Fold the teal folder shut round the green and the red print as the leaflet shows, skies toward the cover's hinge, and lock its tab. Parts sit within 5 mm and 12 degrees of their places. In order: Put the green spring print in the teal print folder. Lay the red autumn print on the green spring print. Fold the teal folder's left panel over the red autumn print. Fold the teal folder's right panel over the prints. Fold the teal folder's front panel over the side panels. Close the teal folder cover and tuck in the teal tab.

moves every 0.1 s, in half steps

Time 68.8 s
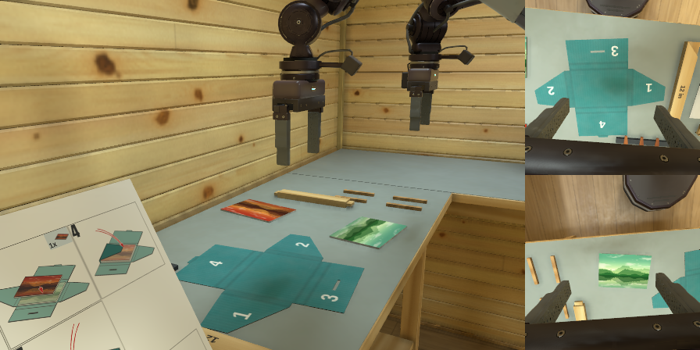C514 R590539510500600500452500412110e662454489 L516542440500600500451500413110e530464367

R501498496 L501498496
B502497500
B506489502
B511478503
B516467504
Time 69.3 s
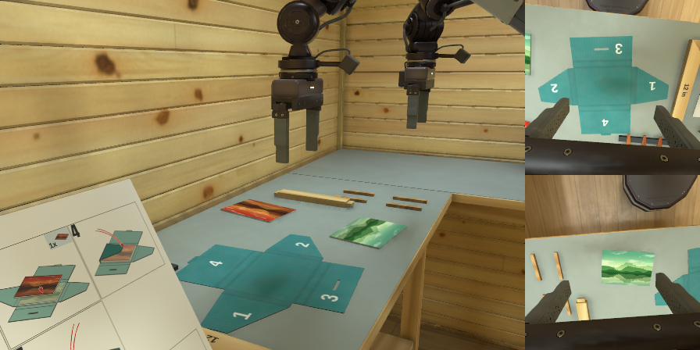C514 R589538513500600500452500412110e661454494 L515542443500600500452500412110e530464372

B520458505
B524452507
B526449507
R503498497 B526449507
B525450507
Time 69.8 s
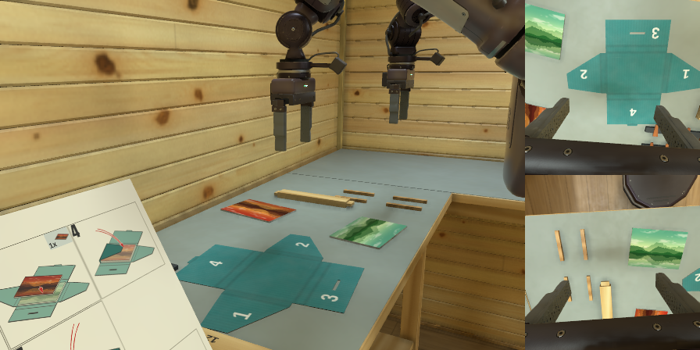C514 R587539544500600499454500411110e660454524 L515542472500600499454499411110e531464399

B523454507
L501498493 B520459506
B516468504
B511477503
B506488502
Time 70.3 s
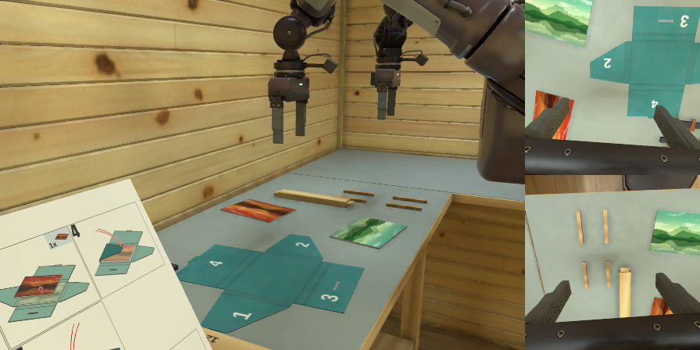C514 R585539566500600499456499410110e658454548 L514543493500600499455499410110e532464419

hold
hold
hold
hold
hold
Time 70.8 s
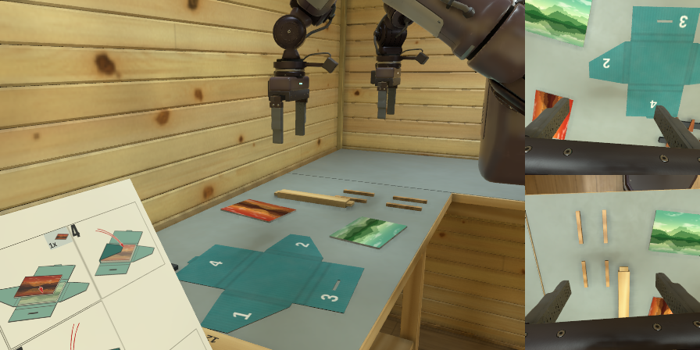C514 R585538565500600500456500410110e658454548 L514542492500600500456500410110e532464420

hold
hold
hold
hold
hold
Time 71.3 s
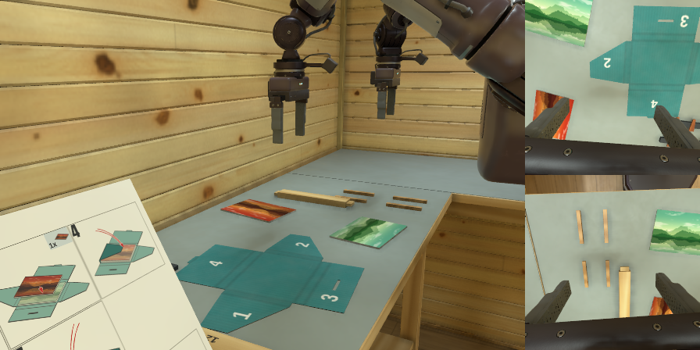C514 R585539566500600500456500410110e658454549 L514542493500600500456500410110e532464420

R480512483497490517500 L513508499500504500495e504498507
R458526469493478535500 L524518502500508500489e508492506
R445530459491472548500 L534522503500510500500
R437530453492470555500 L535524502500510500483
R431530447495470558500e553612532 L533526499500510500500
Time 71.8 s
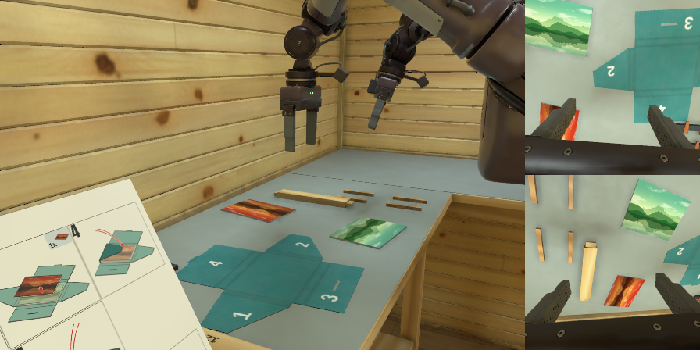C514 R571546557463592489481481404110e671473557 L521548494500600499449499414093e532463420

R430528446500470557500e542576512 L530526499501510499492
R433528446505470557500e531538497 L534526500501512499500
R438530446511470557500 L540530500500512500492
R449532451515470550500 L544534502501514501500
R459532461521472541500 L545534503501514501492
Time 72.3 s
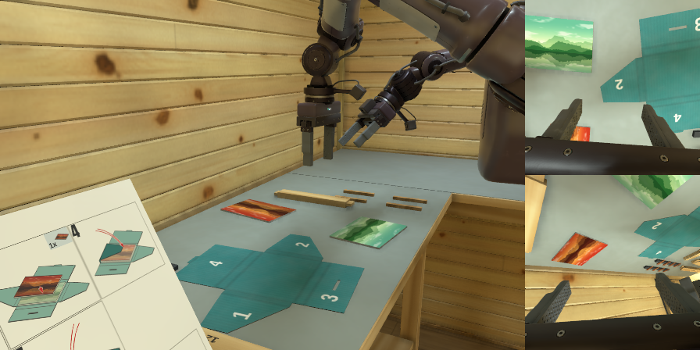C514 R555554544430568479516487402110e677486559 L530556494500600500440500420077e531466422

R472534469525472529500 L547534502500514500500
R485536473532472516493 L547536502500516500491
R489536477538472507500 L547536502501516499500e504512521
R493536479541468502484 L549538502501514499491
R496538479545464498500 L549536502500514500500
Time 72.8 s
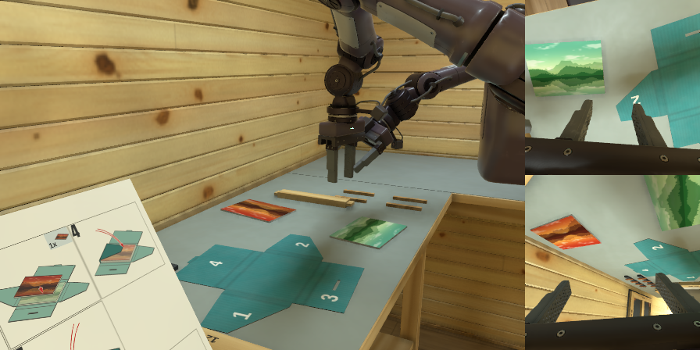C514 R549565536427565478546524415102e672496564 L544567496500600500428500430051e531470426

R496540482548460495472 L549536502500516500492
R496540482548456492500 L548538503500516500500
R496540482548454489487 L548538503500516500491
R497540483548452486500 L547536502501516499500
R500538483548448483485 L547536502501514499492
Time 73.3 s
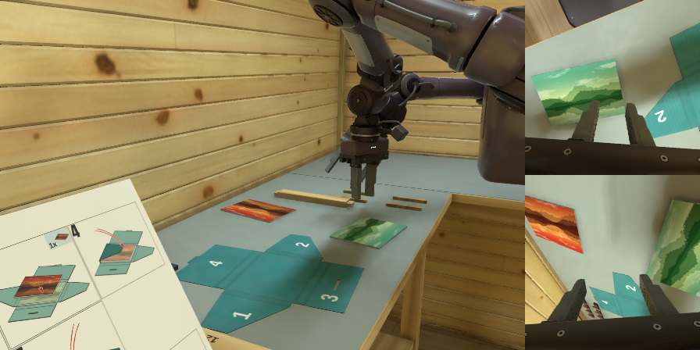C514 R548576532440578482576547454069e660519568 L556577498500600500419500441033e532475434

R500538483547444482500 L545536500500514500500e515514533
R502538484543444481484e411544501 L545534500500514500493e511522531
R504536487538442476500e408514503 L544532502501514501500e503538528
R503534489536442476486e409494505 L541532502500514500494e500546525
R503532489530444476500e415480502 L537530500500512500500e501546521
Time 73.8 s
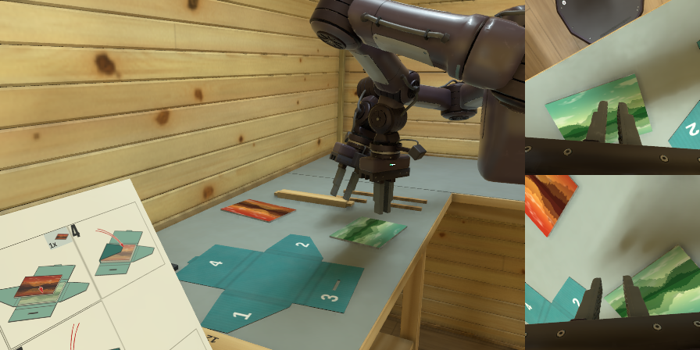C514 R548587529468594490591533526026e636528568 L569588499500600500411500454012e534483442

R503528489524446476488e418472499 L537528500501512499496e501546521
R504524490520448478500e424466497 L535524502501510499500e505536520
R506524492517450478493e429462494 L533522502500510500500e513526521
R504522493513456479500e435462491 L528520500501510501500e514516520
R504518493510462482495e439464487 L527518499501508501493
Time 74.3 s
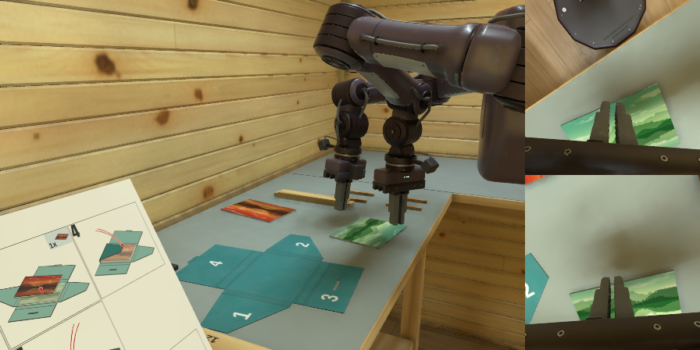C514 R548594527490599496574510566005e616519567 L577594500500600500408500462007e536492447

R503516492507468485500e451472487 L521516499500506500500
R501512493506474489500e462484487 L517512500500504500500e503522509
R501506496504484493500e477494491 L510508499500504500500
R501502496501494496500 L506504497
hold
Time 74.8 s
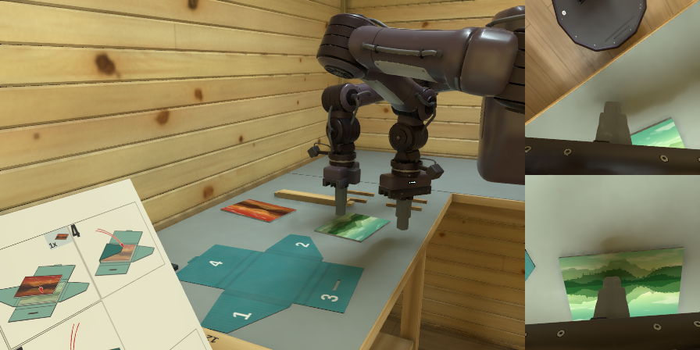C514 R549597526501600500560500580000e608515565 L581597500500600500406500466000e538495450

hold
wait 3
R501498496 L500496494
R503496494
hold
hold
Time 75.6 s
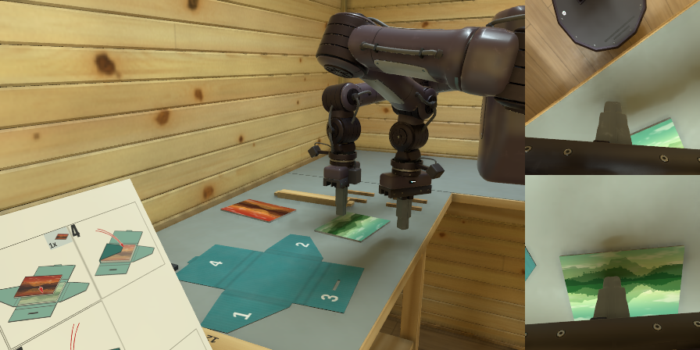C514 R549597526500600500560500580000e608515565 L581597500500600500406500466000e538495449

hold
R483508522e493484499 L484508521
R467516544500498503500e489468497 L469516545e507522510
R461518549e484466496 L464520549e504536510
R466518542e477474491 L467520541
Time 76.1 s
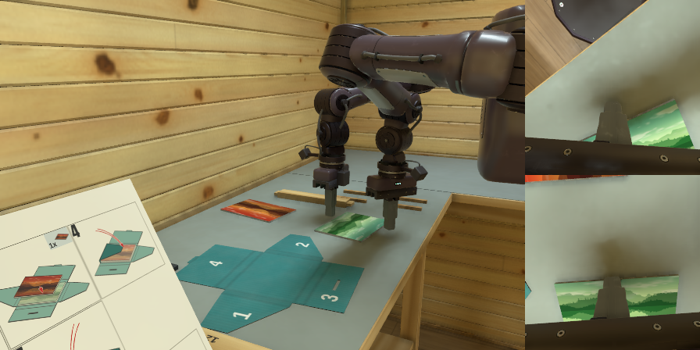C514 R542600535499600500559501581000e606509564 L574600509500600500406500466000e539499451

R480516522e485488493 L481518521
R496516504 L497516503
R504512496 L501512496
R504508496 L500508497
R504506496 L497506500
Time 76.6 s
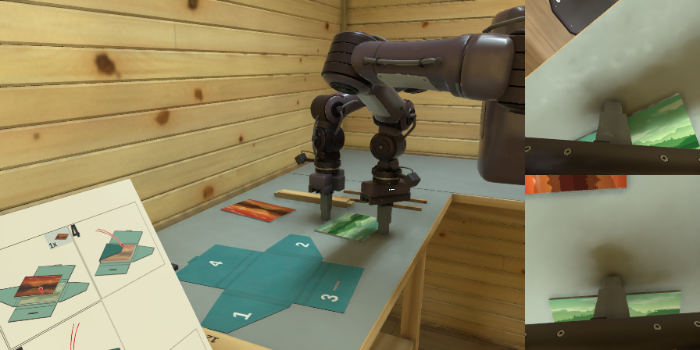C514 R541604537499600500559501581000e604509564 L573604511500600500406500466000e540502453

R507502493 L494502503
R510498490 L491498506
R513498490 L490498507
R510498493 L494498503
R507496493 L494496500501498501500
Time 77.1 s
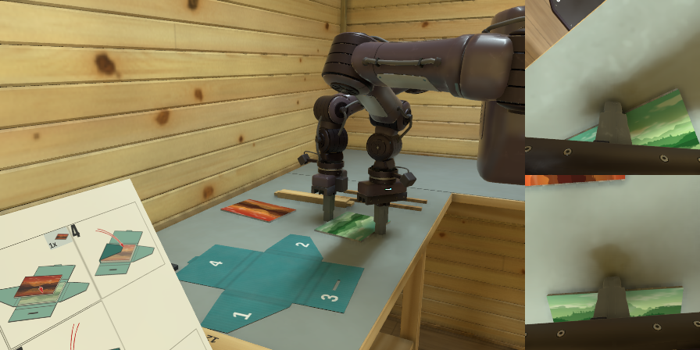C514 R542604536498600500559501580000e606509564 L571604512501600499406500466000e541503453

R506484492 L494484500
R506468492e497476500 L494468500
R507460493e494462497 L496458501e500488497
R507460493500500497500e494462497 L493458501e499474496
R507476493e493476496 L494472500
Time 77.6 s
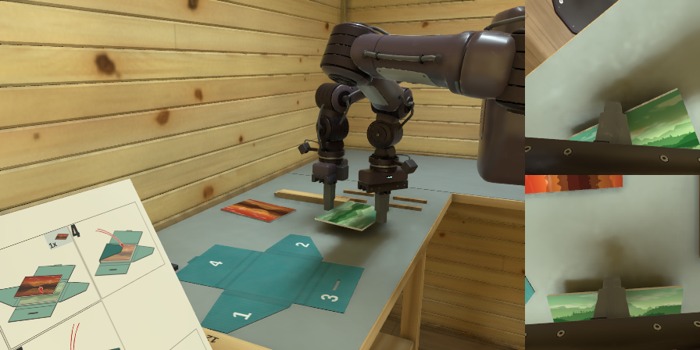C514 R542597535498600501560500580000e606502564 L571597512501600499406501465000e540499452

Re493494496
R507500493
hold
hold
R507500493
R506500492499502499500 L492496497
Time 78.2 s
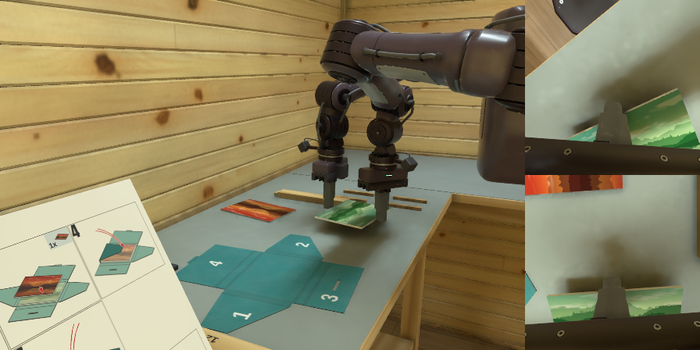C514 R542595535499600501560500580000e606501564 L571596512501600499406501465000e540498452

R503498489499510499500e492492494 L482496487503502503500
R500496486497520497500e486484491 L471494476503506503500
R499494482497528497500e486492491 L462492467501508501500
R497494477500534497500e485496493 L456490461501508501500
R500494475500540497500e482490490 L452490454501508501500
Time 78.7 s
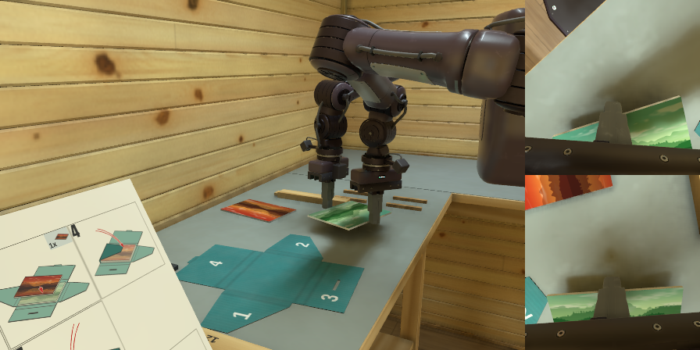C514 R541595534499600500573501569000e603499563 L566595506501600499405501470000e533496445

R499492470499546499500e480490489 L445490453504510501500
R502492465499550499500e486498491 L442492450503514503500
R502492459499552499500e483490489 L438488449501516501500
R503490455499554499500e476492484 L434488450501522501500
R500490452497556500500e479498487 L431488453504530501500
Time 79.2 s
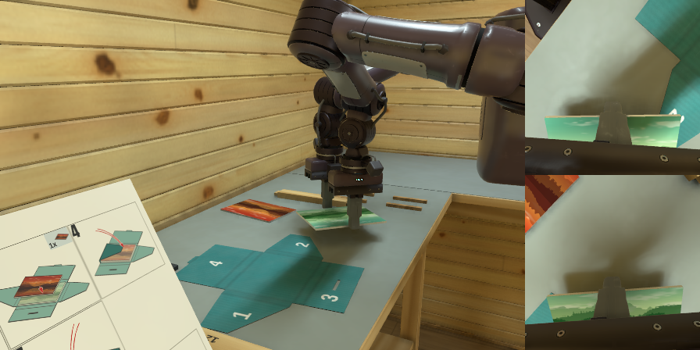C514 R540593526499600502597500524000e599496560 L549593490501600499401500485000e524490429

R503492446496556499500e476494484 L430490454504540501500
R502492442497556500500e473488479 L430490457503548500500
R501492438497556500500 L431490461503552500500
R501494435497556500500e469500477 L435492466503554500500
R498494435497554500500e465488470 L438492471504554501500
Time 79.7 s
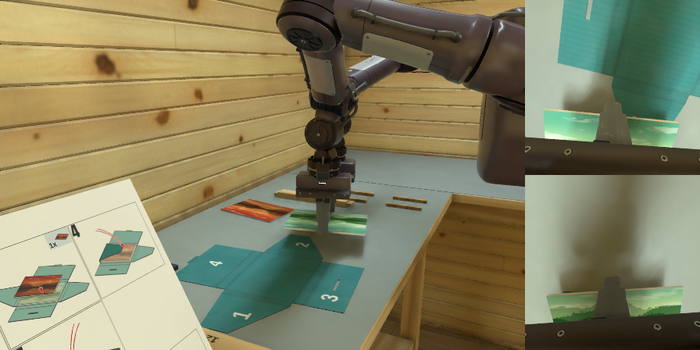C514 R540591514500600502597500476000e593494555 L532592479501600499403501524000e520484415

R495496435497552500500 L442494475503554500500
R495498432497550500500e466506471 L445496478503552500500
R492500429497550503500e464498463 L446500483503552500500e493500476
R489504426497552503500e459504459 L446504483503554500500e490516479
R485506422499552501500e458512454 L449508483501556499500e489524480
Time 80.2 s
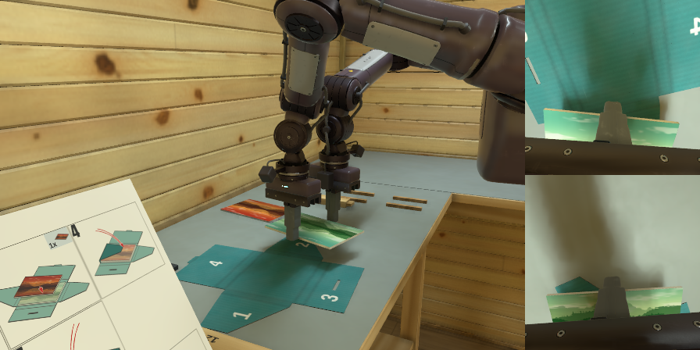C514 R539592496501600502571501429000e583494546 L513592471500600499429501571000e519482408

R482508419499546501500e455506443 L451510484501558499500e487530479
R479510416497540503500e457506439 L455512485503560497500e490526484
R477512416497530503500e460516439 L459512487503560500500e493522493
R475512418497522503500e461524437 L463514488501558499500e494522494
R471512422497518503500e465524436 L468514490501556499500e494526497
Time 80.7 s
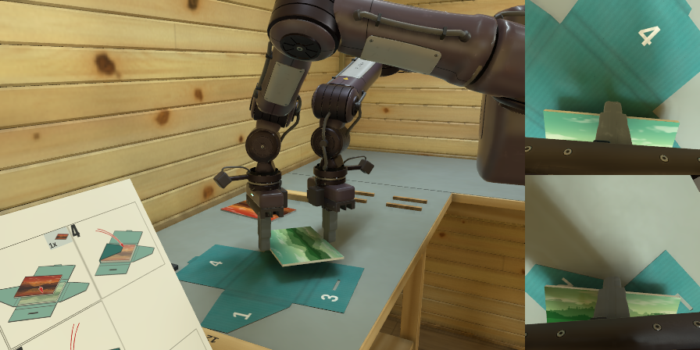C514 R534596475502600501543500410000e572497530 L499595466500600499477501597000e517488404

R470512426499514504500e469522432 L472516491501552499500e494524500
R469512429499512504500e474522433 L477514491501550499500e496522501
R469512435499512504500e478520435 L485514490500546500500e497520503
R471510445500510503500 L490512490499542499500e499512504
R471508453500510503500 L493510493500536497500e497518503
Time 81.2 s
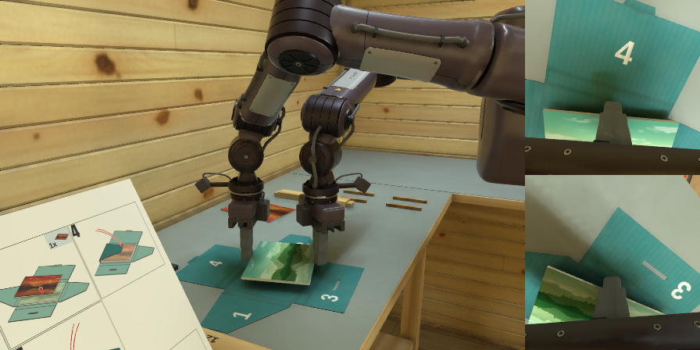C514 R527600457502600501533500406000e565502512 L490599463499600500521500598000e516492403

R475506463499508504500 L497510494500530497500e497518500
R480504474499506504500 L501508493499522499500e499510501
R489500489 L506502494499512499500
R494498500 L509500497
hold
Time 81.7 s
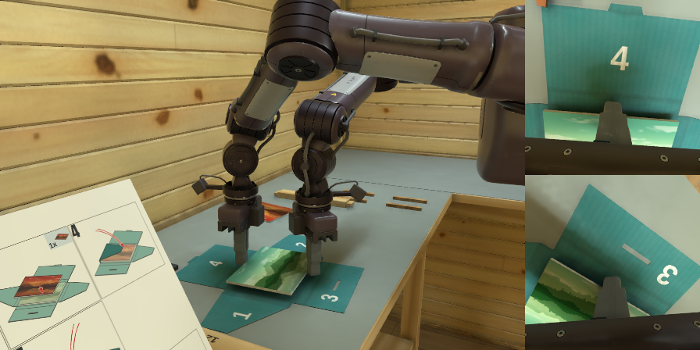C514 R524601450501600500529500404000e564504505 L488601462499600500537500593000e516494403

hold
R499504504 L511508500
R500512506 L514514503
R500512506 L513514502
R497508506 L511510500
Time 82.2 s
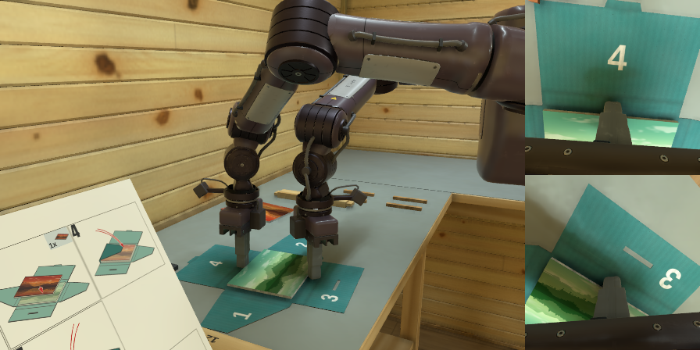C514 R524603451501600500529500404000e564506506 L489603463499600500537500593000e515496403

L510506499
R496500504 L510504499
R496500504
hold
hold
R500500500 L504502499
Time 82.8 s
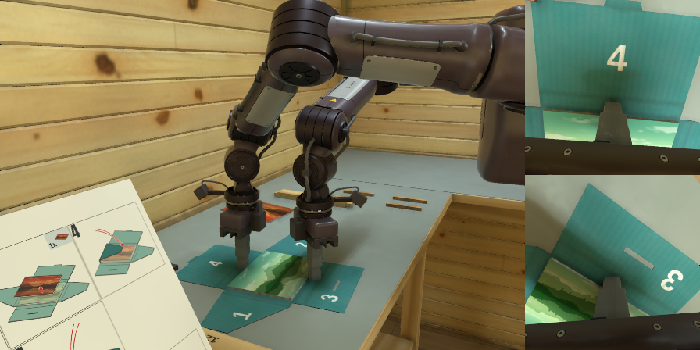C514 R524604451501600500529500404000e564506505 L489604463499600500537500593000e515496404

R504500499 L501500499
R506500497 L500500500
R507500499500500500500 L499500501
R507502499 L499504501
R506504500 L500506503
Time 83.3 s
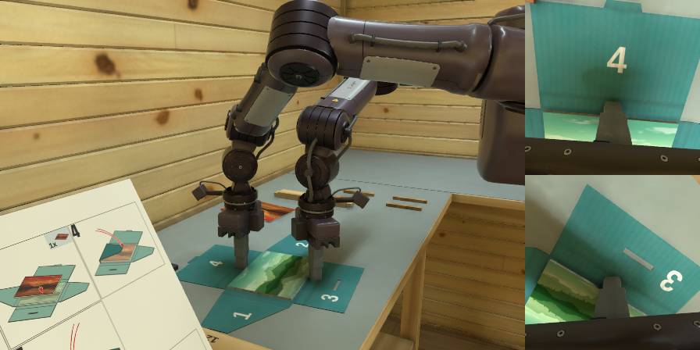C514 R525604451500600500528500404000e564506506 L489604463501600500537500593000e515496405

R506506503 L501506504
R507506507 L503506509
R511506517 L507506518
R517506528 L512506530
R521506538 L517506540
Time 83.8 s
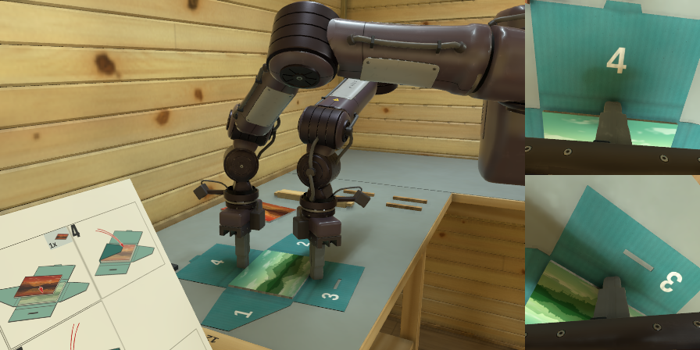C514 R526604453500600500528500404000e565506509 L489604466500600499537500593000e516497407

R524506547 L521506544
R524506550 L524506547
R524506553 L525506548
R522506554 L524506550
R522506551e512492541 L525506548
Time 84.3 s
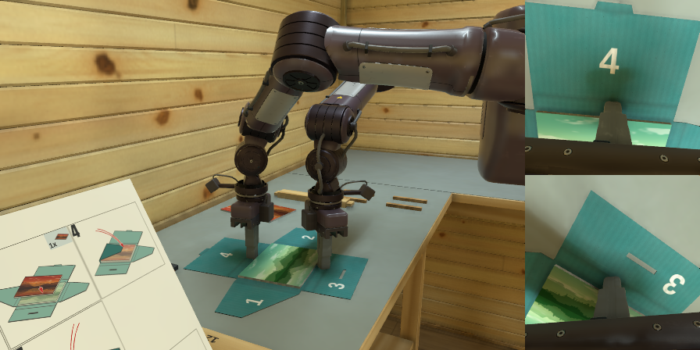C514 R531604465500600500528500404000e568505521 L494604478500600499537501593000e518499417

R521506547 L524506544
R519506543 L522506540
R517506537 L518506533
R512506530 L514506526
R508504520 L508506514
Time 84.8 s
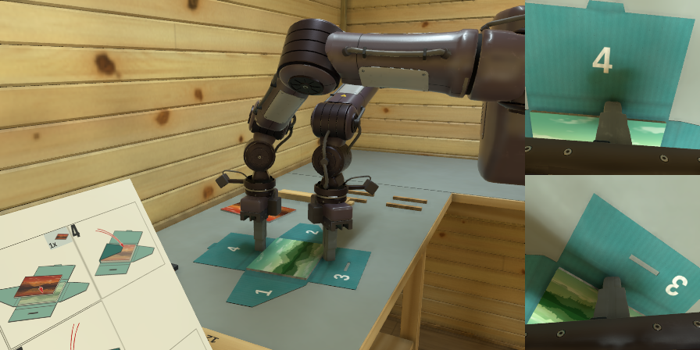C514 R535604474500600500529500404000e571504530 L498604487500600500537500593000e520501425

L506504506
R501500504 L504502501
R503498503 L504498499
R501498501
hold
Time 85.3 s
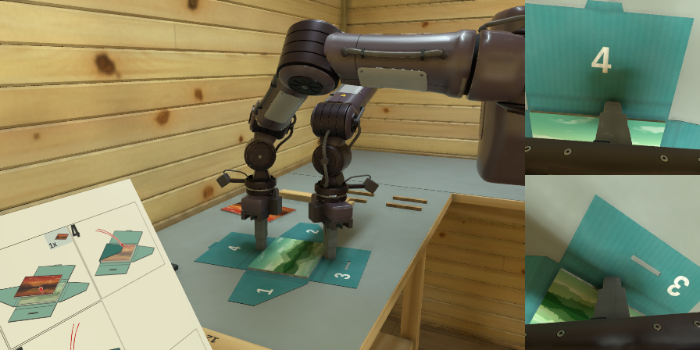C514 R535604475500600500528500404000e572503530 L498604488500600500537500593000e520500425

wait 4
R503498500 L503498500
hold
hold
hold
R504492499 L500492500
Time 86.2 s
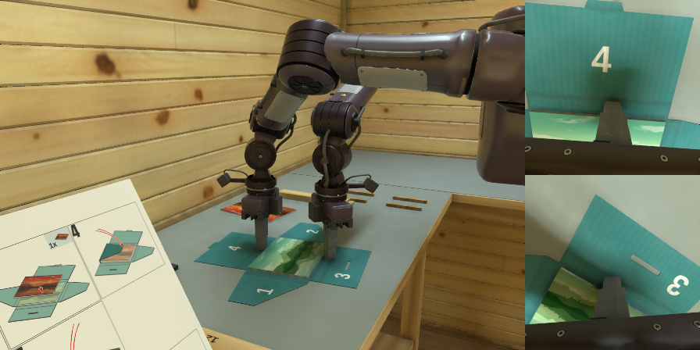C514 R535604475500600500528500404000e572503530 L498604488500600500537500593000e520500425

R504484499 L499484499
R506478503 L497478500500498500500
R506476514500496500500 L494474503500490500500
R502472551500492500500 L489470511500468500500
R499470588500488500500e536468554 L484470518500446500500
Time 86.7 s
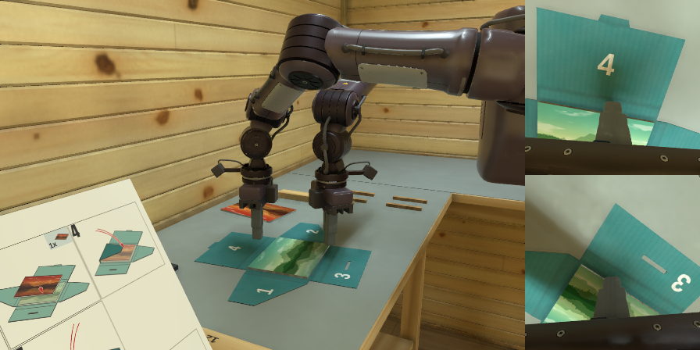C514 R535598480500600500531500405000e574499535 L496598489500600500526500596000e521498425

R495472615500484500500e546466561 L484474521500432500500
R486478626500480500500e549474558 L490478524500424500500
R479488621500476500500e541482544 L497486523500426500500
R474496613500474500500e529484527 L505496520500430500500
R468500610501462499500e518490516 L511502523500428500500e518516536
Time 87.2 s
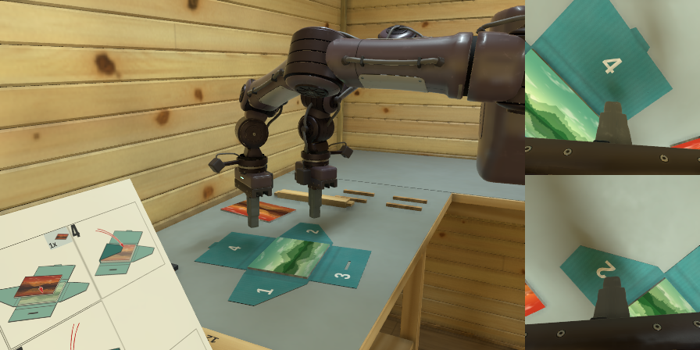C514 R529594516500600500553500415000e586492549 L494594496501600500453500588000e523502430

R462502607501450501500e507492504 L515504524500430500500e522510537
R464504592501450501500e496498496 L518502524500440500500e521512533
R471502568501456501500e490500490 L518504519500452500500e517512528
R486500534500474500500 L513500510500474500500
R497498508 L506498500500492500500
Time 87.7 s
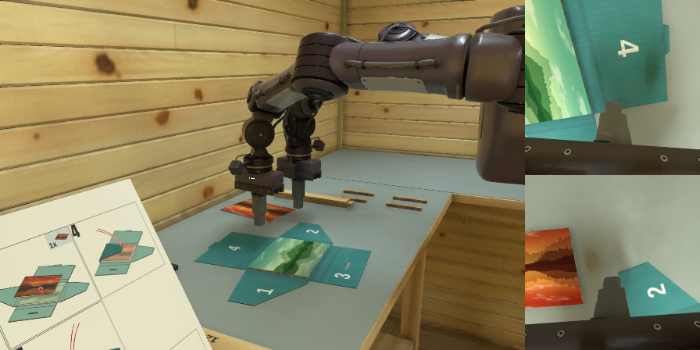C514 R522595534500600500579500439000e587490549 L497595502501600500421500561000e526504436

hold
hold
R503498497501500501500
R501498499
B502498500
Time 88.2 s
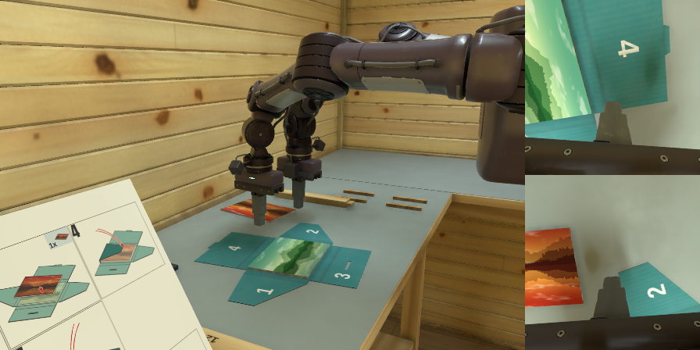C514 R522594534500600500579501439000e588490550 L497595502501600500421500561000e526504437

B509491500
B519481500
B528473499
B534467499
B538464499
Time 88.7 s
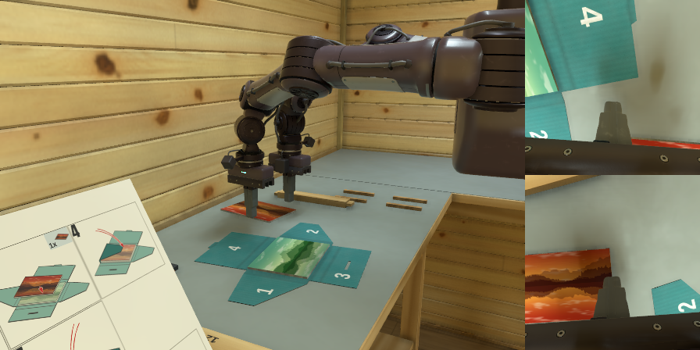C514 R517595549500600501579500439000e582490564 L492595517501600500421500561000e522504453

B538463499
B535466499
B529472500
B522479500
B513488500
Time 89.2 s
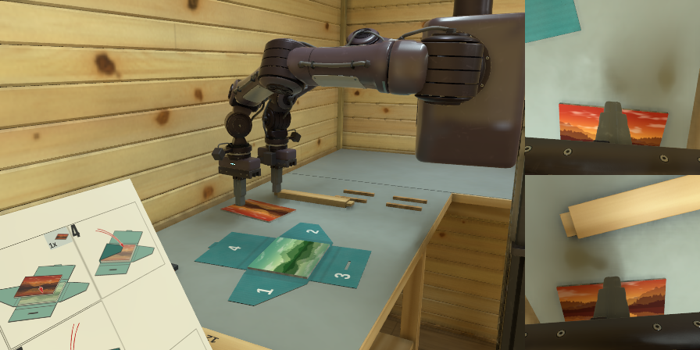C514 R509595574500600500579500439000e574490588 L483595542501600500421501561000e512503475

hold
hold
hold
hold
hold
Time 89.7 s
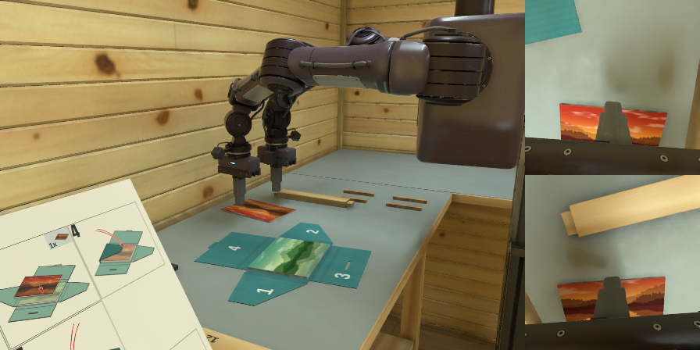C514 R508594574500600501579501439000e574490589 L483594541501600500421500561000e512503476

hold
R501500499
hold
hold
hold
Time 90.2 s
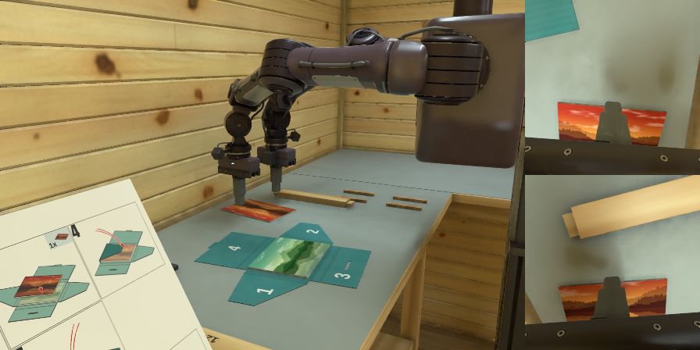C514 R508594574500600500579500439000e574490589 L483595542501600500421500561000e512504477

R500524497 L500522497
R499546499 L500546497501502501500
R499544499 L501544496
R500526497500502500500 L499526496
R503512497e494522497 L503514494
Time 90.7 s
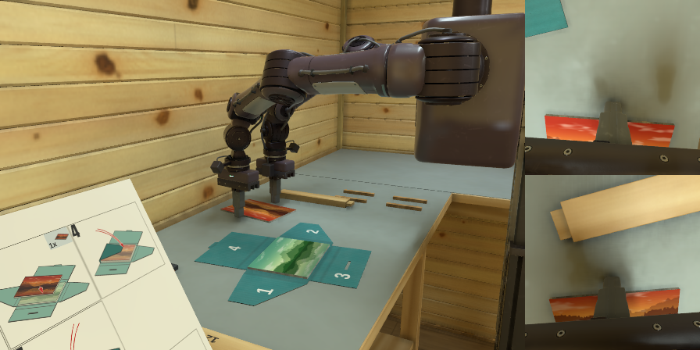C514 R508604574500600500578500438000e571496588 L482603542500600501422500562000e513509478

R504506496e496522499 L504506496
R500502494e493516496 L506502500
R494500491 L508500503
R494500489 L510500504
R493498487 L511498506
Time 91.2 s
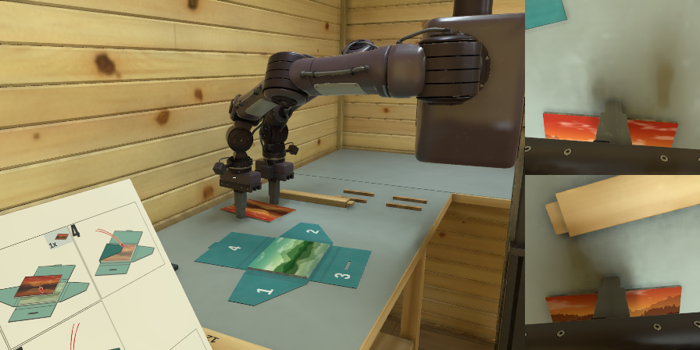C514 R506604573500600500578500438000e571498588 L484604544500600501422500562000e514510479

L508498503
R497494492 L507496501500500500500
R497482492 L508482500
R497466492 L508466500
R499456490 L508458500
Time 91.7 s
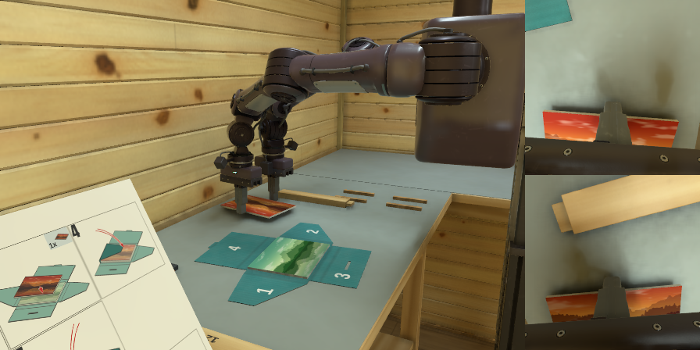C514 R506600572501600501578500438000e571497588 L484600544499600499421500562000e514508479

R499456490 L507458501
R499472493 L508474503
L508490503
R496496493
hold
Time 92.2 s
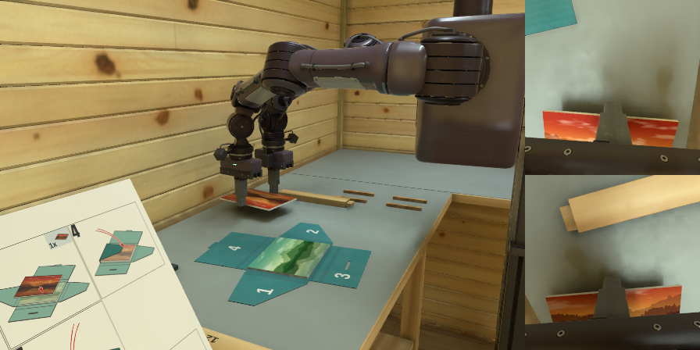C514 R507596573501600501578500438000e572494588 L484596544499600499421500562000e513505479

R497496492 L507496501
hold
B500501502
B499505512
B498512529
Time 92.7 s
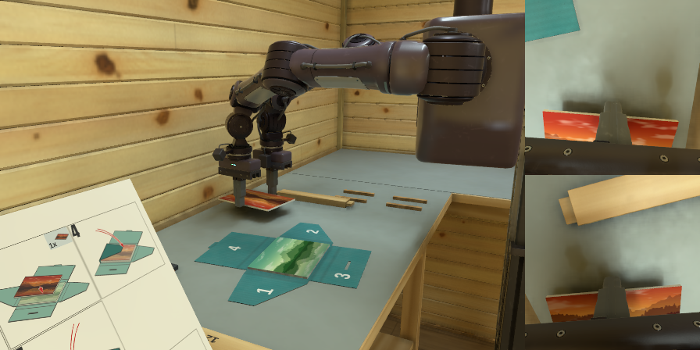C514 R504596569500600501580500440000e570494587 L482596540499600499420500560000e513505476

B496519545
B495523555
B495525557
B496522551
B497516538
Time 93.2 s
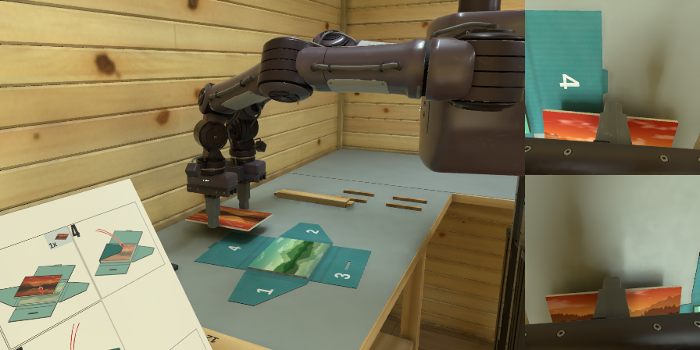C514 R485595531501600502590500457000e547494564 L469595498499600500409499542000e513505444

B498508520
hold
hold
hold
hold
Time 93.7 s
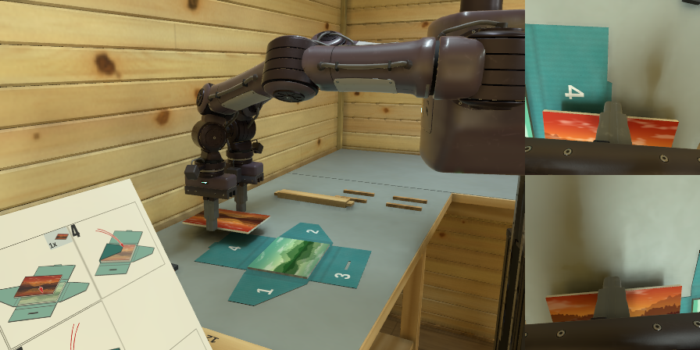C514 R485596530500600501591500458000e544494560 L469595496499600499409500541000e514505439

hold
hold
hold
hold
hold
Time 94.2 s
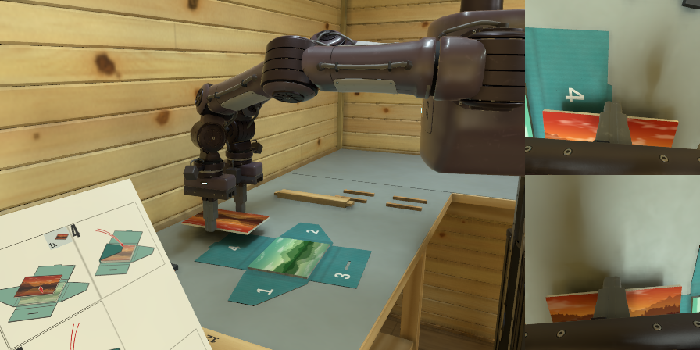C514 R484596529500600501591500458000e544494560 L469595495499600499409500541000e514505439

hold
hold
R513494487497510502500 L510496506503512498500
R528490481497520502500 L511492507503526498500
R542486465497530502500 L518488499503536498500
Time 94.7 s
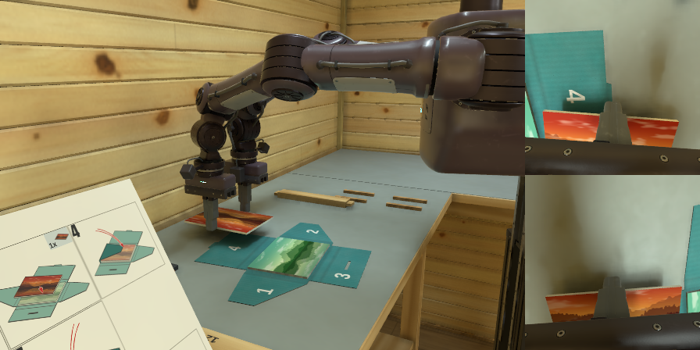C514 R487595528500600500587500452000e546494562 L469595496500600500413500549000e514504439

R555484448497536502500 L523486488503542498500
R562484433497538502500 L528484481503548498500
R565484426498536501500 L532484479502552499500
R563486423498530501500e494498490 L534486482502554499500
R562488424498522501500e490500487 L536490486502554499500
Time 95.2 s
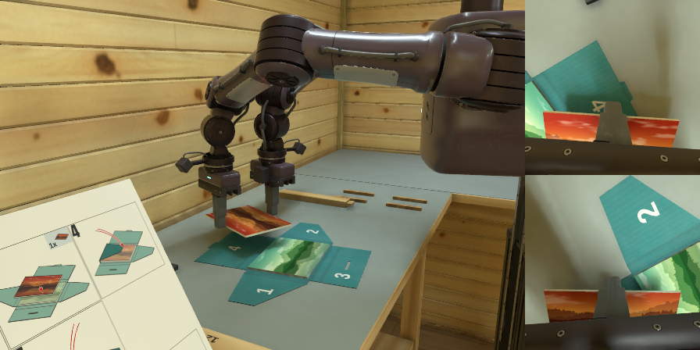C514 R504592512500600500567500426000e547494565 L475592490500600500442500582000e511498430

R556490427498518501500e485498479 L539494488502552496500
R553496429498514501500e482488469 L541498490502550496500
R551504425499512503500e477494462 L545506489501552497500
R550512424498512504500e475510459 L548514487501554497500
R547518423498514504500e473518455 L553518487501554497500
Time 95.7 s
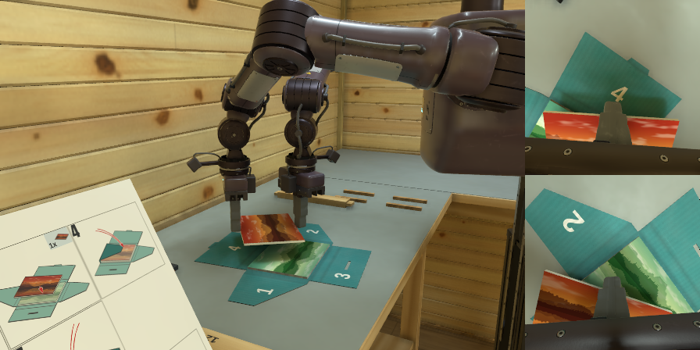C514 R520593493500600500556500417000e542494557 L484593487500600500487500599000e511493424

R545520424498514501500 L557522487501552497500
R539520428499512503500 L557524490501550497500
R531520435499510503500 L554524489501546497500
R523518449499510503500 L549520489501538497500
R515512463499508503500 L542514492500528496500e501496502
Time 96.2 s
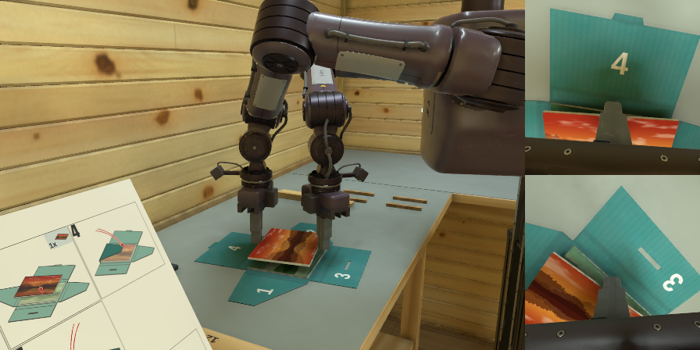C514 R532599474501600500547499412000e536501542 L496599484499600500532500595000e510492420

R505506481 L528508493500516496500
R498500497500502504500
hold
hold
R492506502 L512508500498504497500
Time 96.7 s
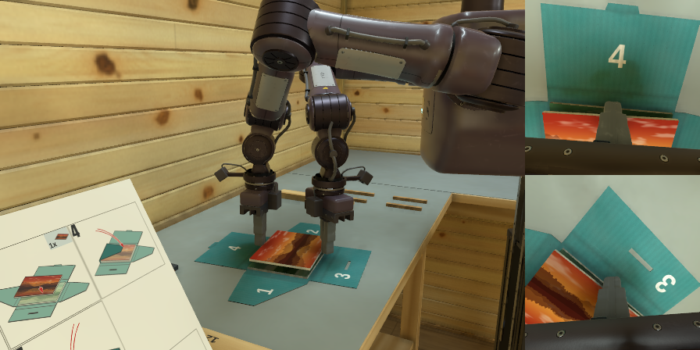C514 R533600473500600500546499411000e535502540 L498599483500600500536500593000e510491420

R491512501 L512516500
R492512502 L512516500
R492508502500502504500 L511510498499502498500
R493504504 L510506497
R495502503 L511504496
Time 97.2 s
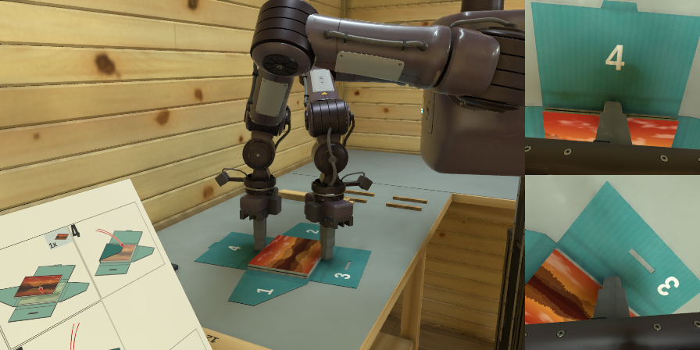C514 R533603472500600499546499411000e535504539 L498603484499600500538500593000e510493422

hold
R493500504 L511502498
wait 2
R497500502 L506502499
R501500502 L503502501
R504500500 L498500501
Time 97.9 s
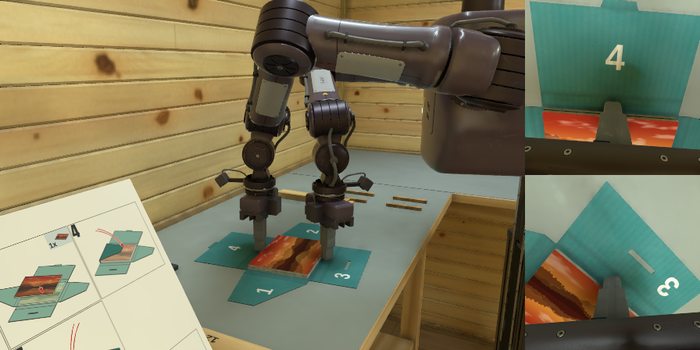C514 R533603472500600499545500411000e535504539 L498603484500600500538500593000e510494422

R508498498 L497498502
R508490498500500500500 L497490502
R506482499 L500482500
R505482501 L499480498500496500500
R508486505500498500500 L497486495500490500500
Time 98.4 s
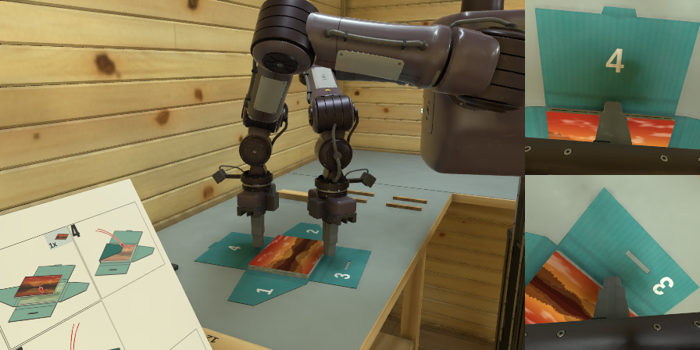C514 R534600472499600499545500411000e535503539 L496600484501600499537500593000e510492422

R511490514500494500500e504486511 L491490485500476500500
R513492525500490500500 L486492473500460500500
R513492537500486500500 L487492459500442500500
R513494548500482500500 L489494446500428500500
R504496558500478500500 L497496437500418500500e499510436
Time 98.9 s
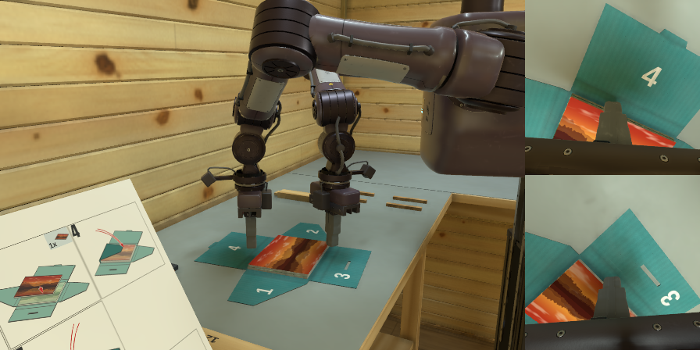C514 R537598479499600499553500415000e537500548 L493598477501600500500500600000e510494411

R494496564500476500500 L509496429500414500500e504508428
R482496564500470500500 L521494429500412500500
R472496563500462500500 L532496432500414500500
R463496555500452500500 L540496441499420498500
R462496546500444500500e519478524 L544498453499430498500
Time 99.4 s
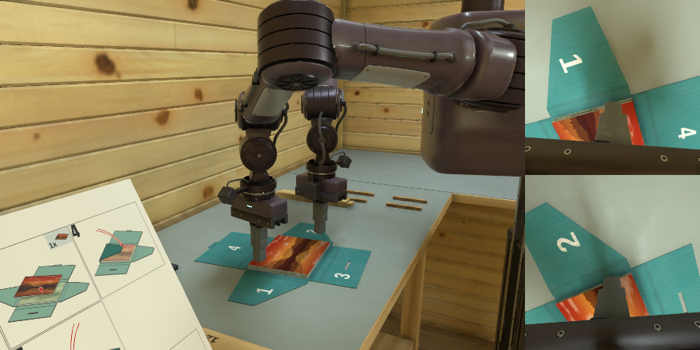C514 R531597497500600499579499439000e545495562 L499597457501600501423500563000e512498390

R464496533501450502500 L538498466498444501500
R470498520501462502500 L526498473498462501510
R479502503500480500500 L501500462497480499508
R483502487500494500500 L474502441496494500514e516494467
R484504473 L453506417494500501500e520490460
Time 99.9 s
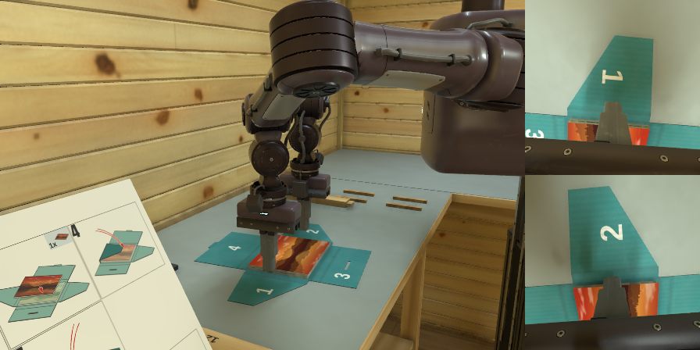C514 R523597501500600498593500465000e546493562 L501597445500600499407500536000e516499380

R482506466 L443506404495500503520e524494458
R484508470 L447508411495500503500
R489508478 L459510427495500503500
R497508490 L476510460
R500510500 L494512490
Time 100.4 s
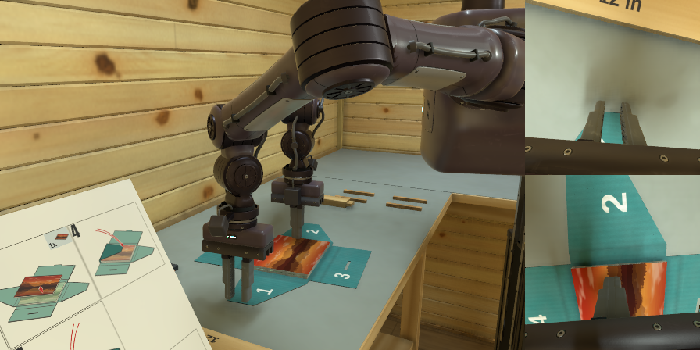C514 R519599494500600499593500464000e541495555 L489600425498600495407500536020e522498370

R502510503 L501516502
R502510503 L504518502498500501500
R503508501 L503516501
R502506499 L503510501
R502508499 L503506501
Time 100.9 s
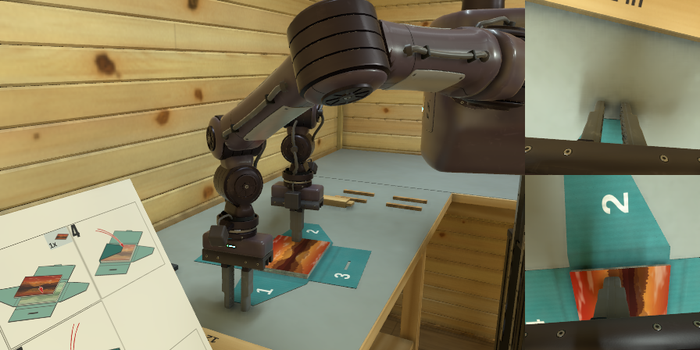C514 R518602494500600499593500464000e541496555 L489604424498600495407500536020e521500371

R502508499500500500500
hold
hold
L503504505
L505504509
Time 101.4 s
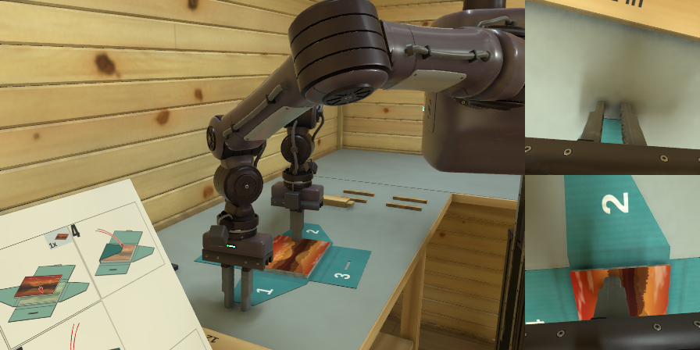C514 R518602494500600500593500464000e541496555 L489604424498600494407500536020e521500371

L504502511
R502510499 L506502515
hold
L505500509
L504498507
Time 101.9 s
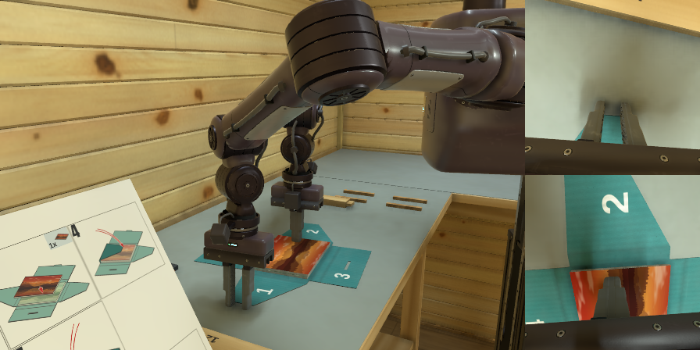C514 R518602494500600500593500464000e541496555 L489604426498600494407500536020e520500372

L503492505
R503510501 L503490505
L503490505
L501494502503500498500
L500496496505502497500
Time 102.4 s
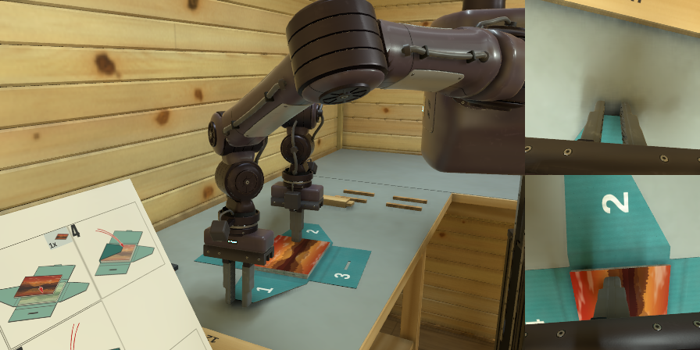C514 R518602494500600500593500464000e541496555 L489603426498600495407500536020e521500371

L499500494508500498500
L499504498508500498500
L502508499505500497500
L501508502503500498500
L503504505
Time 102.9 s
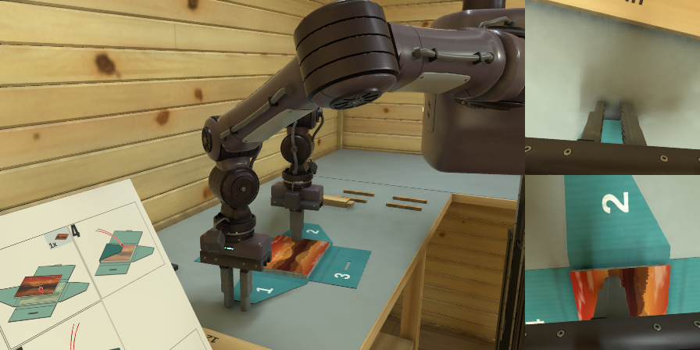C514 R518602494500600500593500464000e541496555 L489604425501600500407500537020e523501369

L505500509
L506502510
L505500509502500499500
L504498507508500498500
L503496505513502495500
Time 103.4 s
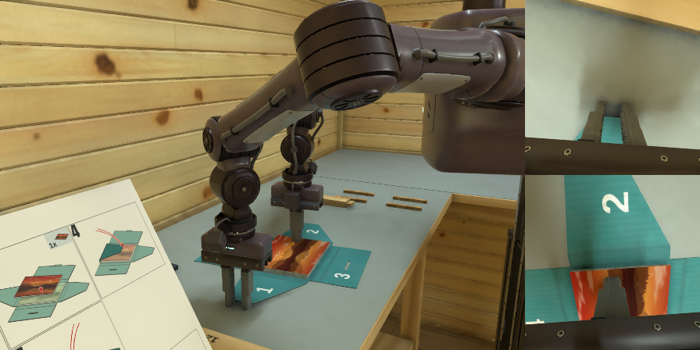C514 R518602494500600500593500464000e541496555 L489604426501600501407500536020e523501368

L503490505521502492500
L504486507527500491500
L504486507531500489500
L505486509532500488500
L505486509534500487500
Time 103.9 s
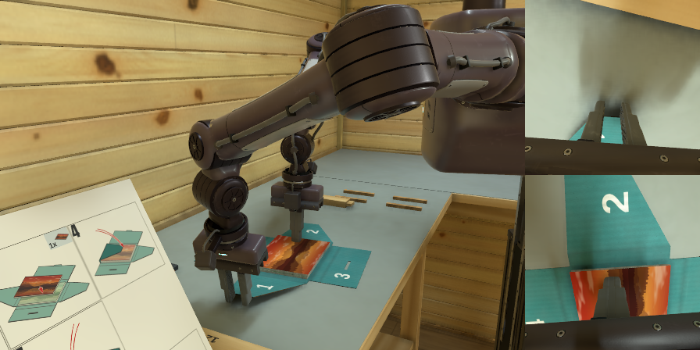C514 R518602494500600500593500464000e541496555 L489602427510596527407500537020e530504360

L505488509534500487500
L505488509526500489500
L505486509516500493500
L504480511510500497500
L505478513e500492500
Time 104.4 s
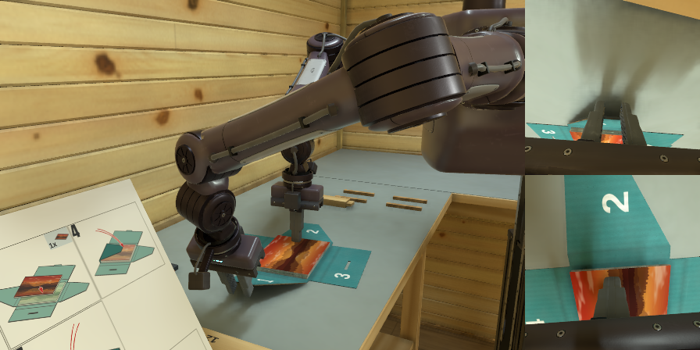C514 R518602494500600500593500464000e541496555 L490598429519586547407500537020e534505356

L508476516e498486504
L508474521
L509474523
L511472526
L512466528
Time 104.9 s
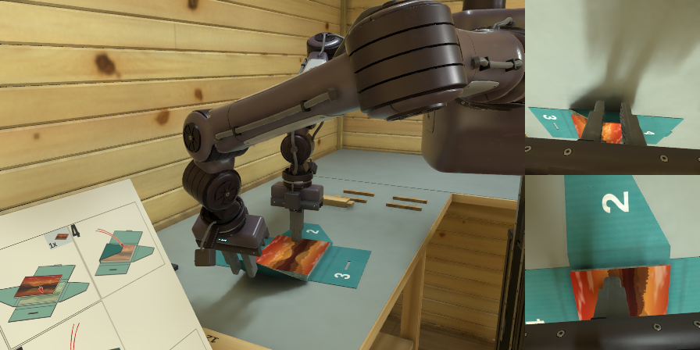C514 R518602494500600499593500464000e541496555 L492591434518586547407500537020e534503356

L513464530
L515466533
L515468537
L516472539
L517476541
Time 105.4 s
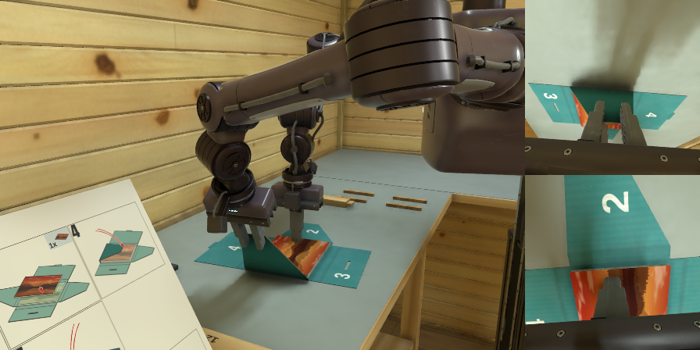C514 R518602494500600499593500464000e541496555 L496582443518586547407500537020e533501357

L517484544
L518490545
L520494546
L520498546e480496521
L519504547e478496525
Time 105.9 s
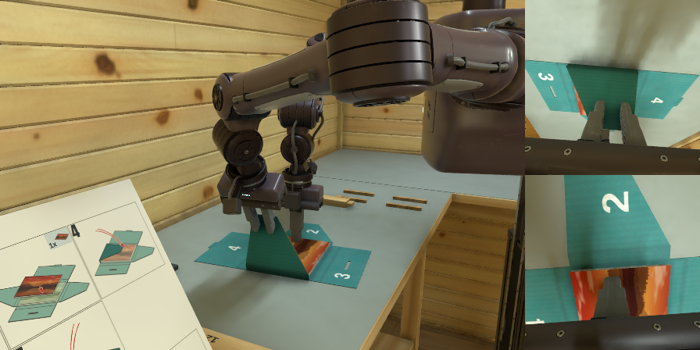C514 R518602494500600500593500464000e541496555 L501579455518586547407500537020e529500362

L518510545
L519518544
L517522541497500502500
L514528536490500503500
L512532528485500506500
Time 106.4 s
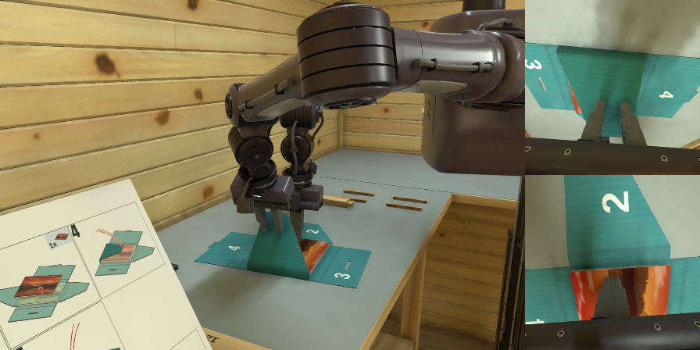C514 R518602494500600500593500464000e541496555 L504584465518587545407500537020e522502370

L509538518477500509500
L506538510472500512500
L503536505468500512500
L501532502468500512500e469488577
L499526498472500512500e477486574
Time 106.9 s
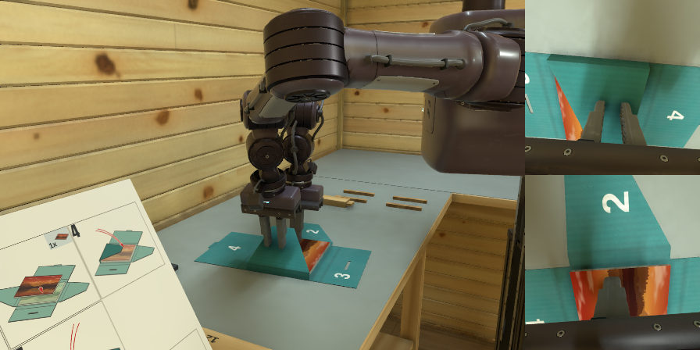C514 R518602494500600499593500465000e541496555 L506595469508598520407500537020e513500387

L500520496474500511500
L500516493477500509500
L499514494479500508500
L500512496485500506500
L501510497490500503500
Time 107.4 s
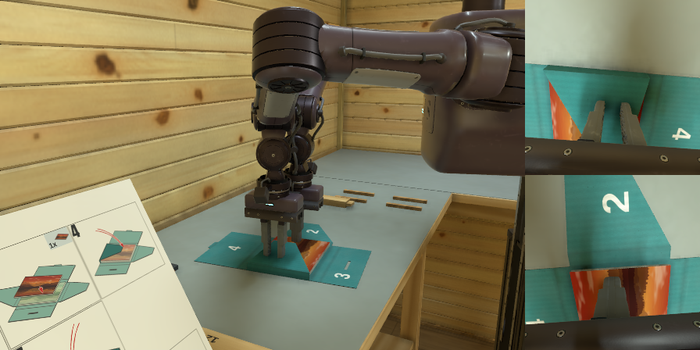C514 R518602494499600499594500465000e541496555 L505600468500600500407500537020e510499401

L501510497
L502510499
hold
hold
L502508499500500500500
L502510499
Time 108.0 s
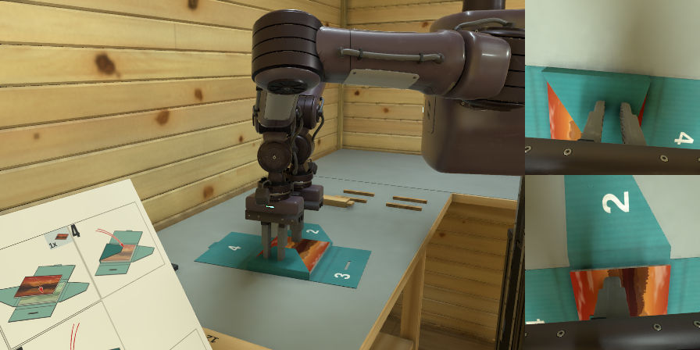C514 R518602494499600499593500465000e541496555 L505601468499600498407500537020e510499403

L500510496
R503508501 L499510491
R503506501 L498510489
R504500502 L498510489
R505492504
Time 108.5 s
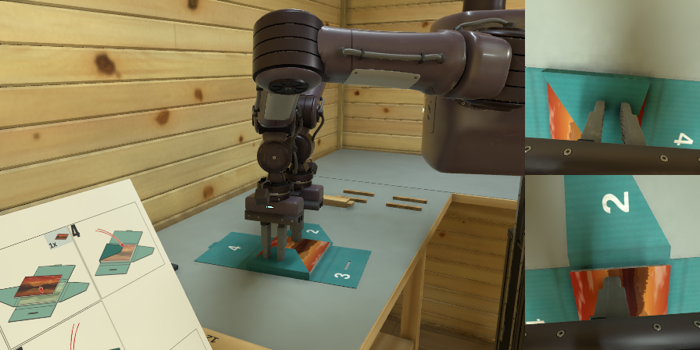C514 R518602494499600499593500464000e541496555 L505601467499600498407500537020e510499402

R505486509500500500510 L501510497
R509488523500500500506
R517494544502500499509e519486528
R524498576503500498500
R531500598505500497516
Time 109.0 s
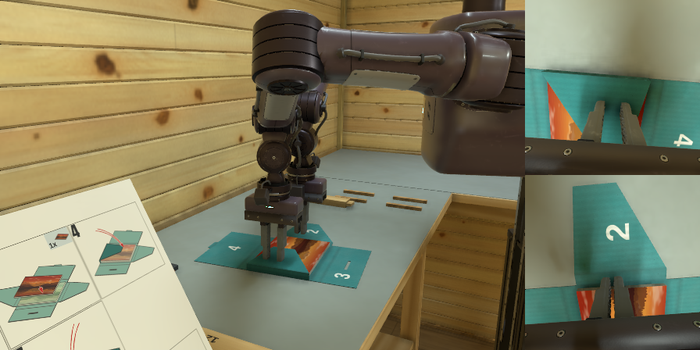C514 R521600502500600500594500465004e546493563 L505601467499600498407500537020e510499402

R533500611506500499500
R536500611506500499509
R531500595
R522500573503500498500e550512545
R513502541503500498500e525514522
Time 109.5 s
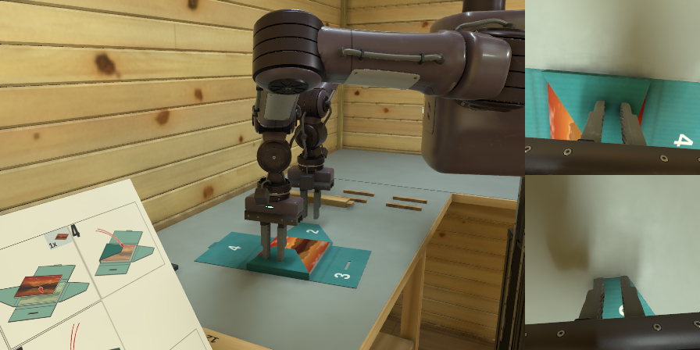C514 R530600532502600504593500464020e564493582 L505601467499600497407500537020e510499402

R505506516
R501514502
R501518497
R501518497
R502516499e497518499
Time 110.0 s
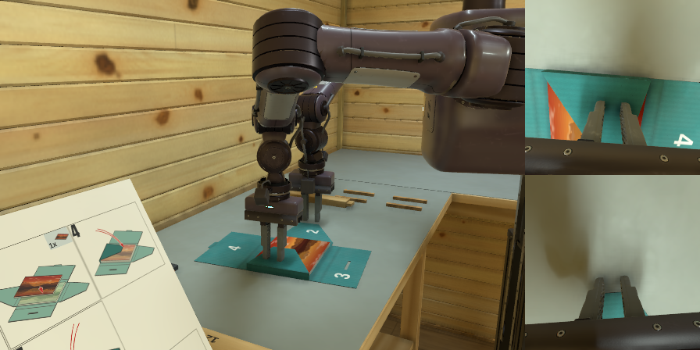C514 R531604534502600505593500465020e564496582 L505601467499600497407500537020e510499402

R502510499e497516499
Re496506498
hold
hold
R499504494
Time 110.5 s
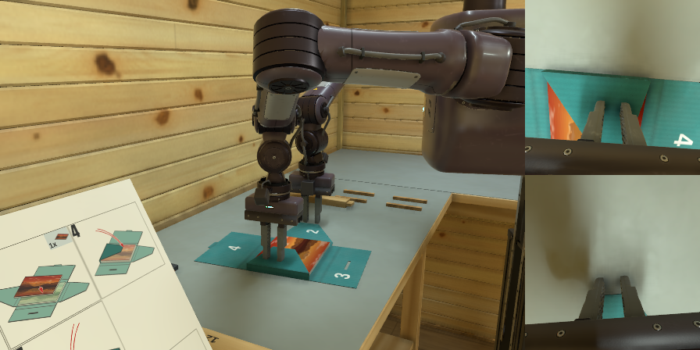C514 R531604534502600505593500465020e564497583 L505601467499600497407500537020e510499403

R498502489
R496502486500502500500
R496502486
R497502488
R498500489
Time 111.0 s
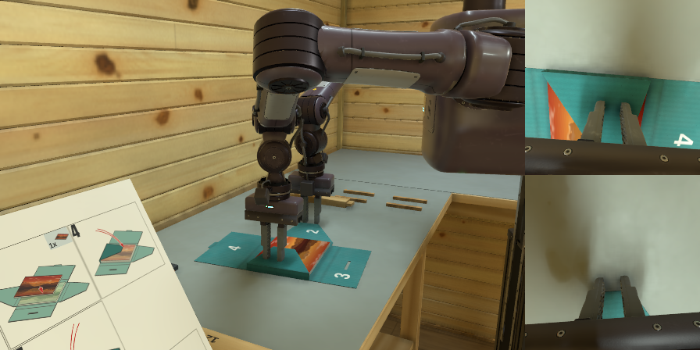C514 R530604532502600506593500464020e562497581 L505601467499600497407500537020e510499403

R499496491
R500492493
R500490493
R499490494
R501494497497500502500
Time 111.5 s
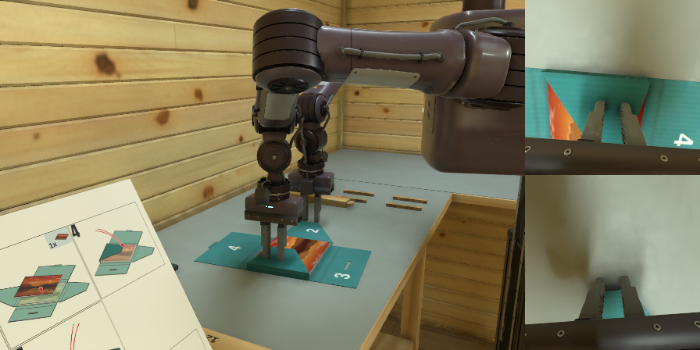C514 R530603532502600506593500464020e563496582 L505601467499600497407500537020e510499402

R503498501495500503500
R502502503492500502500
R502506503492500502500
R503508501495500503500
R501508497497500502500
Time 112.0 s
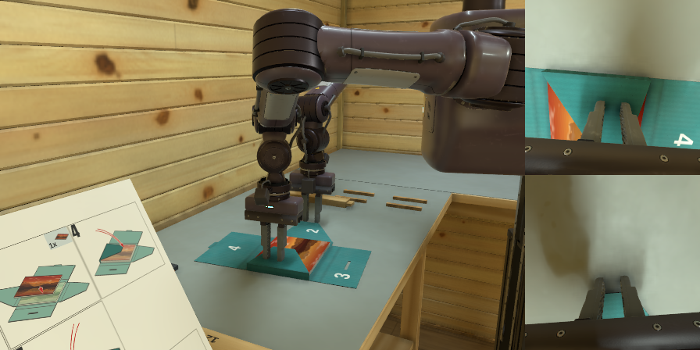C514 R531604533500600500593500464020e568498585 L505601467499600497407500537020e510499402

R499504494
R498502489
R498502489
R497500490498500501500
R498498492492500502500
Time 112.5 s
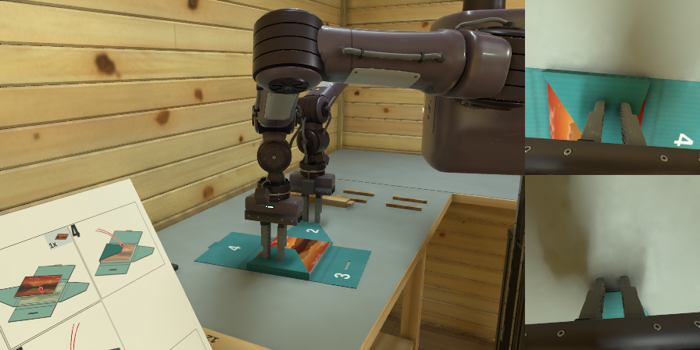C514 R531604532500600499593500464020e567498585 L505601467499600497407500537020e510499402

R498494492487500505500
R498490492479500508500
R498488492472500512500
R497486490469500514500
R498484489466500513500
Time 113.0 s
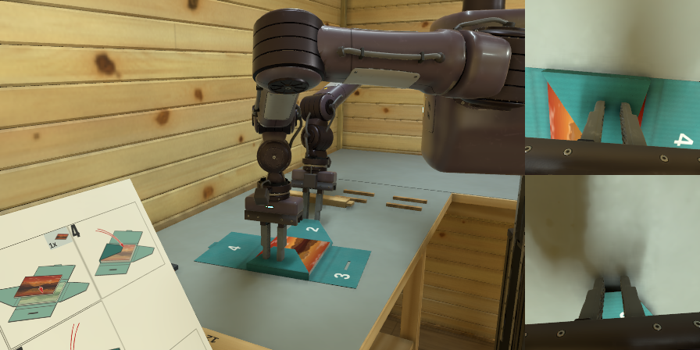C514 R530603532493598482593500464021e583501593 L505601467499600497407500537020e510499402

R496484489464500514500e583526525
R496486489467500515500e573524517
R497486490474500511500e551516507
R497486490481500507500
R496482489489500504500
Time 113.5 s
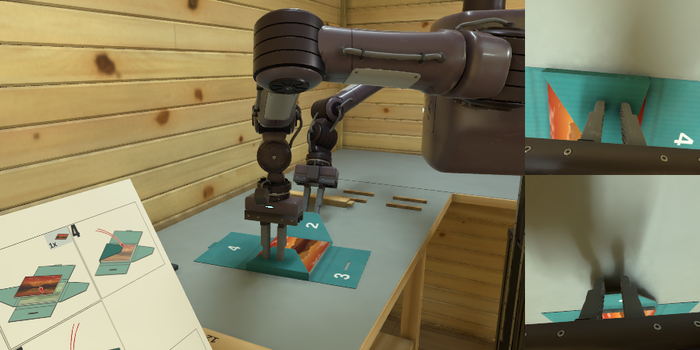C514 R529599530482587454593500464020e600506597 L505601467499600497407500537020e510499402

R496478486
R496474481
R494474478
R492472475
R490470476
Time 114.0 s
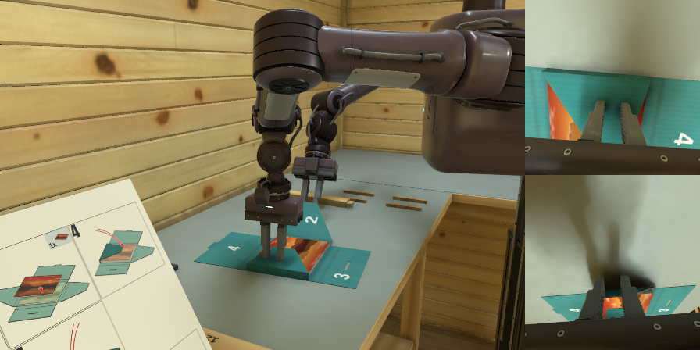C514 R528593526481586452593500464020e599505597 L505601467499600498407500537020e510499402

R490466471
R489464467
R488466465
R487470463
R485472460
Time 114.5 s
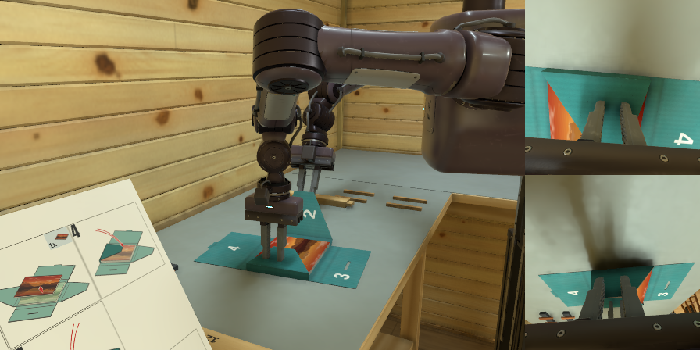C514 R525584518481586452593500464020e593502596 L505601467499600498407500537020e510499402

R483476456e455480487
R482484455e451482485
R482490455
R484494454
R482498455
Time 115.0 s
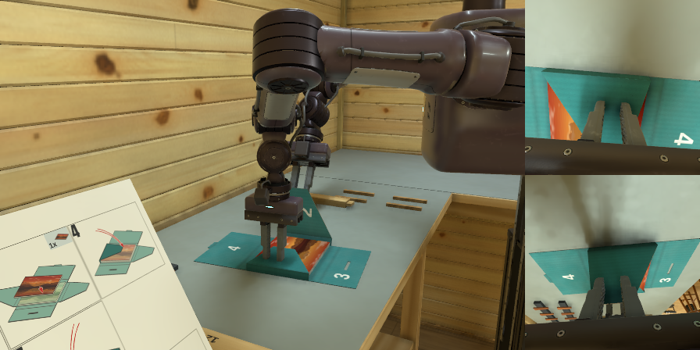C514 R520579505481586452593500464020e580499592 L505601467499600498407500537020e510499402

R482506455
R482512455
R480520458503500501500
R482526462506500499500
R484532470510500497500
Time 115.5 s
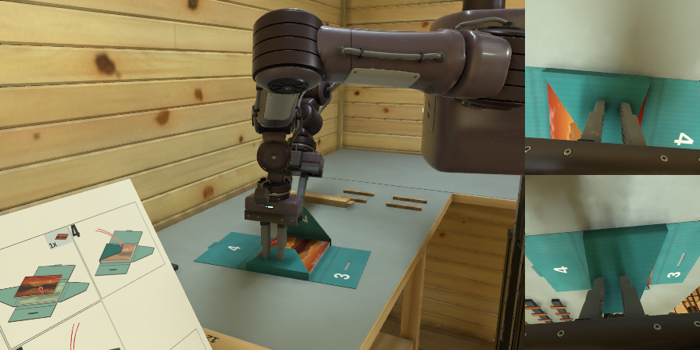C514 R515583494482587453593500464020e566500584 L505601467499600498407500537020e510499402

R488538479515500494500e444500457
R491540489521500492500e439494445
R493538497527500491500e440492443
R496536505532500488500e438490432
R500532507532500488500e444490429
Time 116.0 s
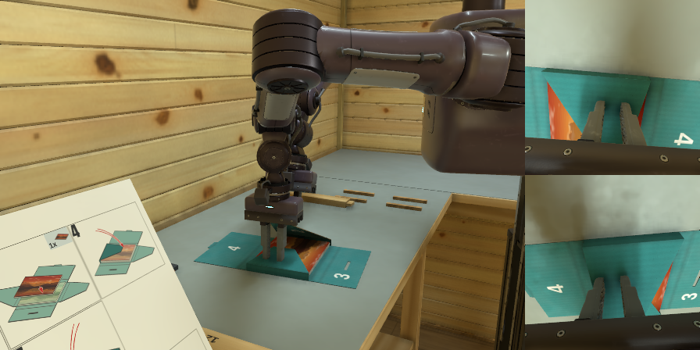C514 R512594491490596474593500464020e550498570 L505601467499600498407500537020e510499402

R501522506531500489500
R502516508527500491500
R502514508523500491500
R503510505518500491500
R504508502513500495500
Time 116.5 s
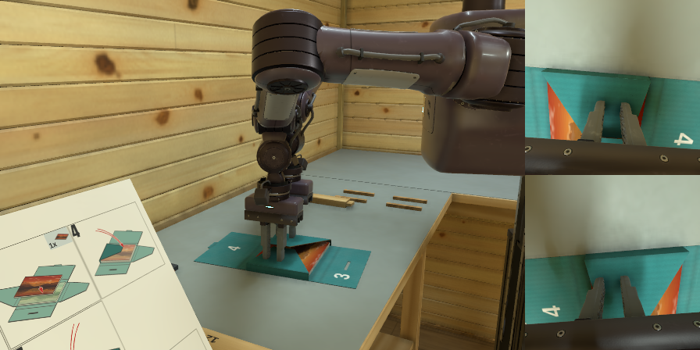C514 R512599493499600497593500464020e541497555 L505601467499600498407500537020e510499402

R504508502508500498500
R502508503504500500500
R501508502
R502506499
hold
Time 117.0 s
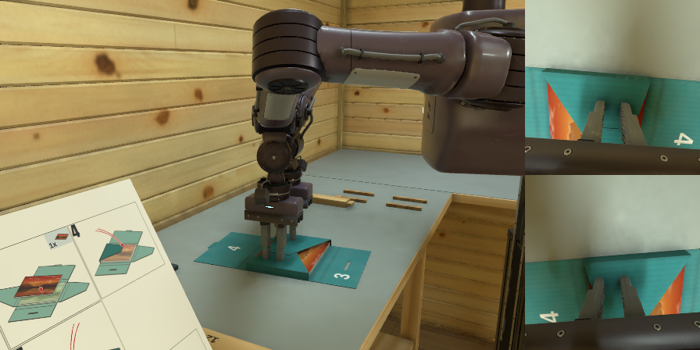C514 R512600493500600501593500464021e539497552 L505601467499600498407500537020e510499402

hold
R502508499
R503510501
R503510505
R505510509
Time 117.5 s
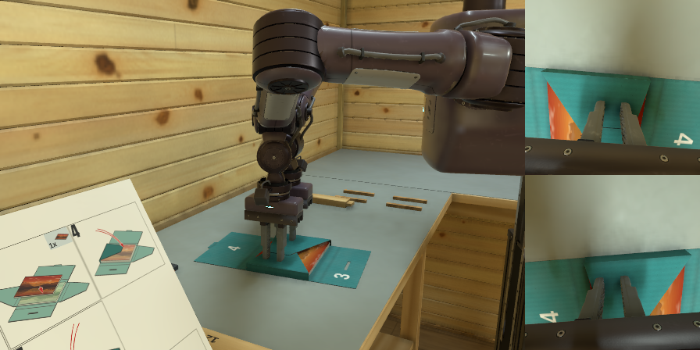C514 R512600493500600501593500464021e539498552 L505601467499600498407500537020e510499402

L503500498
L503488498
L510478497500506500500
R504510502 L520472495502518499500
L545476490502538499500
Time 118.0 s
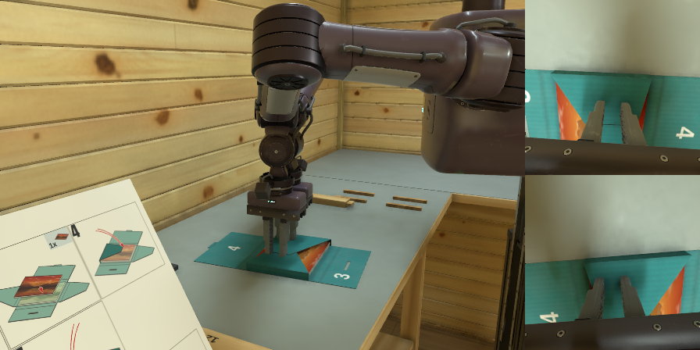C514 R512600494500600501593500464021e540497553 L507597466499600498410500543020e510497400

L564480483503556498500
L576484478502566496500e507478477
L578488474502570496500e508480481
L574496477501570497500e503488486
L568502478501568497500e502494496
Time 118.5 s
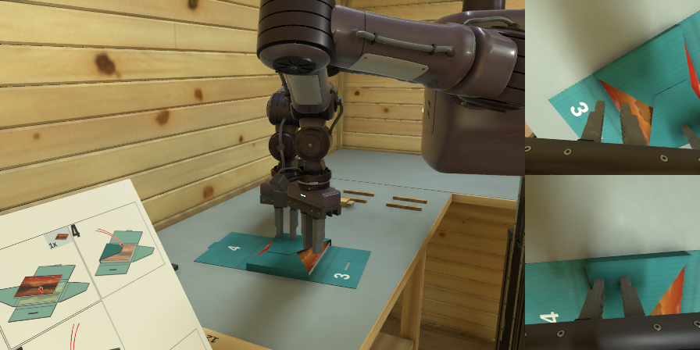C514 R512600494500600501593500464021e540497553 L524593460501600501445500584020e512492395

L569508475500570496500e501498502
L571510474500572496500e499500503
L568514473500570496500e498504508
L563516477500566493500e497508511
L552516481500556493500
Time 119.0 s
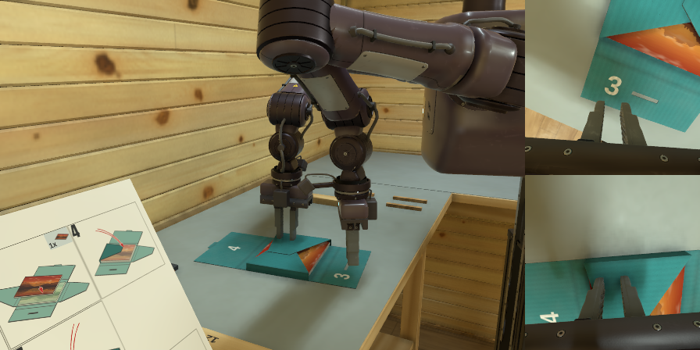C514 R512600494500600501593500464021e540498553 L544597452505600498516501599020e512493396

L540516485500544496500
L524518490501526497500
L510518497499510498500
L504520500500502500500
L503520501
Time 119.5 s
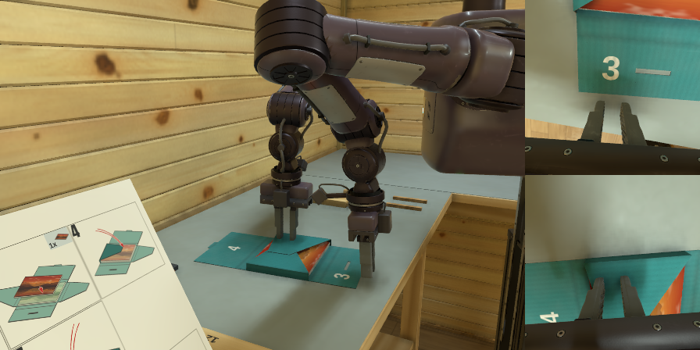C514 R512600494500600502593500464021e540497553 L550601450507600497537500593020e510496399

L501518502
L501514502
hold
hold
R504518502 L497504502
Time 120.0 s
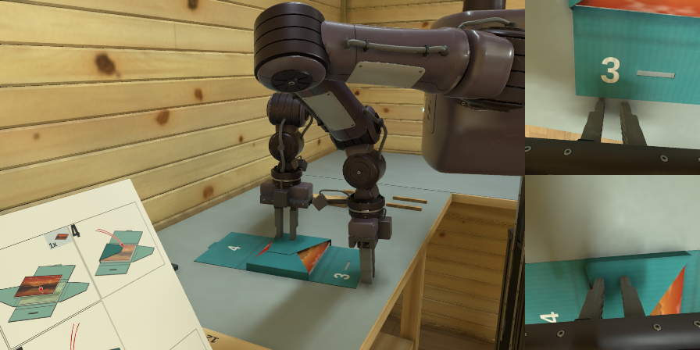C514 R512600494500600501593500464021e540497553 L550604450507600497537500593020e510498399

R504524502 L493504504
L491502505
R504524502 L490502506
L490502506
hold
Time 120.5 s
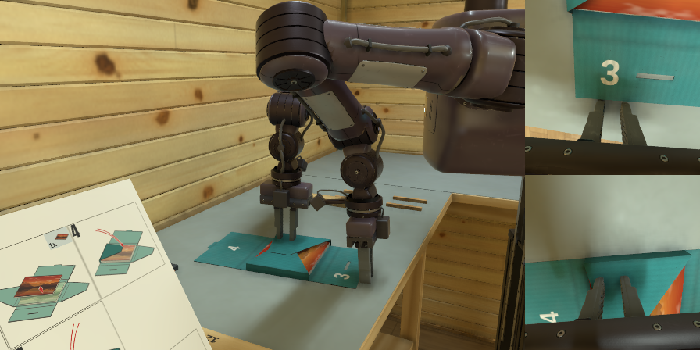C514 R512600494500600501593501464021e540498552 L550604451508600497537500593020e510498399

L493498504
L495492503
L499490503
L499490503
L503494501501500502500
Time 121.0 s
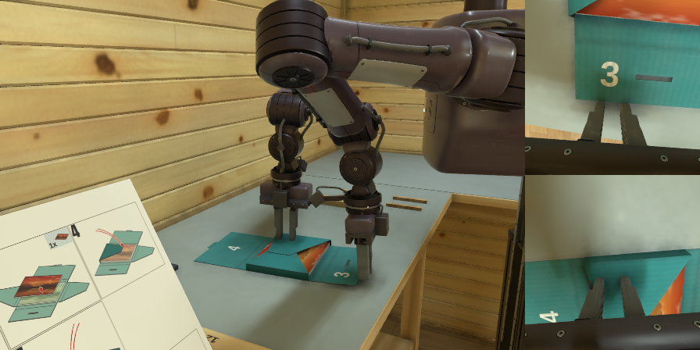C514 R512600493500600501593500464021e540498552 L549603451507600497537500593020e510497399

R504524507 L509498499503500505500
L509504499502500508500
R504524507 L504506500501500506500
L503508501500500504500
L501508502502500503500
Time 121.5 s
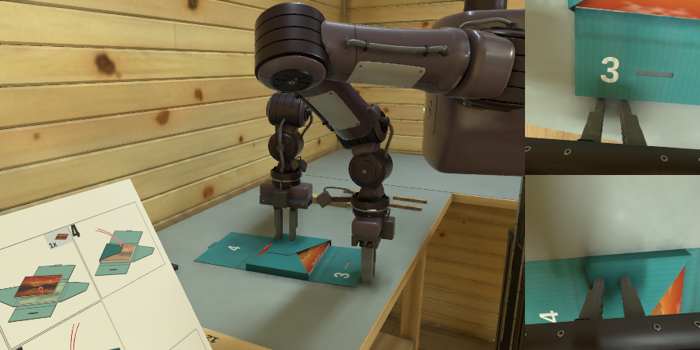C514 R512600493500600501593500464021e540498552 L550604450502600499537500593020e510498400

L497506502
L493502504
L491502505
hold
L493500504499500503500
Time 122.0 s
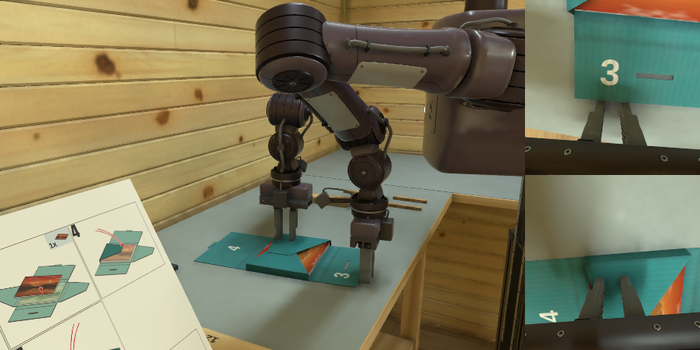C514 R512600493500600501593500464021e539498552 L549604451501600500537500593020e510498400

hold
L499496503
L499492503
L498488504
L498484504
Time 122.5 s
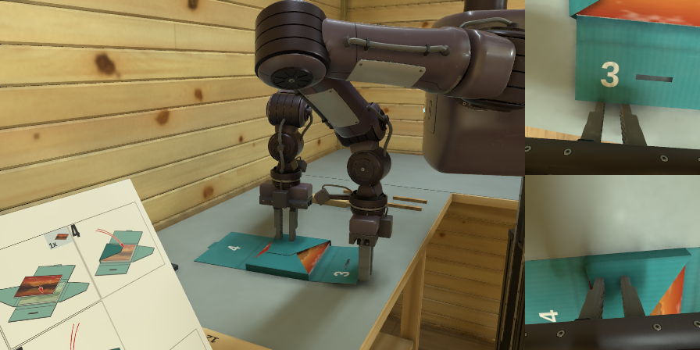C514 R512600493500600501593500464021e540498552 L549603451501600499537500593020e510497400

L498482504e502482496
L496480505e503478498
L492476507
L490472506
L487470510
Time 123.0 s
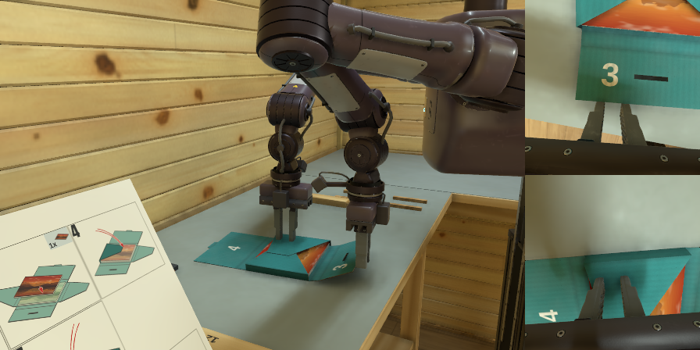C514 R512600493500600501593500464021e540498552 L547597451501600499537500593020e511492399

L486472511
L484472516
L482472520
L479476524
L479480527
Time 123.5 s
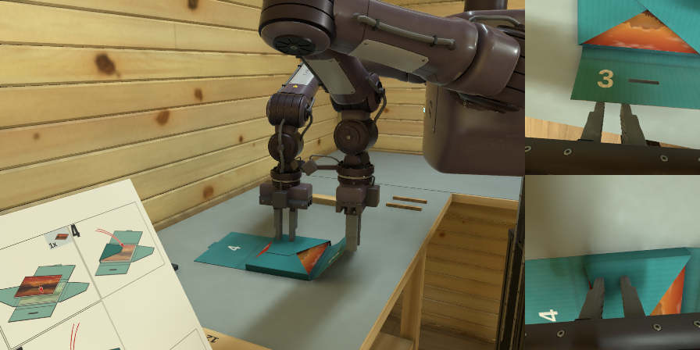C514 R512600493500600501593500464021e540498552 L543589455501600499537501593020e513487398

L477484528
L474490527
L470492525
L468494521
L465494519
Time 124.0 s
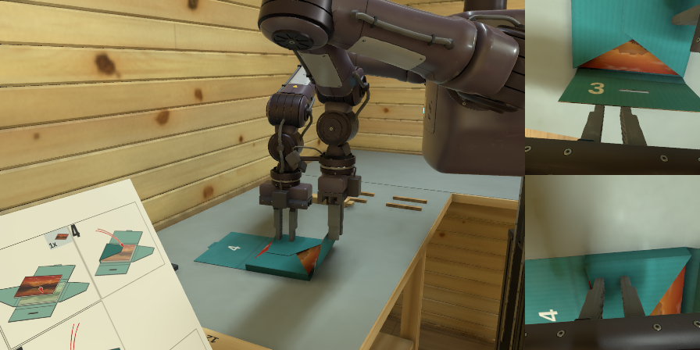C514 R512600493500600500593500464021e540498552 L536586461501600499537500593020e513485399

L460496515e502496499
L461502509e501496495
L463510504e500502493
L466516497e499508491
L470520492e499510491
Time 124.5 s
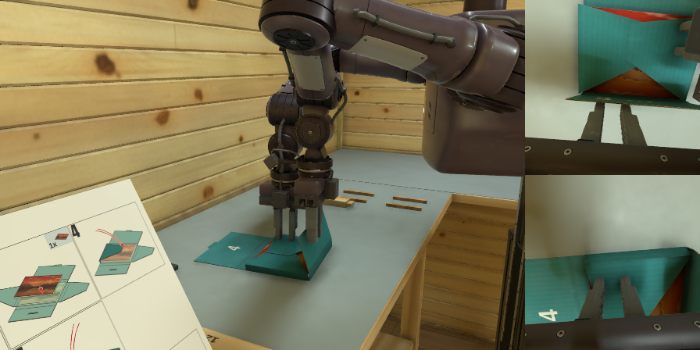C514 R512600493500600500593500464021e540498553 L524588462501600499537500593020e513485398

L478524487
L485528483
L491530482
L494528482
L499522487500500500500
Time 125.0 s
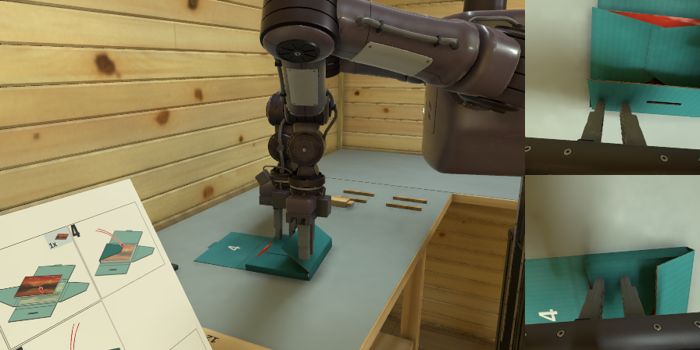C514 R512600493500600500593500464021e540498553 L521596457501600500537500593020e513489394

L503520489
L503516493
L499512498
L498510501
L497508502
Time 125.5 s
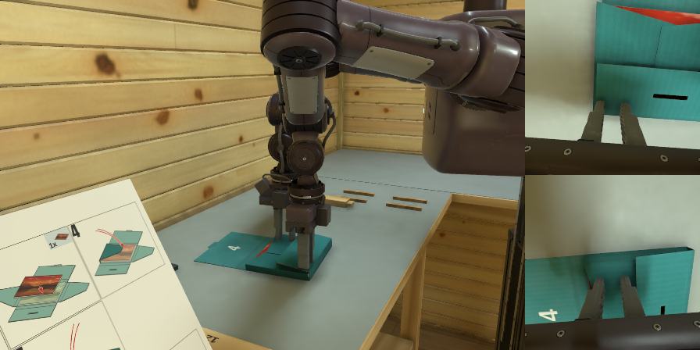C514 R512600493500600500593500464021e540498553 L521599455501600500537500593020e513491393

L498510504
L499512503
hold
hold
R507516512
R507512512
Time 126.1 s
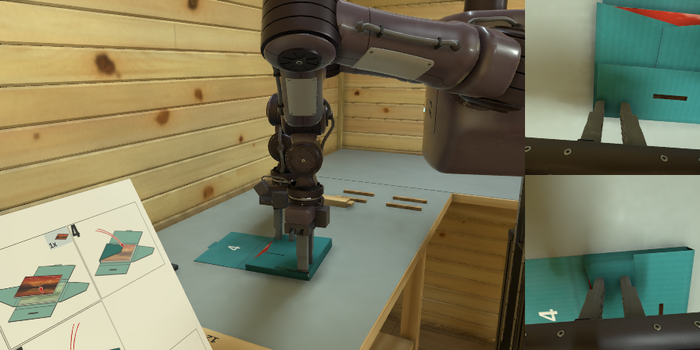C514 R512600493500600500593500464021e540498553 L520599455501600499537500593020e512492394

R508510514
R509510515
R509510518
R510510520
hold
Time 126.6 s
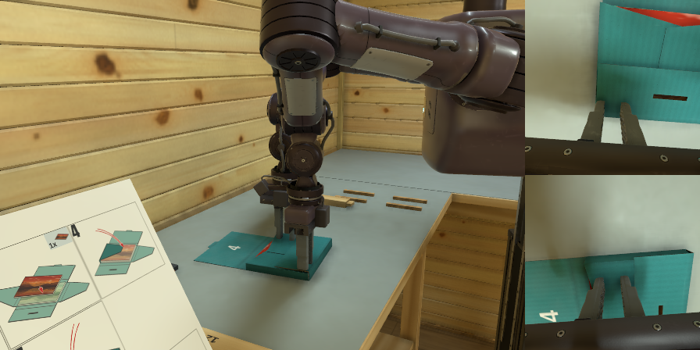C514 R512600494500600500593500464021e540498554 L520599455501600500537500593020e512492394

R506512510
R503512505
R503512501
hold
hold
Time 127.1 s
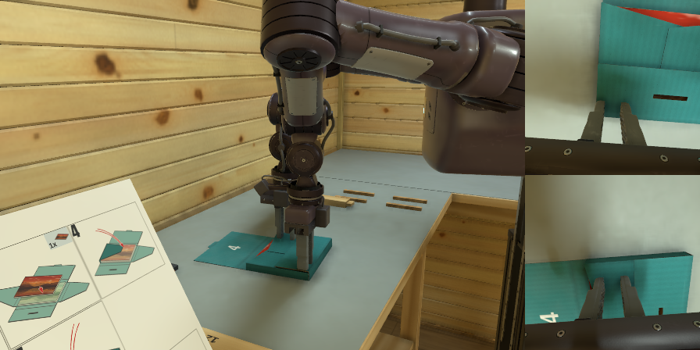C514 R513600494500600502593500464020e540498553 L520599455501600499537500593020e512492394

R503512501 L501512502
hold
L505512501
L509512499
hold
R503510501 L509514499
R503502501
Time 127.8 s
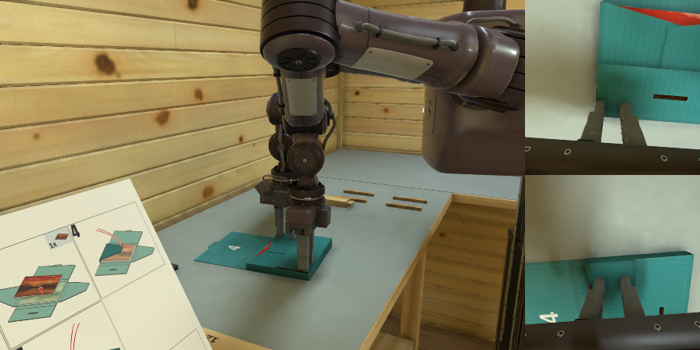C514 R513600494500600502593500464020e540498553 L520599455500600500537500593020e512492393

R501494502
R498486501e501486497
R489484502500500500504
R462490499499500498500
R433500498497500499510
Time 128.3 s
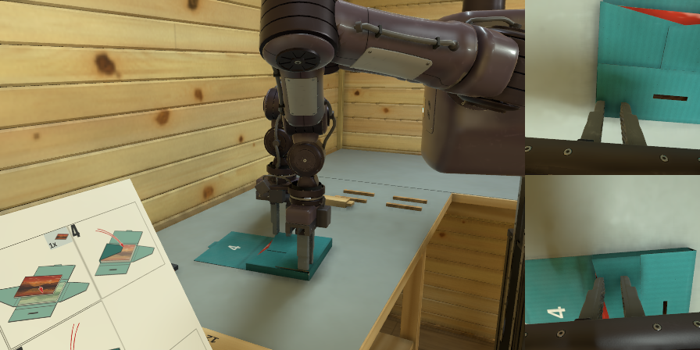C514 R510598494501600502593500464020e539496552 L520599455500600500537500593020e512492393

R415504497497500499500 L504512500
R406504498497500499505
R403502497497500499500
R404504499497502499504
R414506500497502499500e483518424
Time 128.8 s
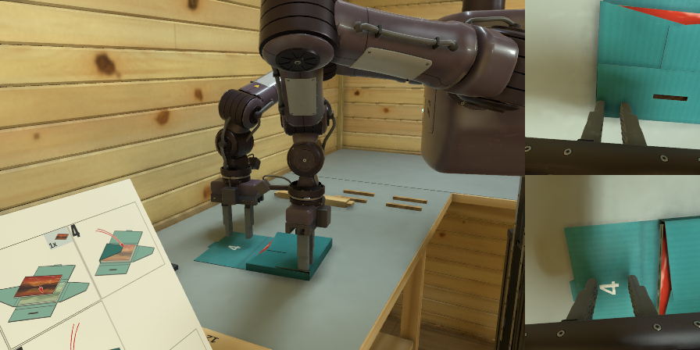C514 R485599494503600499593497464039e534500537 L520599455501600500537500593020e513492393

R428506501
R457506498
R486510499
R498516504
R500520504
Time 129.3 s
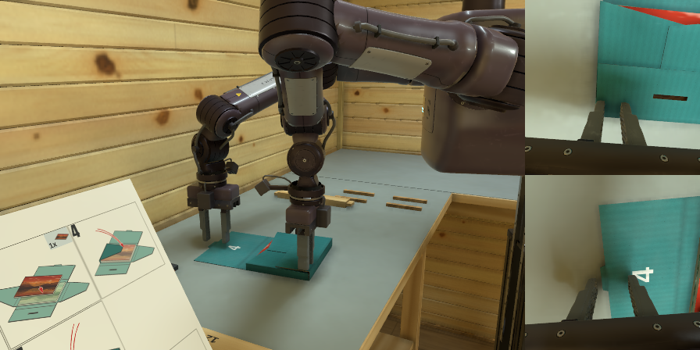C514 R472602493503600498593497463039e533504526 L520599455501600500537500593020e512491393

R503518501
R503514501
hold
hold
R505504501
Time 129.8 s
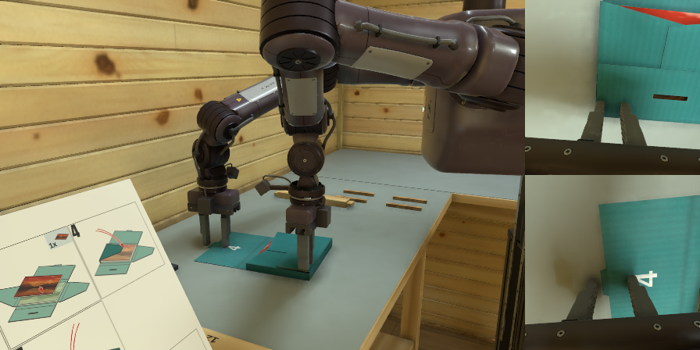C514 R472604493502600498593497463039e533506525 L520599455500600500537500593020e512491393

R509502499
R513500499
R515500498
R511500498
hold
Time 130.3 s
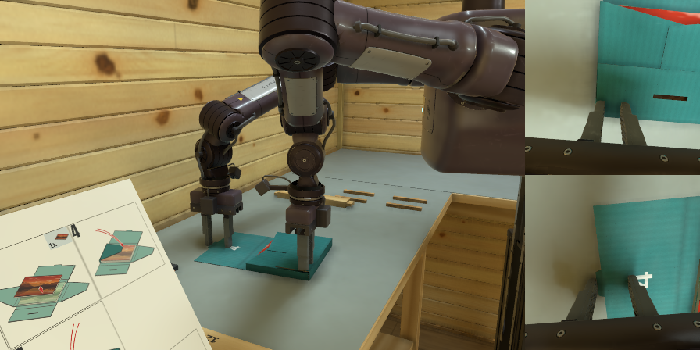C514 R473604493502600498593497463040e533505527 L520599455501600500537500593020e512491393

R506498499499500498500
R506494499
R506492499498500497500
R504490500497500495500
R501494502497500495500
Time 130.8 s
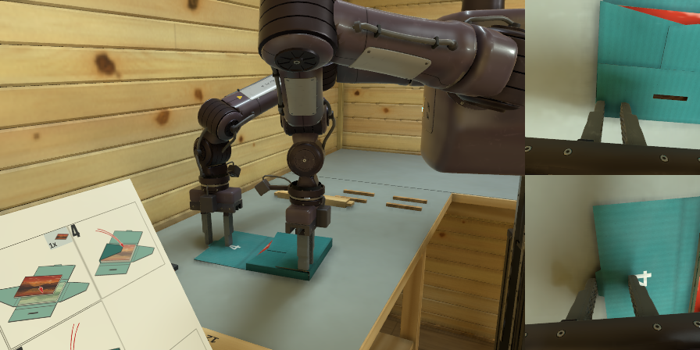C514 R474603493504600497593495463040e533505527 L520599455501600500537500593020e512491393

R496496505497500495500
R496500505499500494500
R498502501
R501504502498500497500
R504504502
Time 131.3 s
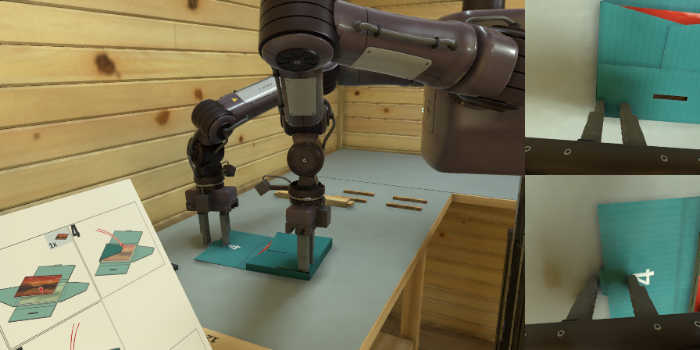C514 R472603493508600496593491463039e533507521 L520599455501600500537500593020e512491393

R509504499
R511500498500500500497
R511500498
R507500500
R505502501502500503500
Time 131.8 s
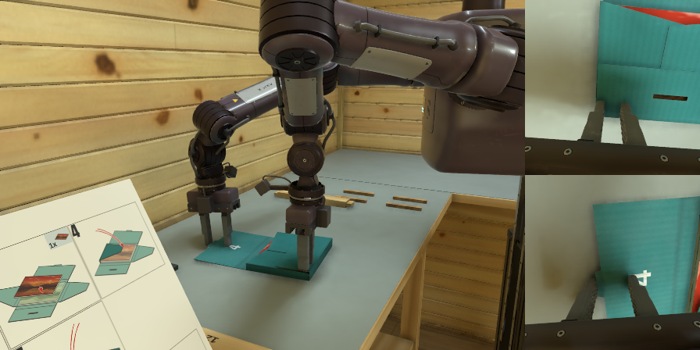C514 R473604493509599495593490464038e533507523 L520599455501600500537500593020e512491393

R507504500504500507496
R507506500503500510500
R509506499504500511496
R509506499504498511500
R509506499503498510496
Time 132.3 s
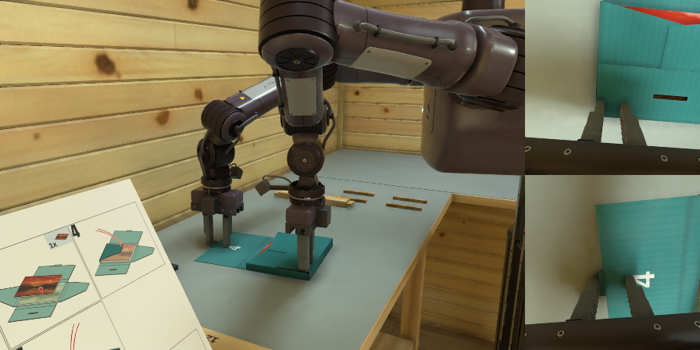C514 R473604493498600500593501463033e533504529 L521599455501600500538500593020e512491393

R509506499503500510500
R509508499503500510494
R508508498502500508500
R504508500504500507496
R506508499503498505500
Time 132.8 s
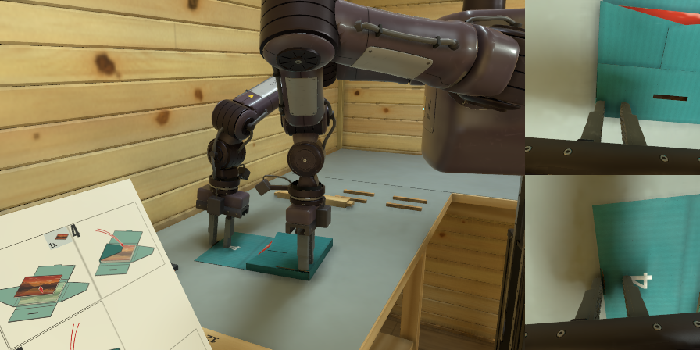C514 R474604493489599503592511463025e534503533 L521599455500600500538500593020e512491393

R504508500501500506497
R506510499
R506510499499500498500
R506510499499500494500
R508510498498500492500
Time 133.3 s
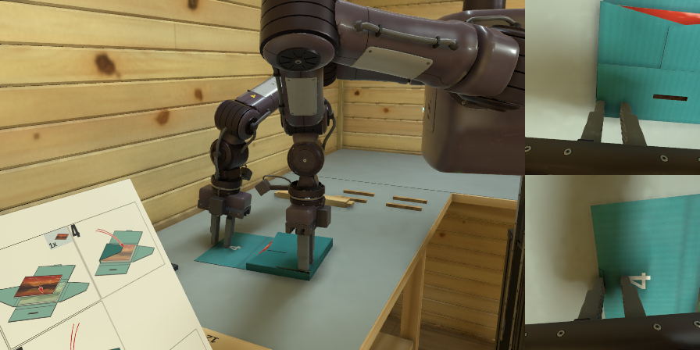C514 R475604493488599503592512464022e534503534 L521599455501600500537500593020e512491393

R509512499496500489500
R508512498495500487500
hold
R508508498498498497500
R508496498
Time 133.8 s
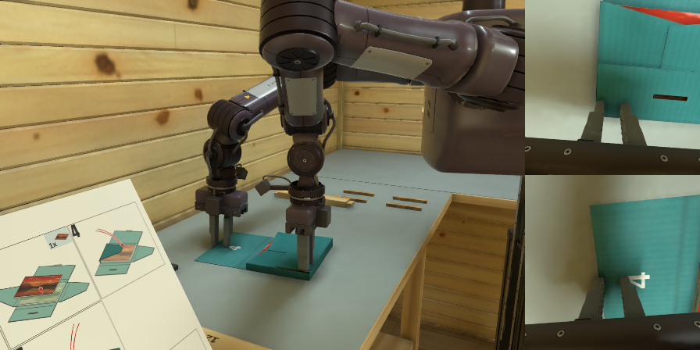C514 R475604492496600501593504464021e533504532 L521599455501600500537500593020e512491393

R509486499499500498505
R505482501
R506488506500500500522
R512494512499500498500
R517496518498500497540
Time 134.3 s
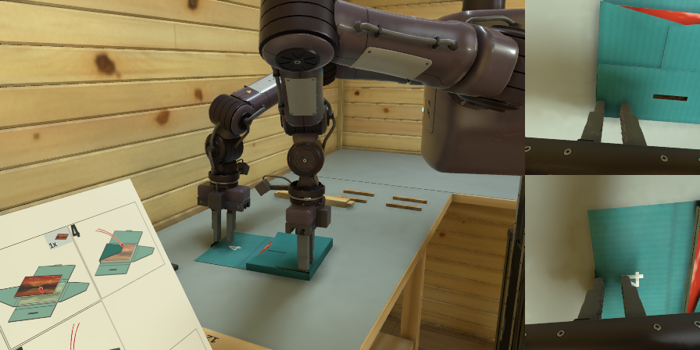C514 R477601493497600500593503464022e534502534 L521599455501600500537500593020e512491393

R521498523497500495540
R523500523499500494540
R521500520499500494540
R516500516498500497537
hold
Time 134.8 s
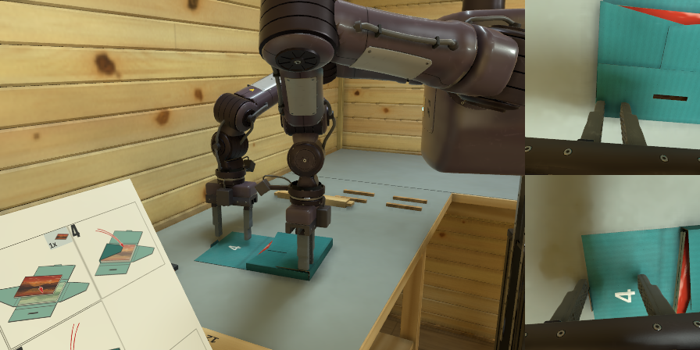C514 R481601498501600498593498464064e535501541 L521599455501600500537500593020e512491393

R504502502
R503508501e498498489
R503514501e498504485
R502514499
R501516502
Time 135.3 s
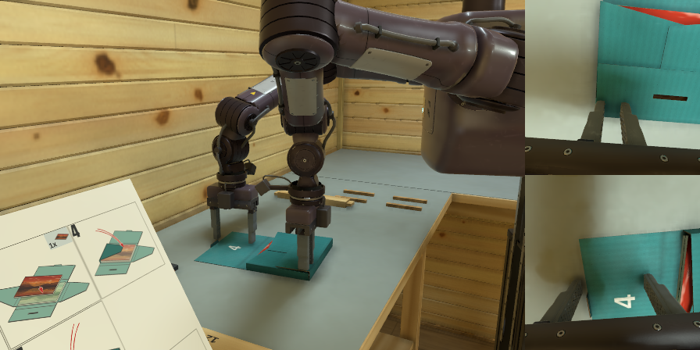C514 R482604499502600498593498464080e535502541 L521599455501600500537500593020e513492393

hold
hold
hold
R505504501 L504516500
R510502501 L504518500
R513502499 L504520500
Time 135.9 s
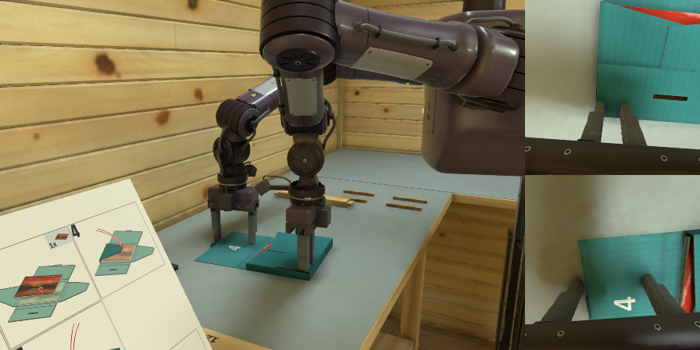C514 R482604499501600498593498464079e535502541 L521599455501600500537500593020e512492393

R512502497
R509502499
R506500499
R506498499
R506494499501500497500
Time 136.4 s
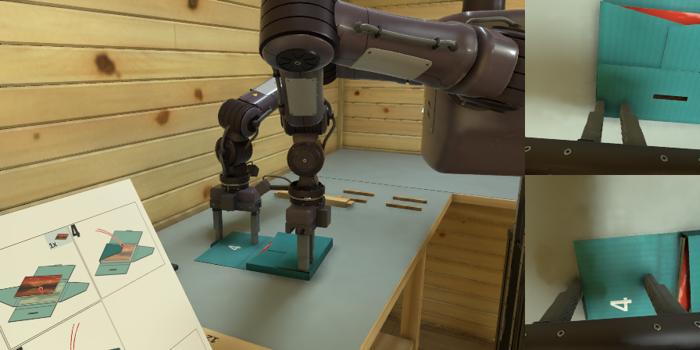C514 R483604499501600498593498464081e535502542 L521599455501600500537500593020e512492393

R506490499500500496500
R504490500498500497500
R503494501498500497500
R498498501498500497500
R497500502
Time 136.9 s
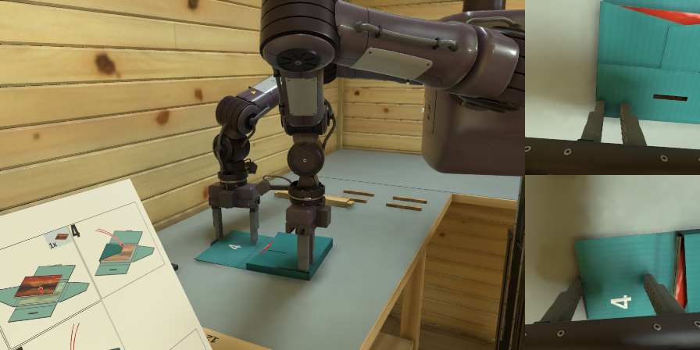C514 R483603499504600497593496464080e535501541 L521599455500600500538500593020e512492393

R495502503
R497506502
R501510502
R504506500
R508502498
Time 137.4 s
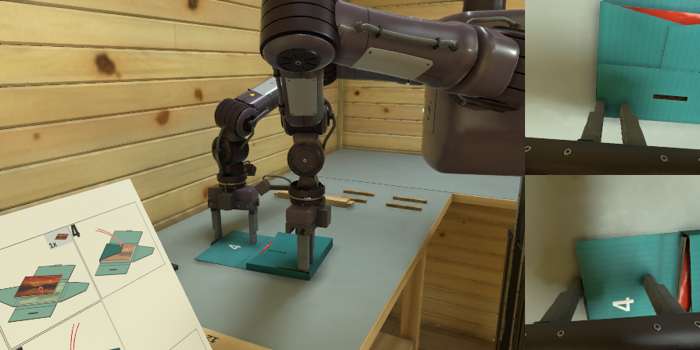C514 R483604499504600497593496464080e535502540 L521599455500600500538500593020e512492393

R510502497
R508500498499500498500
R506498499499500494500
R506494499498500492500
R506488499497500490500
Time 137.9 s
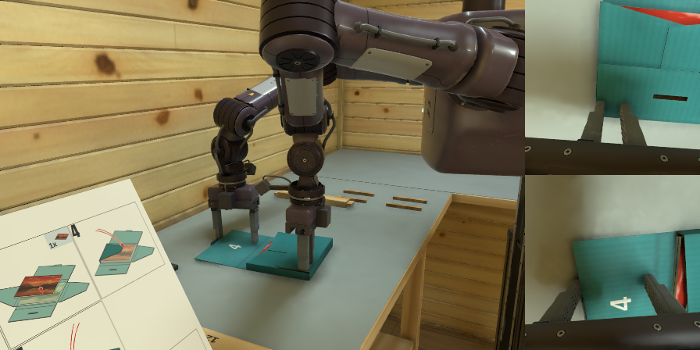C514 R484603499506600497593493463081e535502540 L521599455501600500538500593020e512492393

R504484500496500489500
R506482499495500487500
R506478499495500487500
R508476498496500489500
R510474497497500490500
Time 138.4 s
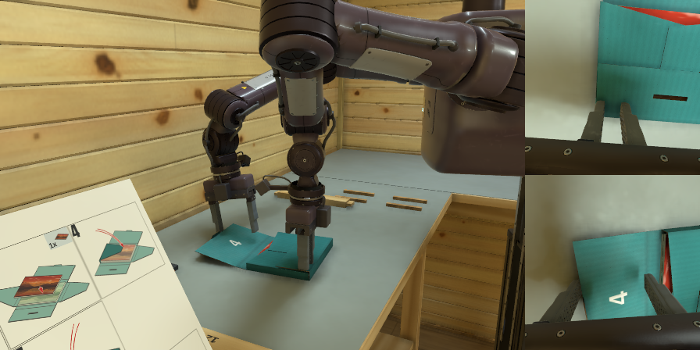C514 R484598499516598493592482464081e534501537 L521599455501600500538500593020e512492393

R511470496
R514468496498498497500
R516466495
R519464493e505468504
R524464493e507462508
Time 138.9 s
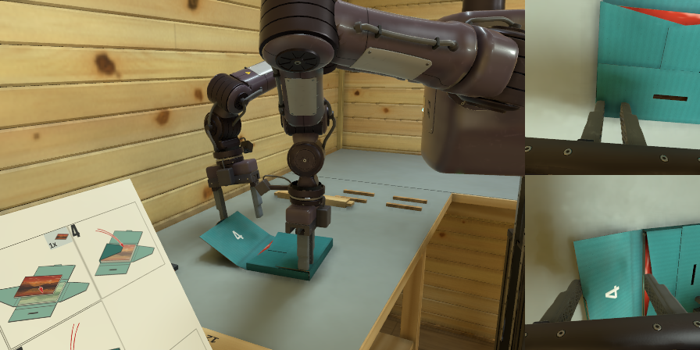C514 R487588497518598492591480465081e535495539 L521599455501600500538500593020e512492393

R526466494e508470514
R532468495500500500500
R536470497501500502500
R539474503501500502500e516472527 L503516498
R541478503501500502500e518468526 L503514498
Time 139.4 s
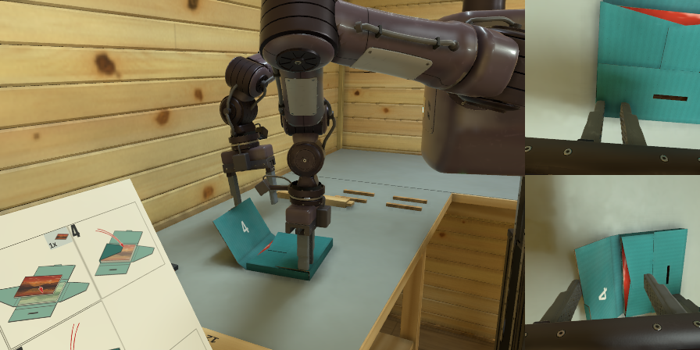C514 R497580497517598492592482464080e539487546 L521599456501600500538500593020e512492393

R546482503501500502500e517478529
R548484502e517488532
R548486502500500500500e516488527
R549488501e515492526
R550494498
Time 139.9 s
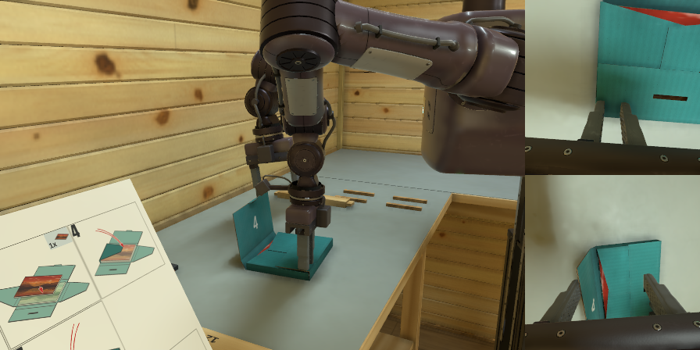C514 R510576497515599492592483464080e544482555 L521599456501600500538500593020e513492393

R549500496
R549504492
R548506487
R546510484
R544516483
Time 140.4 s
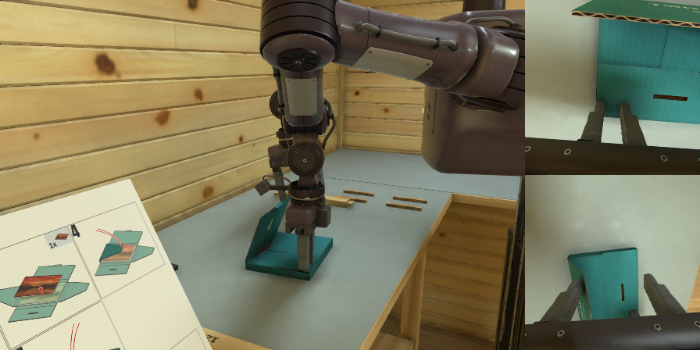C514 R521578494516598493592483464080e546484559 L521599456501600500538500593020e512492393

R542520484
R542524484
R537530485501500502500e492512495
R533534485e490512492
R528538488502500503500
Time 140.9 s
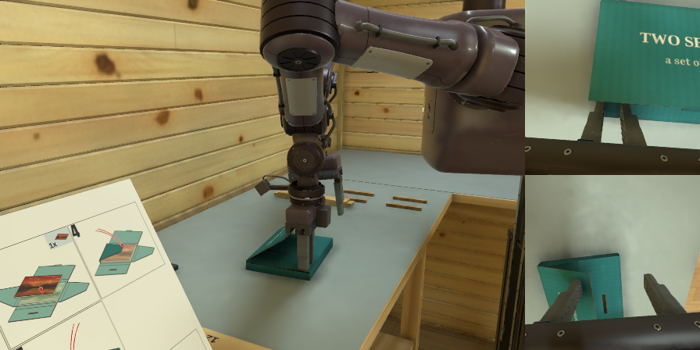C514 R532586490514599493592484464080e545487559 L520599456501600500538500593020e512492393

R523540491502500508500
R518540494502500508500
R514536496
R508520498501500502500
hold
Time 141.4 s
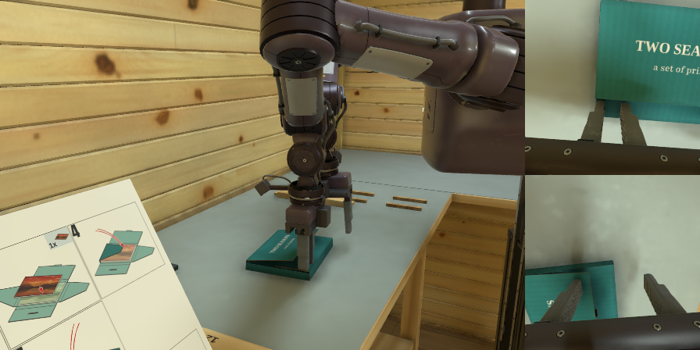C514 R536594489510599495593489464080e542493557 L520599456501600500538500593020e512492393

hold
R500500500
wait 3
R498502501
hold
hold
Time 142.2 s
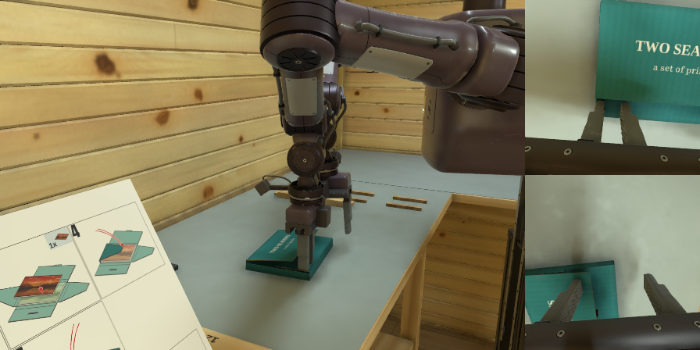C514 R536595489510599495593489464080e542493557 L520599456501600500538500593020e512492393

hold
L508512498
L511512496
hold
R502500499
R503502498501500502500
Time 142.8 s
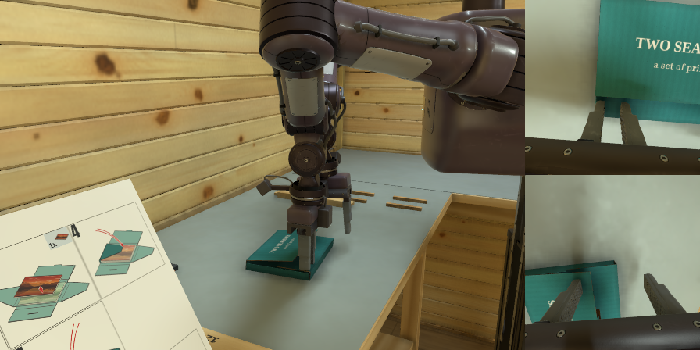C514 R536595489510599495593489464080e542493557 L521599455500600500537500593020e512492393

R503506498502500503500
R503510498500500504500
R503514498500500504500
R503514501
R503512501 L502512499
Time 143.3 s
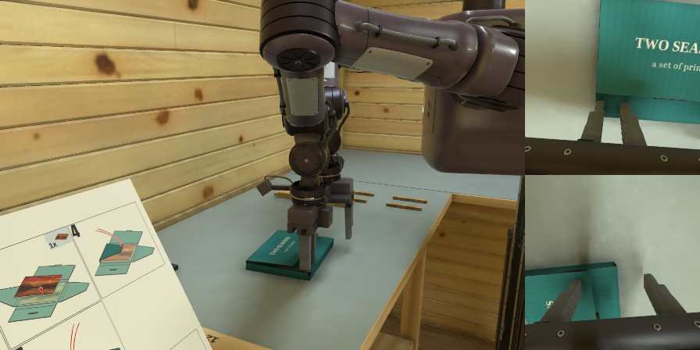C514 R536598488506600496593493464080e542494556 L521599455501600500537500593020e512492393

R503512501
R501512502
R501512502
hold
hold
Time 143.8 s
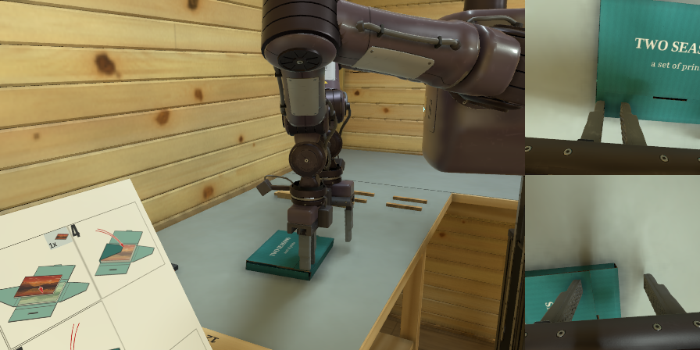C514 R536599488505600497593494464079e541495555 L521599455501600500537500593020e512492393

R503502501 L502504499
R503492501 L502494499
R503482501 L502482499
R504470502499500498506e508476505 L504470500500500500516
R511460507500500500500 L507458491
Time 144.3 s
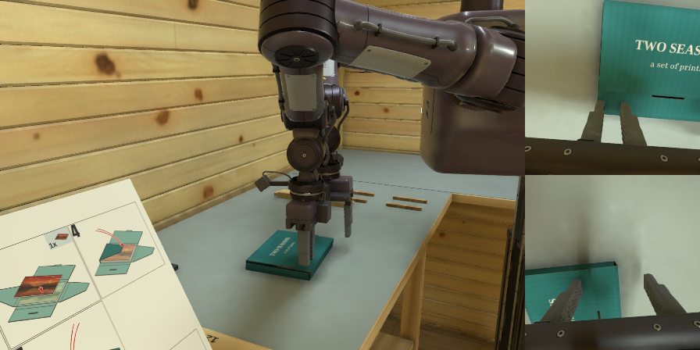C514 R536596489506600496593493464080e542492556 L521597455501600499537500593020e513490392

R516452516500500500515 L501450483500500500540e516468472
R518446526 L498444473500500500540e523464461
R520442534500500500525 L496440465500500500540e530468452
R524442537 L494438462500500500540e533472450
R524444537500500500510 L495442464500500500540
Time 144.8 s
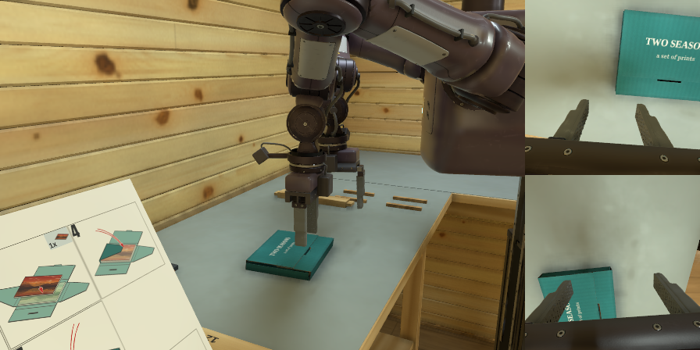C514 R540582495506600496593493464105e551483566 L520582448501600500537500593060e521481380

R521454532 L498458473500500500540
R517466525 L499472482498500501540
R510482513 L499486491497500499540
L501496497499500498529
L502500499
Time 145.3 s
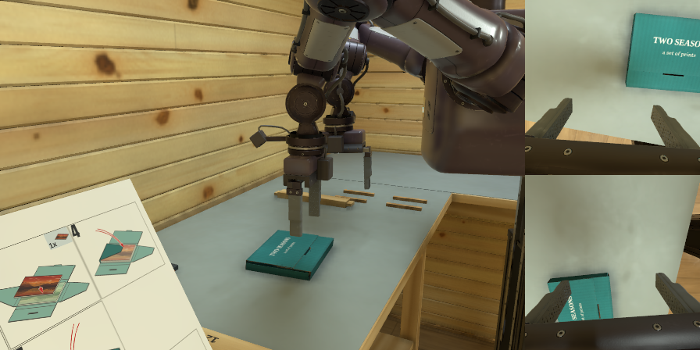C514 R544572502506600496593493464110e558480572 L519574443501600499537500593109e525479374

hold
hold
R503500501
hold
hold
hold
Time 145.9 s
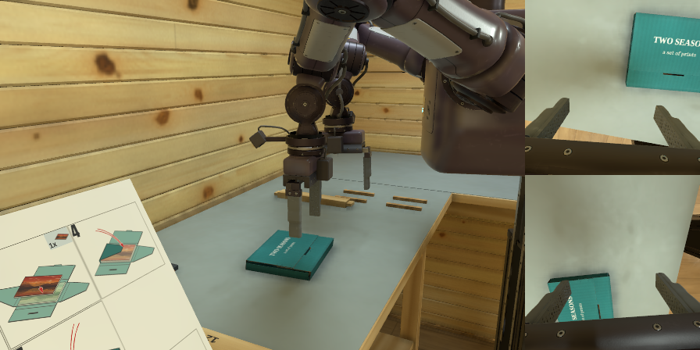C514 R544573502506600496593493464110e558480572 L519574443501600499537500593110e525479374

hold
hold
R504498500
hold
hold
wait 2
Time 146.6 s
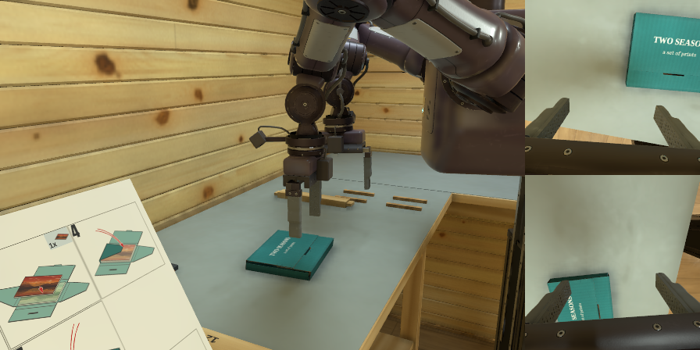C514 R544572501506600496593493464110e558480572 L519574443501600499537500593110e525479374

hold
hold
hold
hold
hold
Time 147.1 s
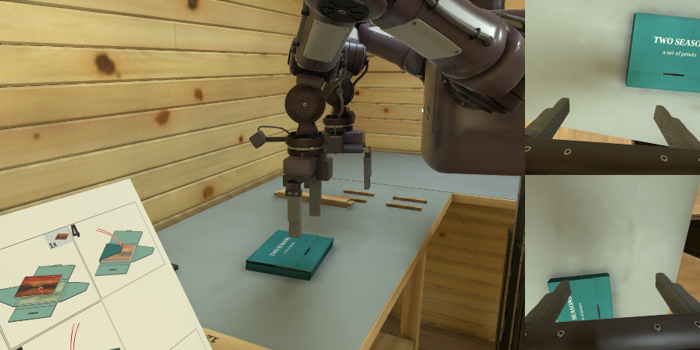C514 R544572501506600496593493464110e558480572 L519574443501600499537500593110e525479374

done
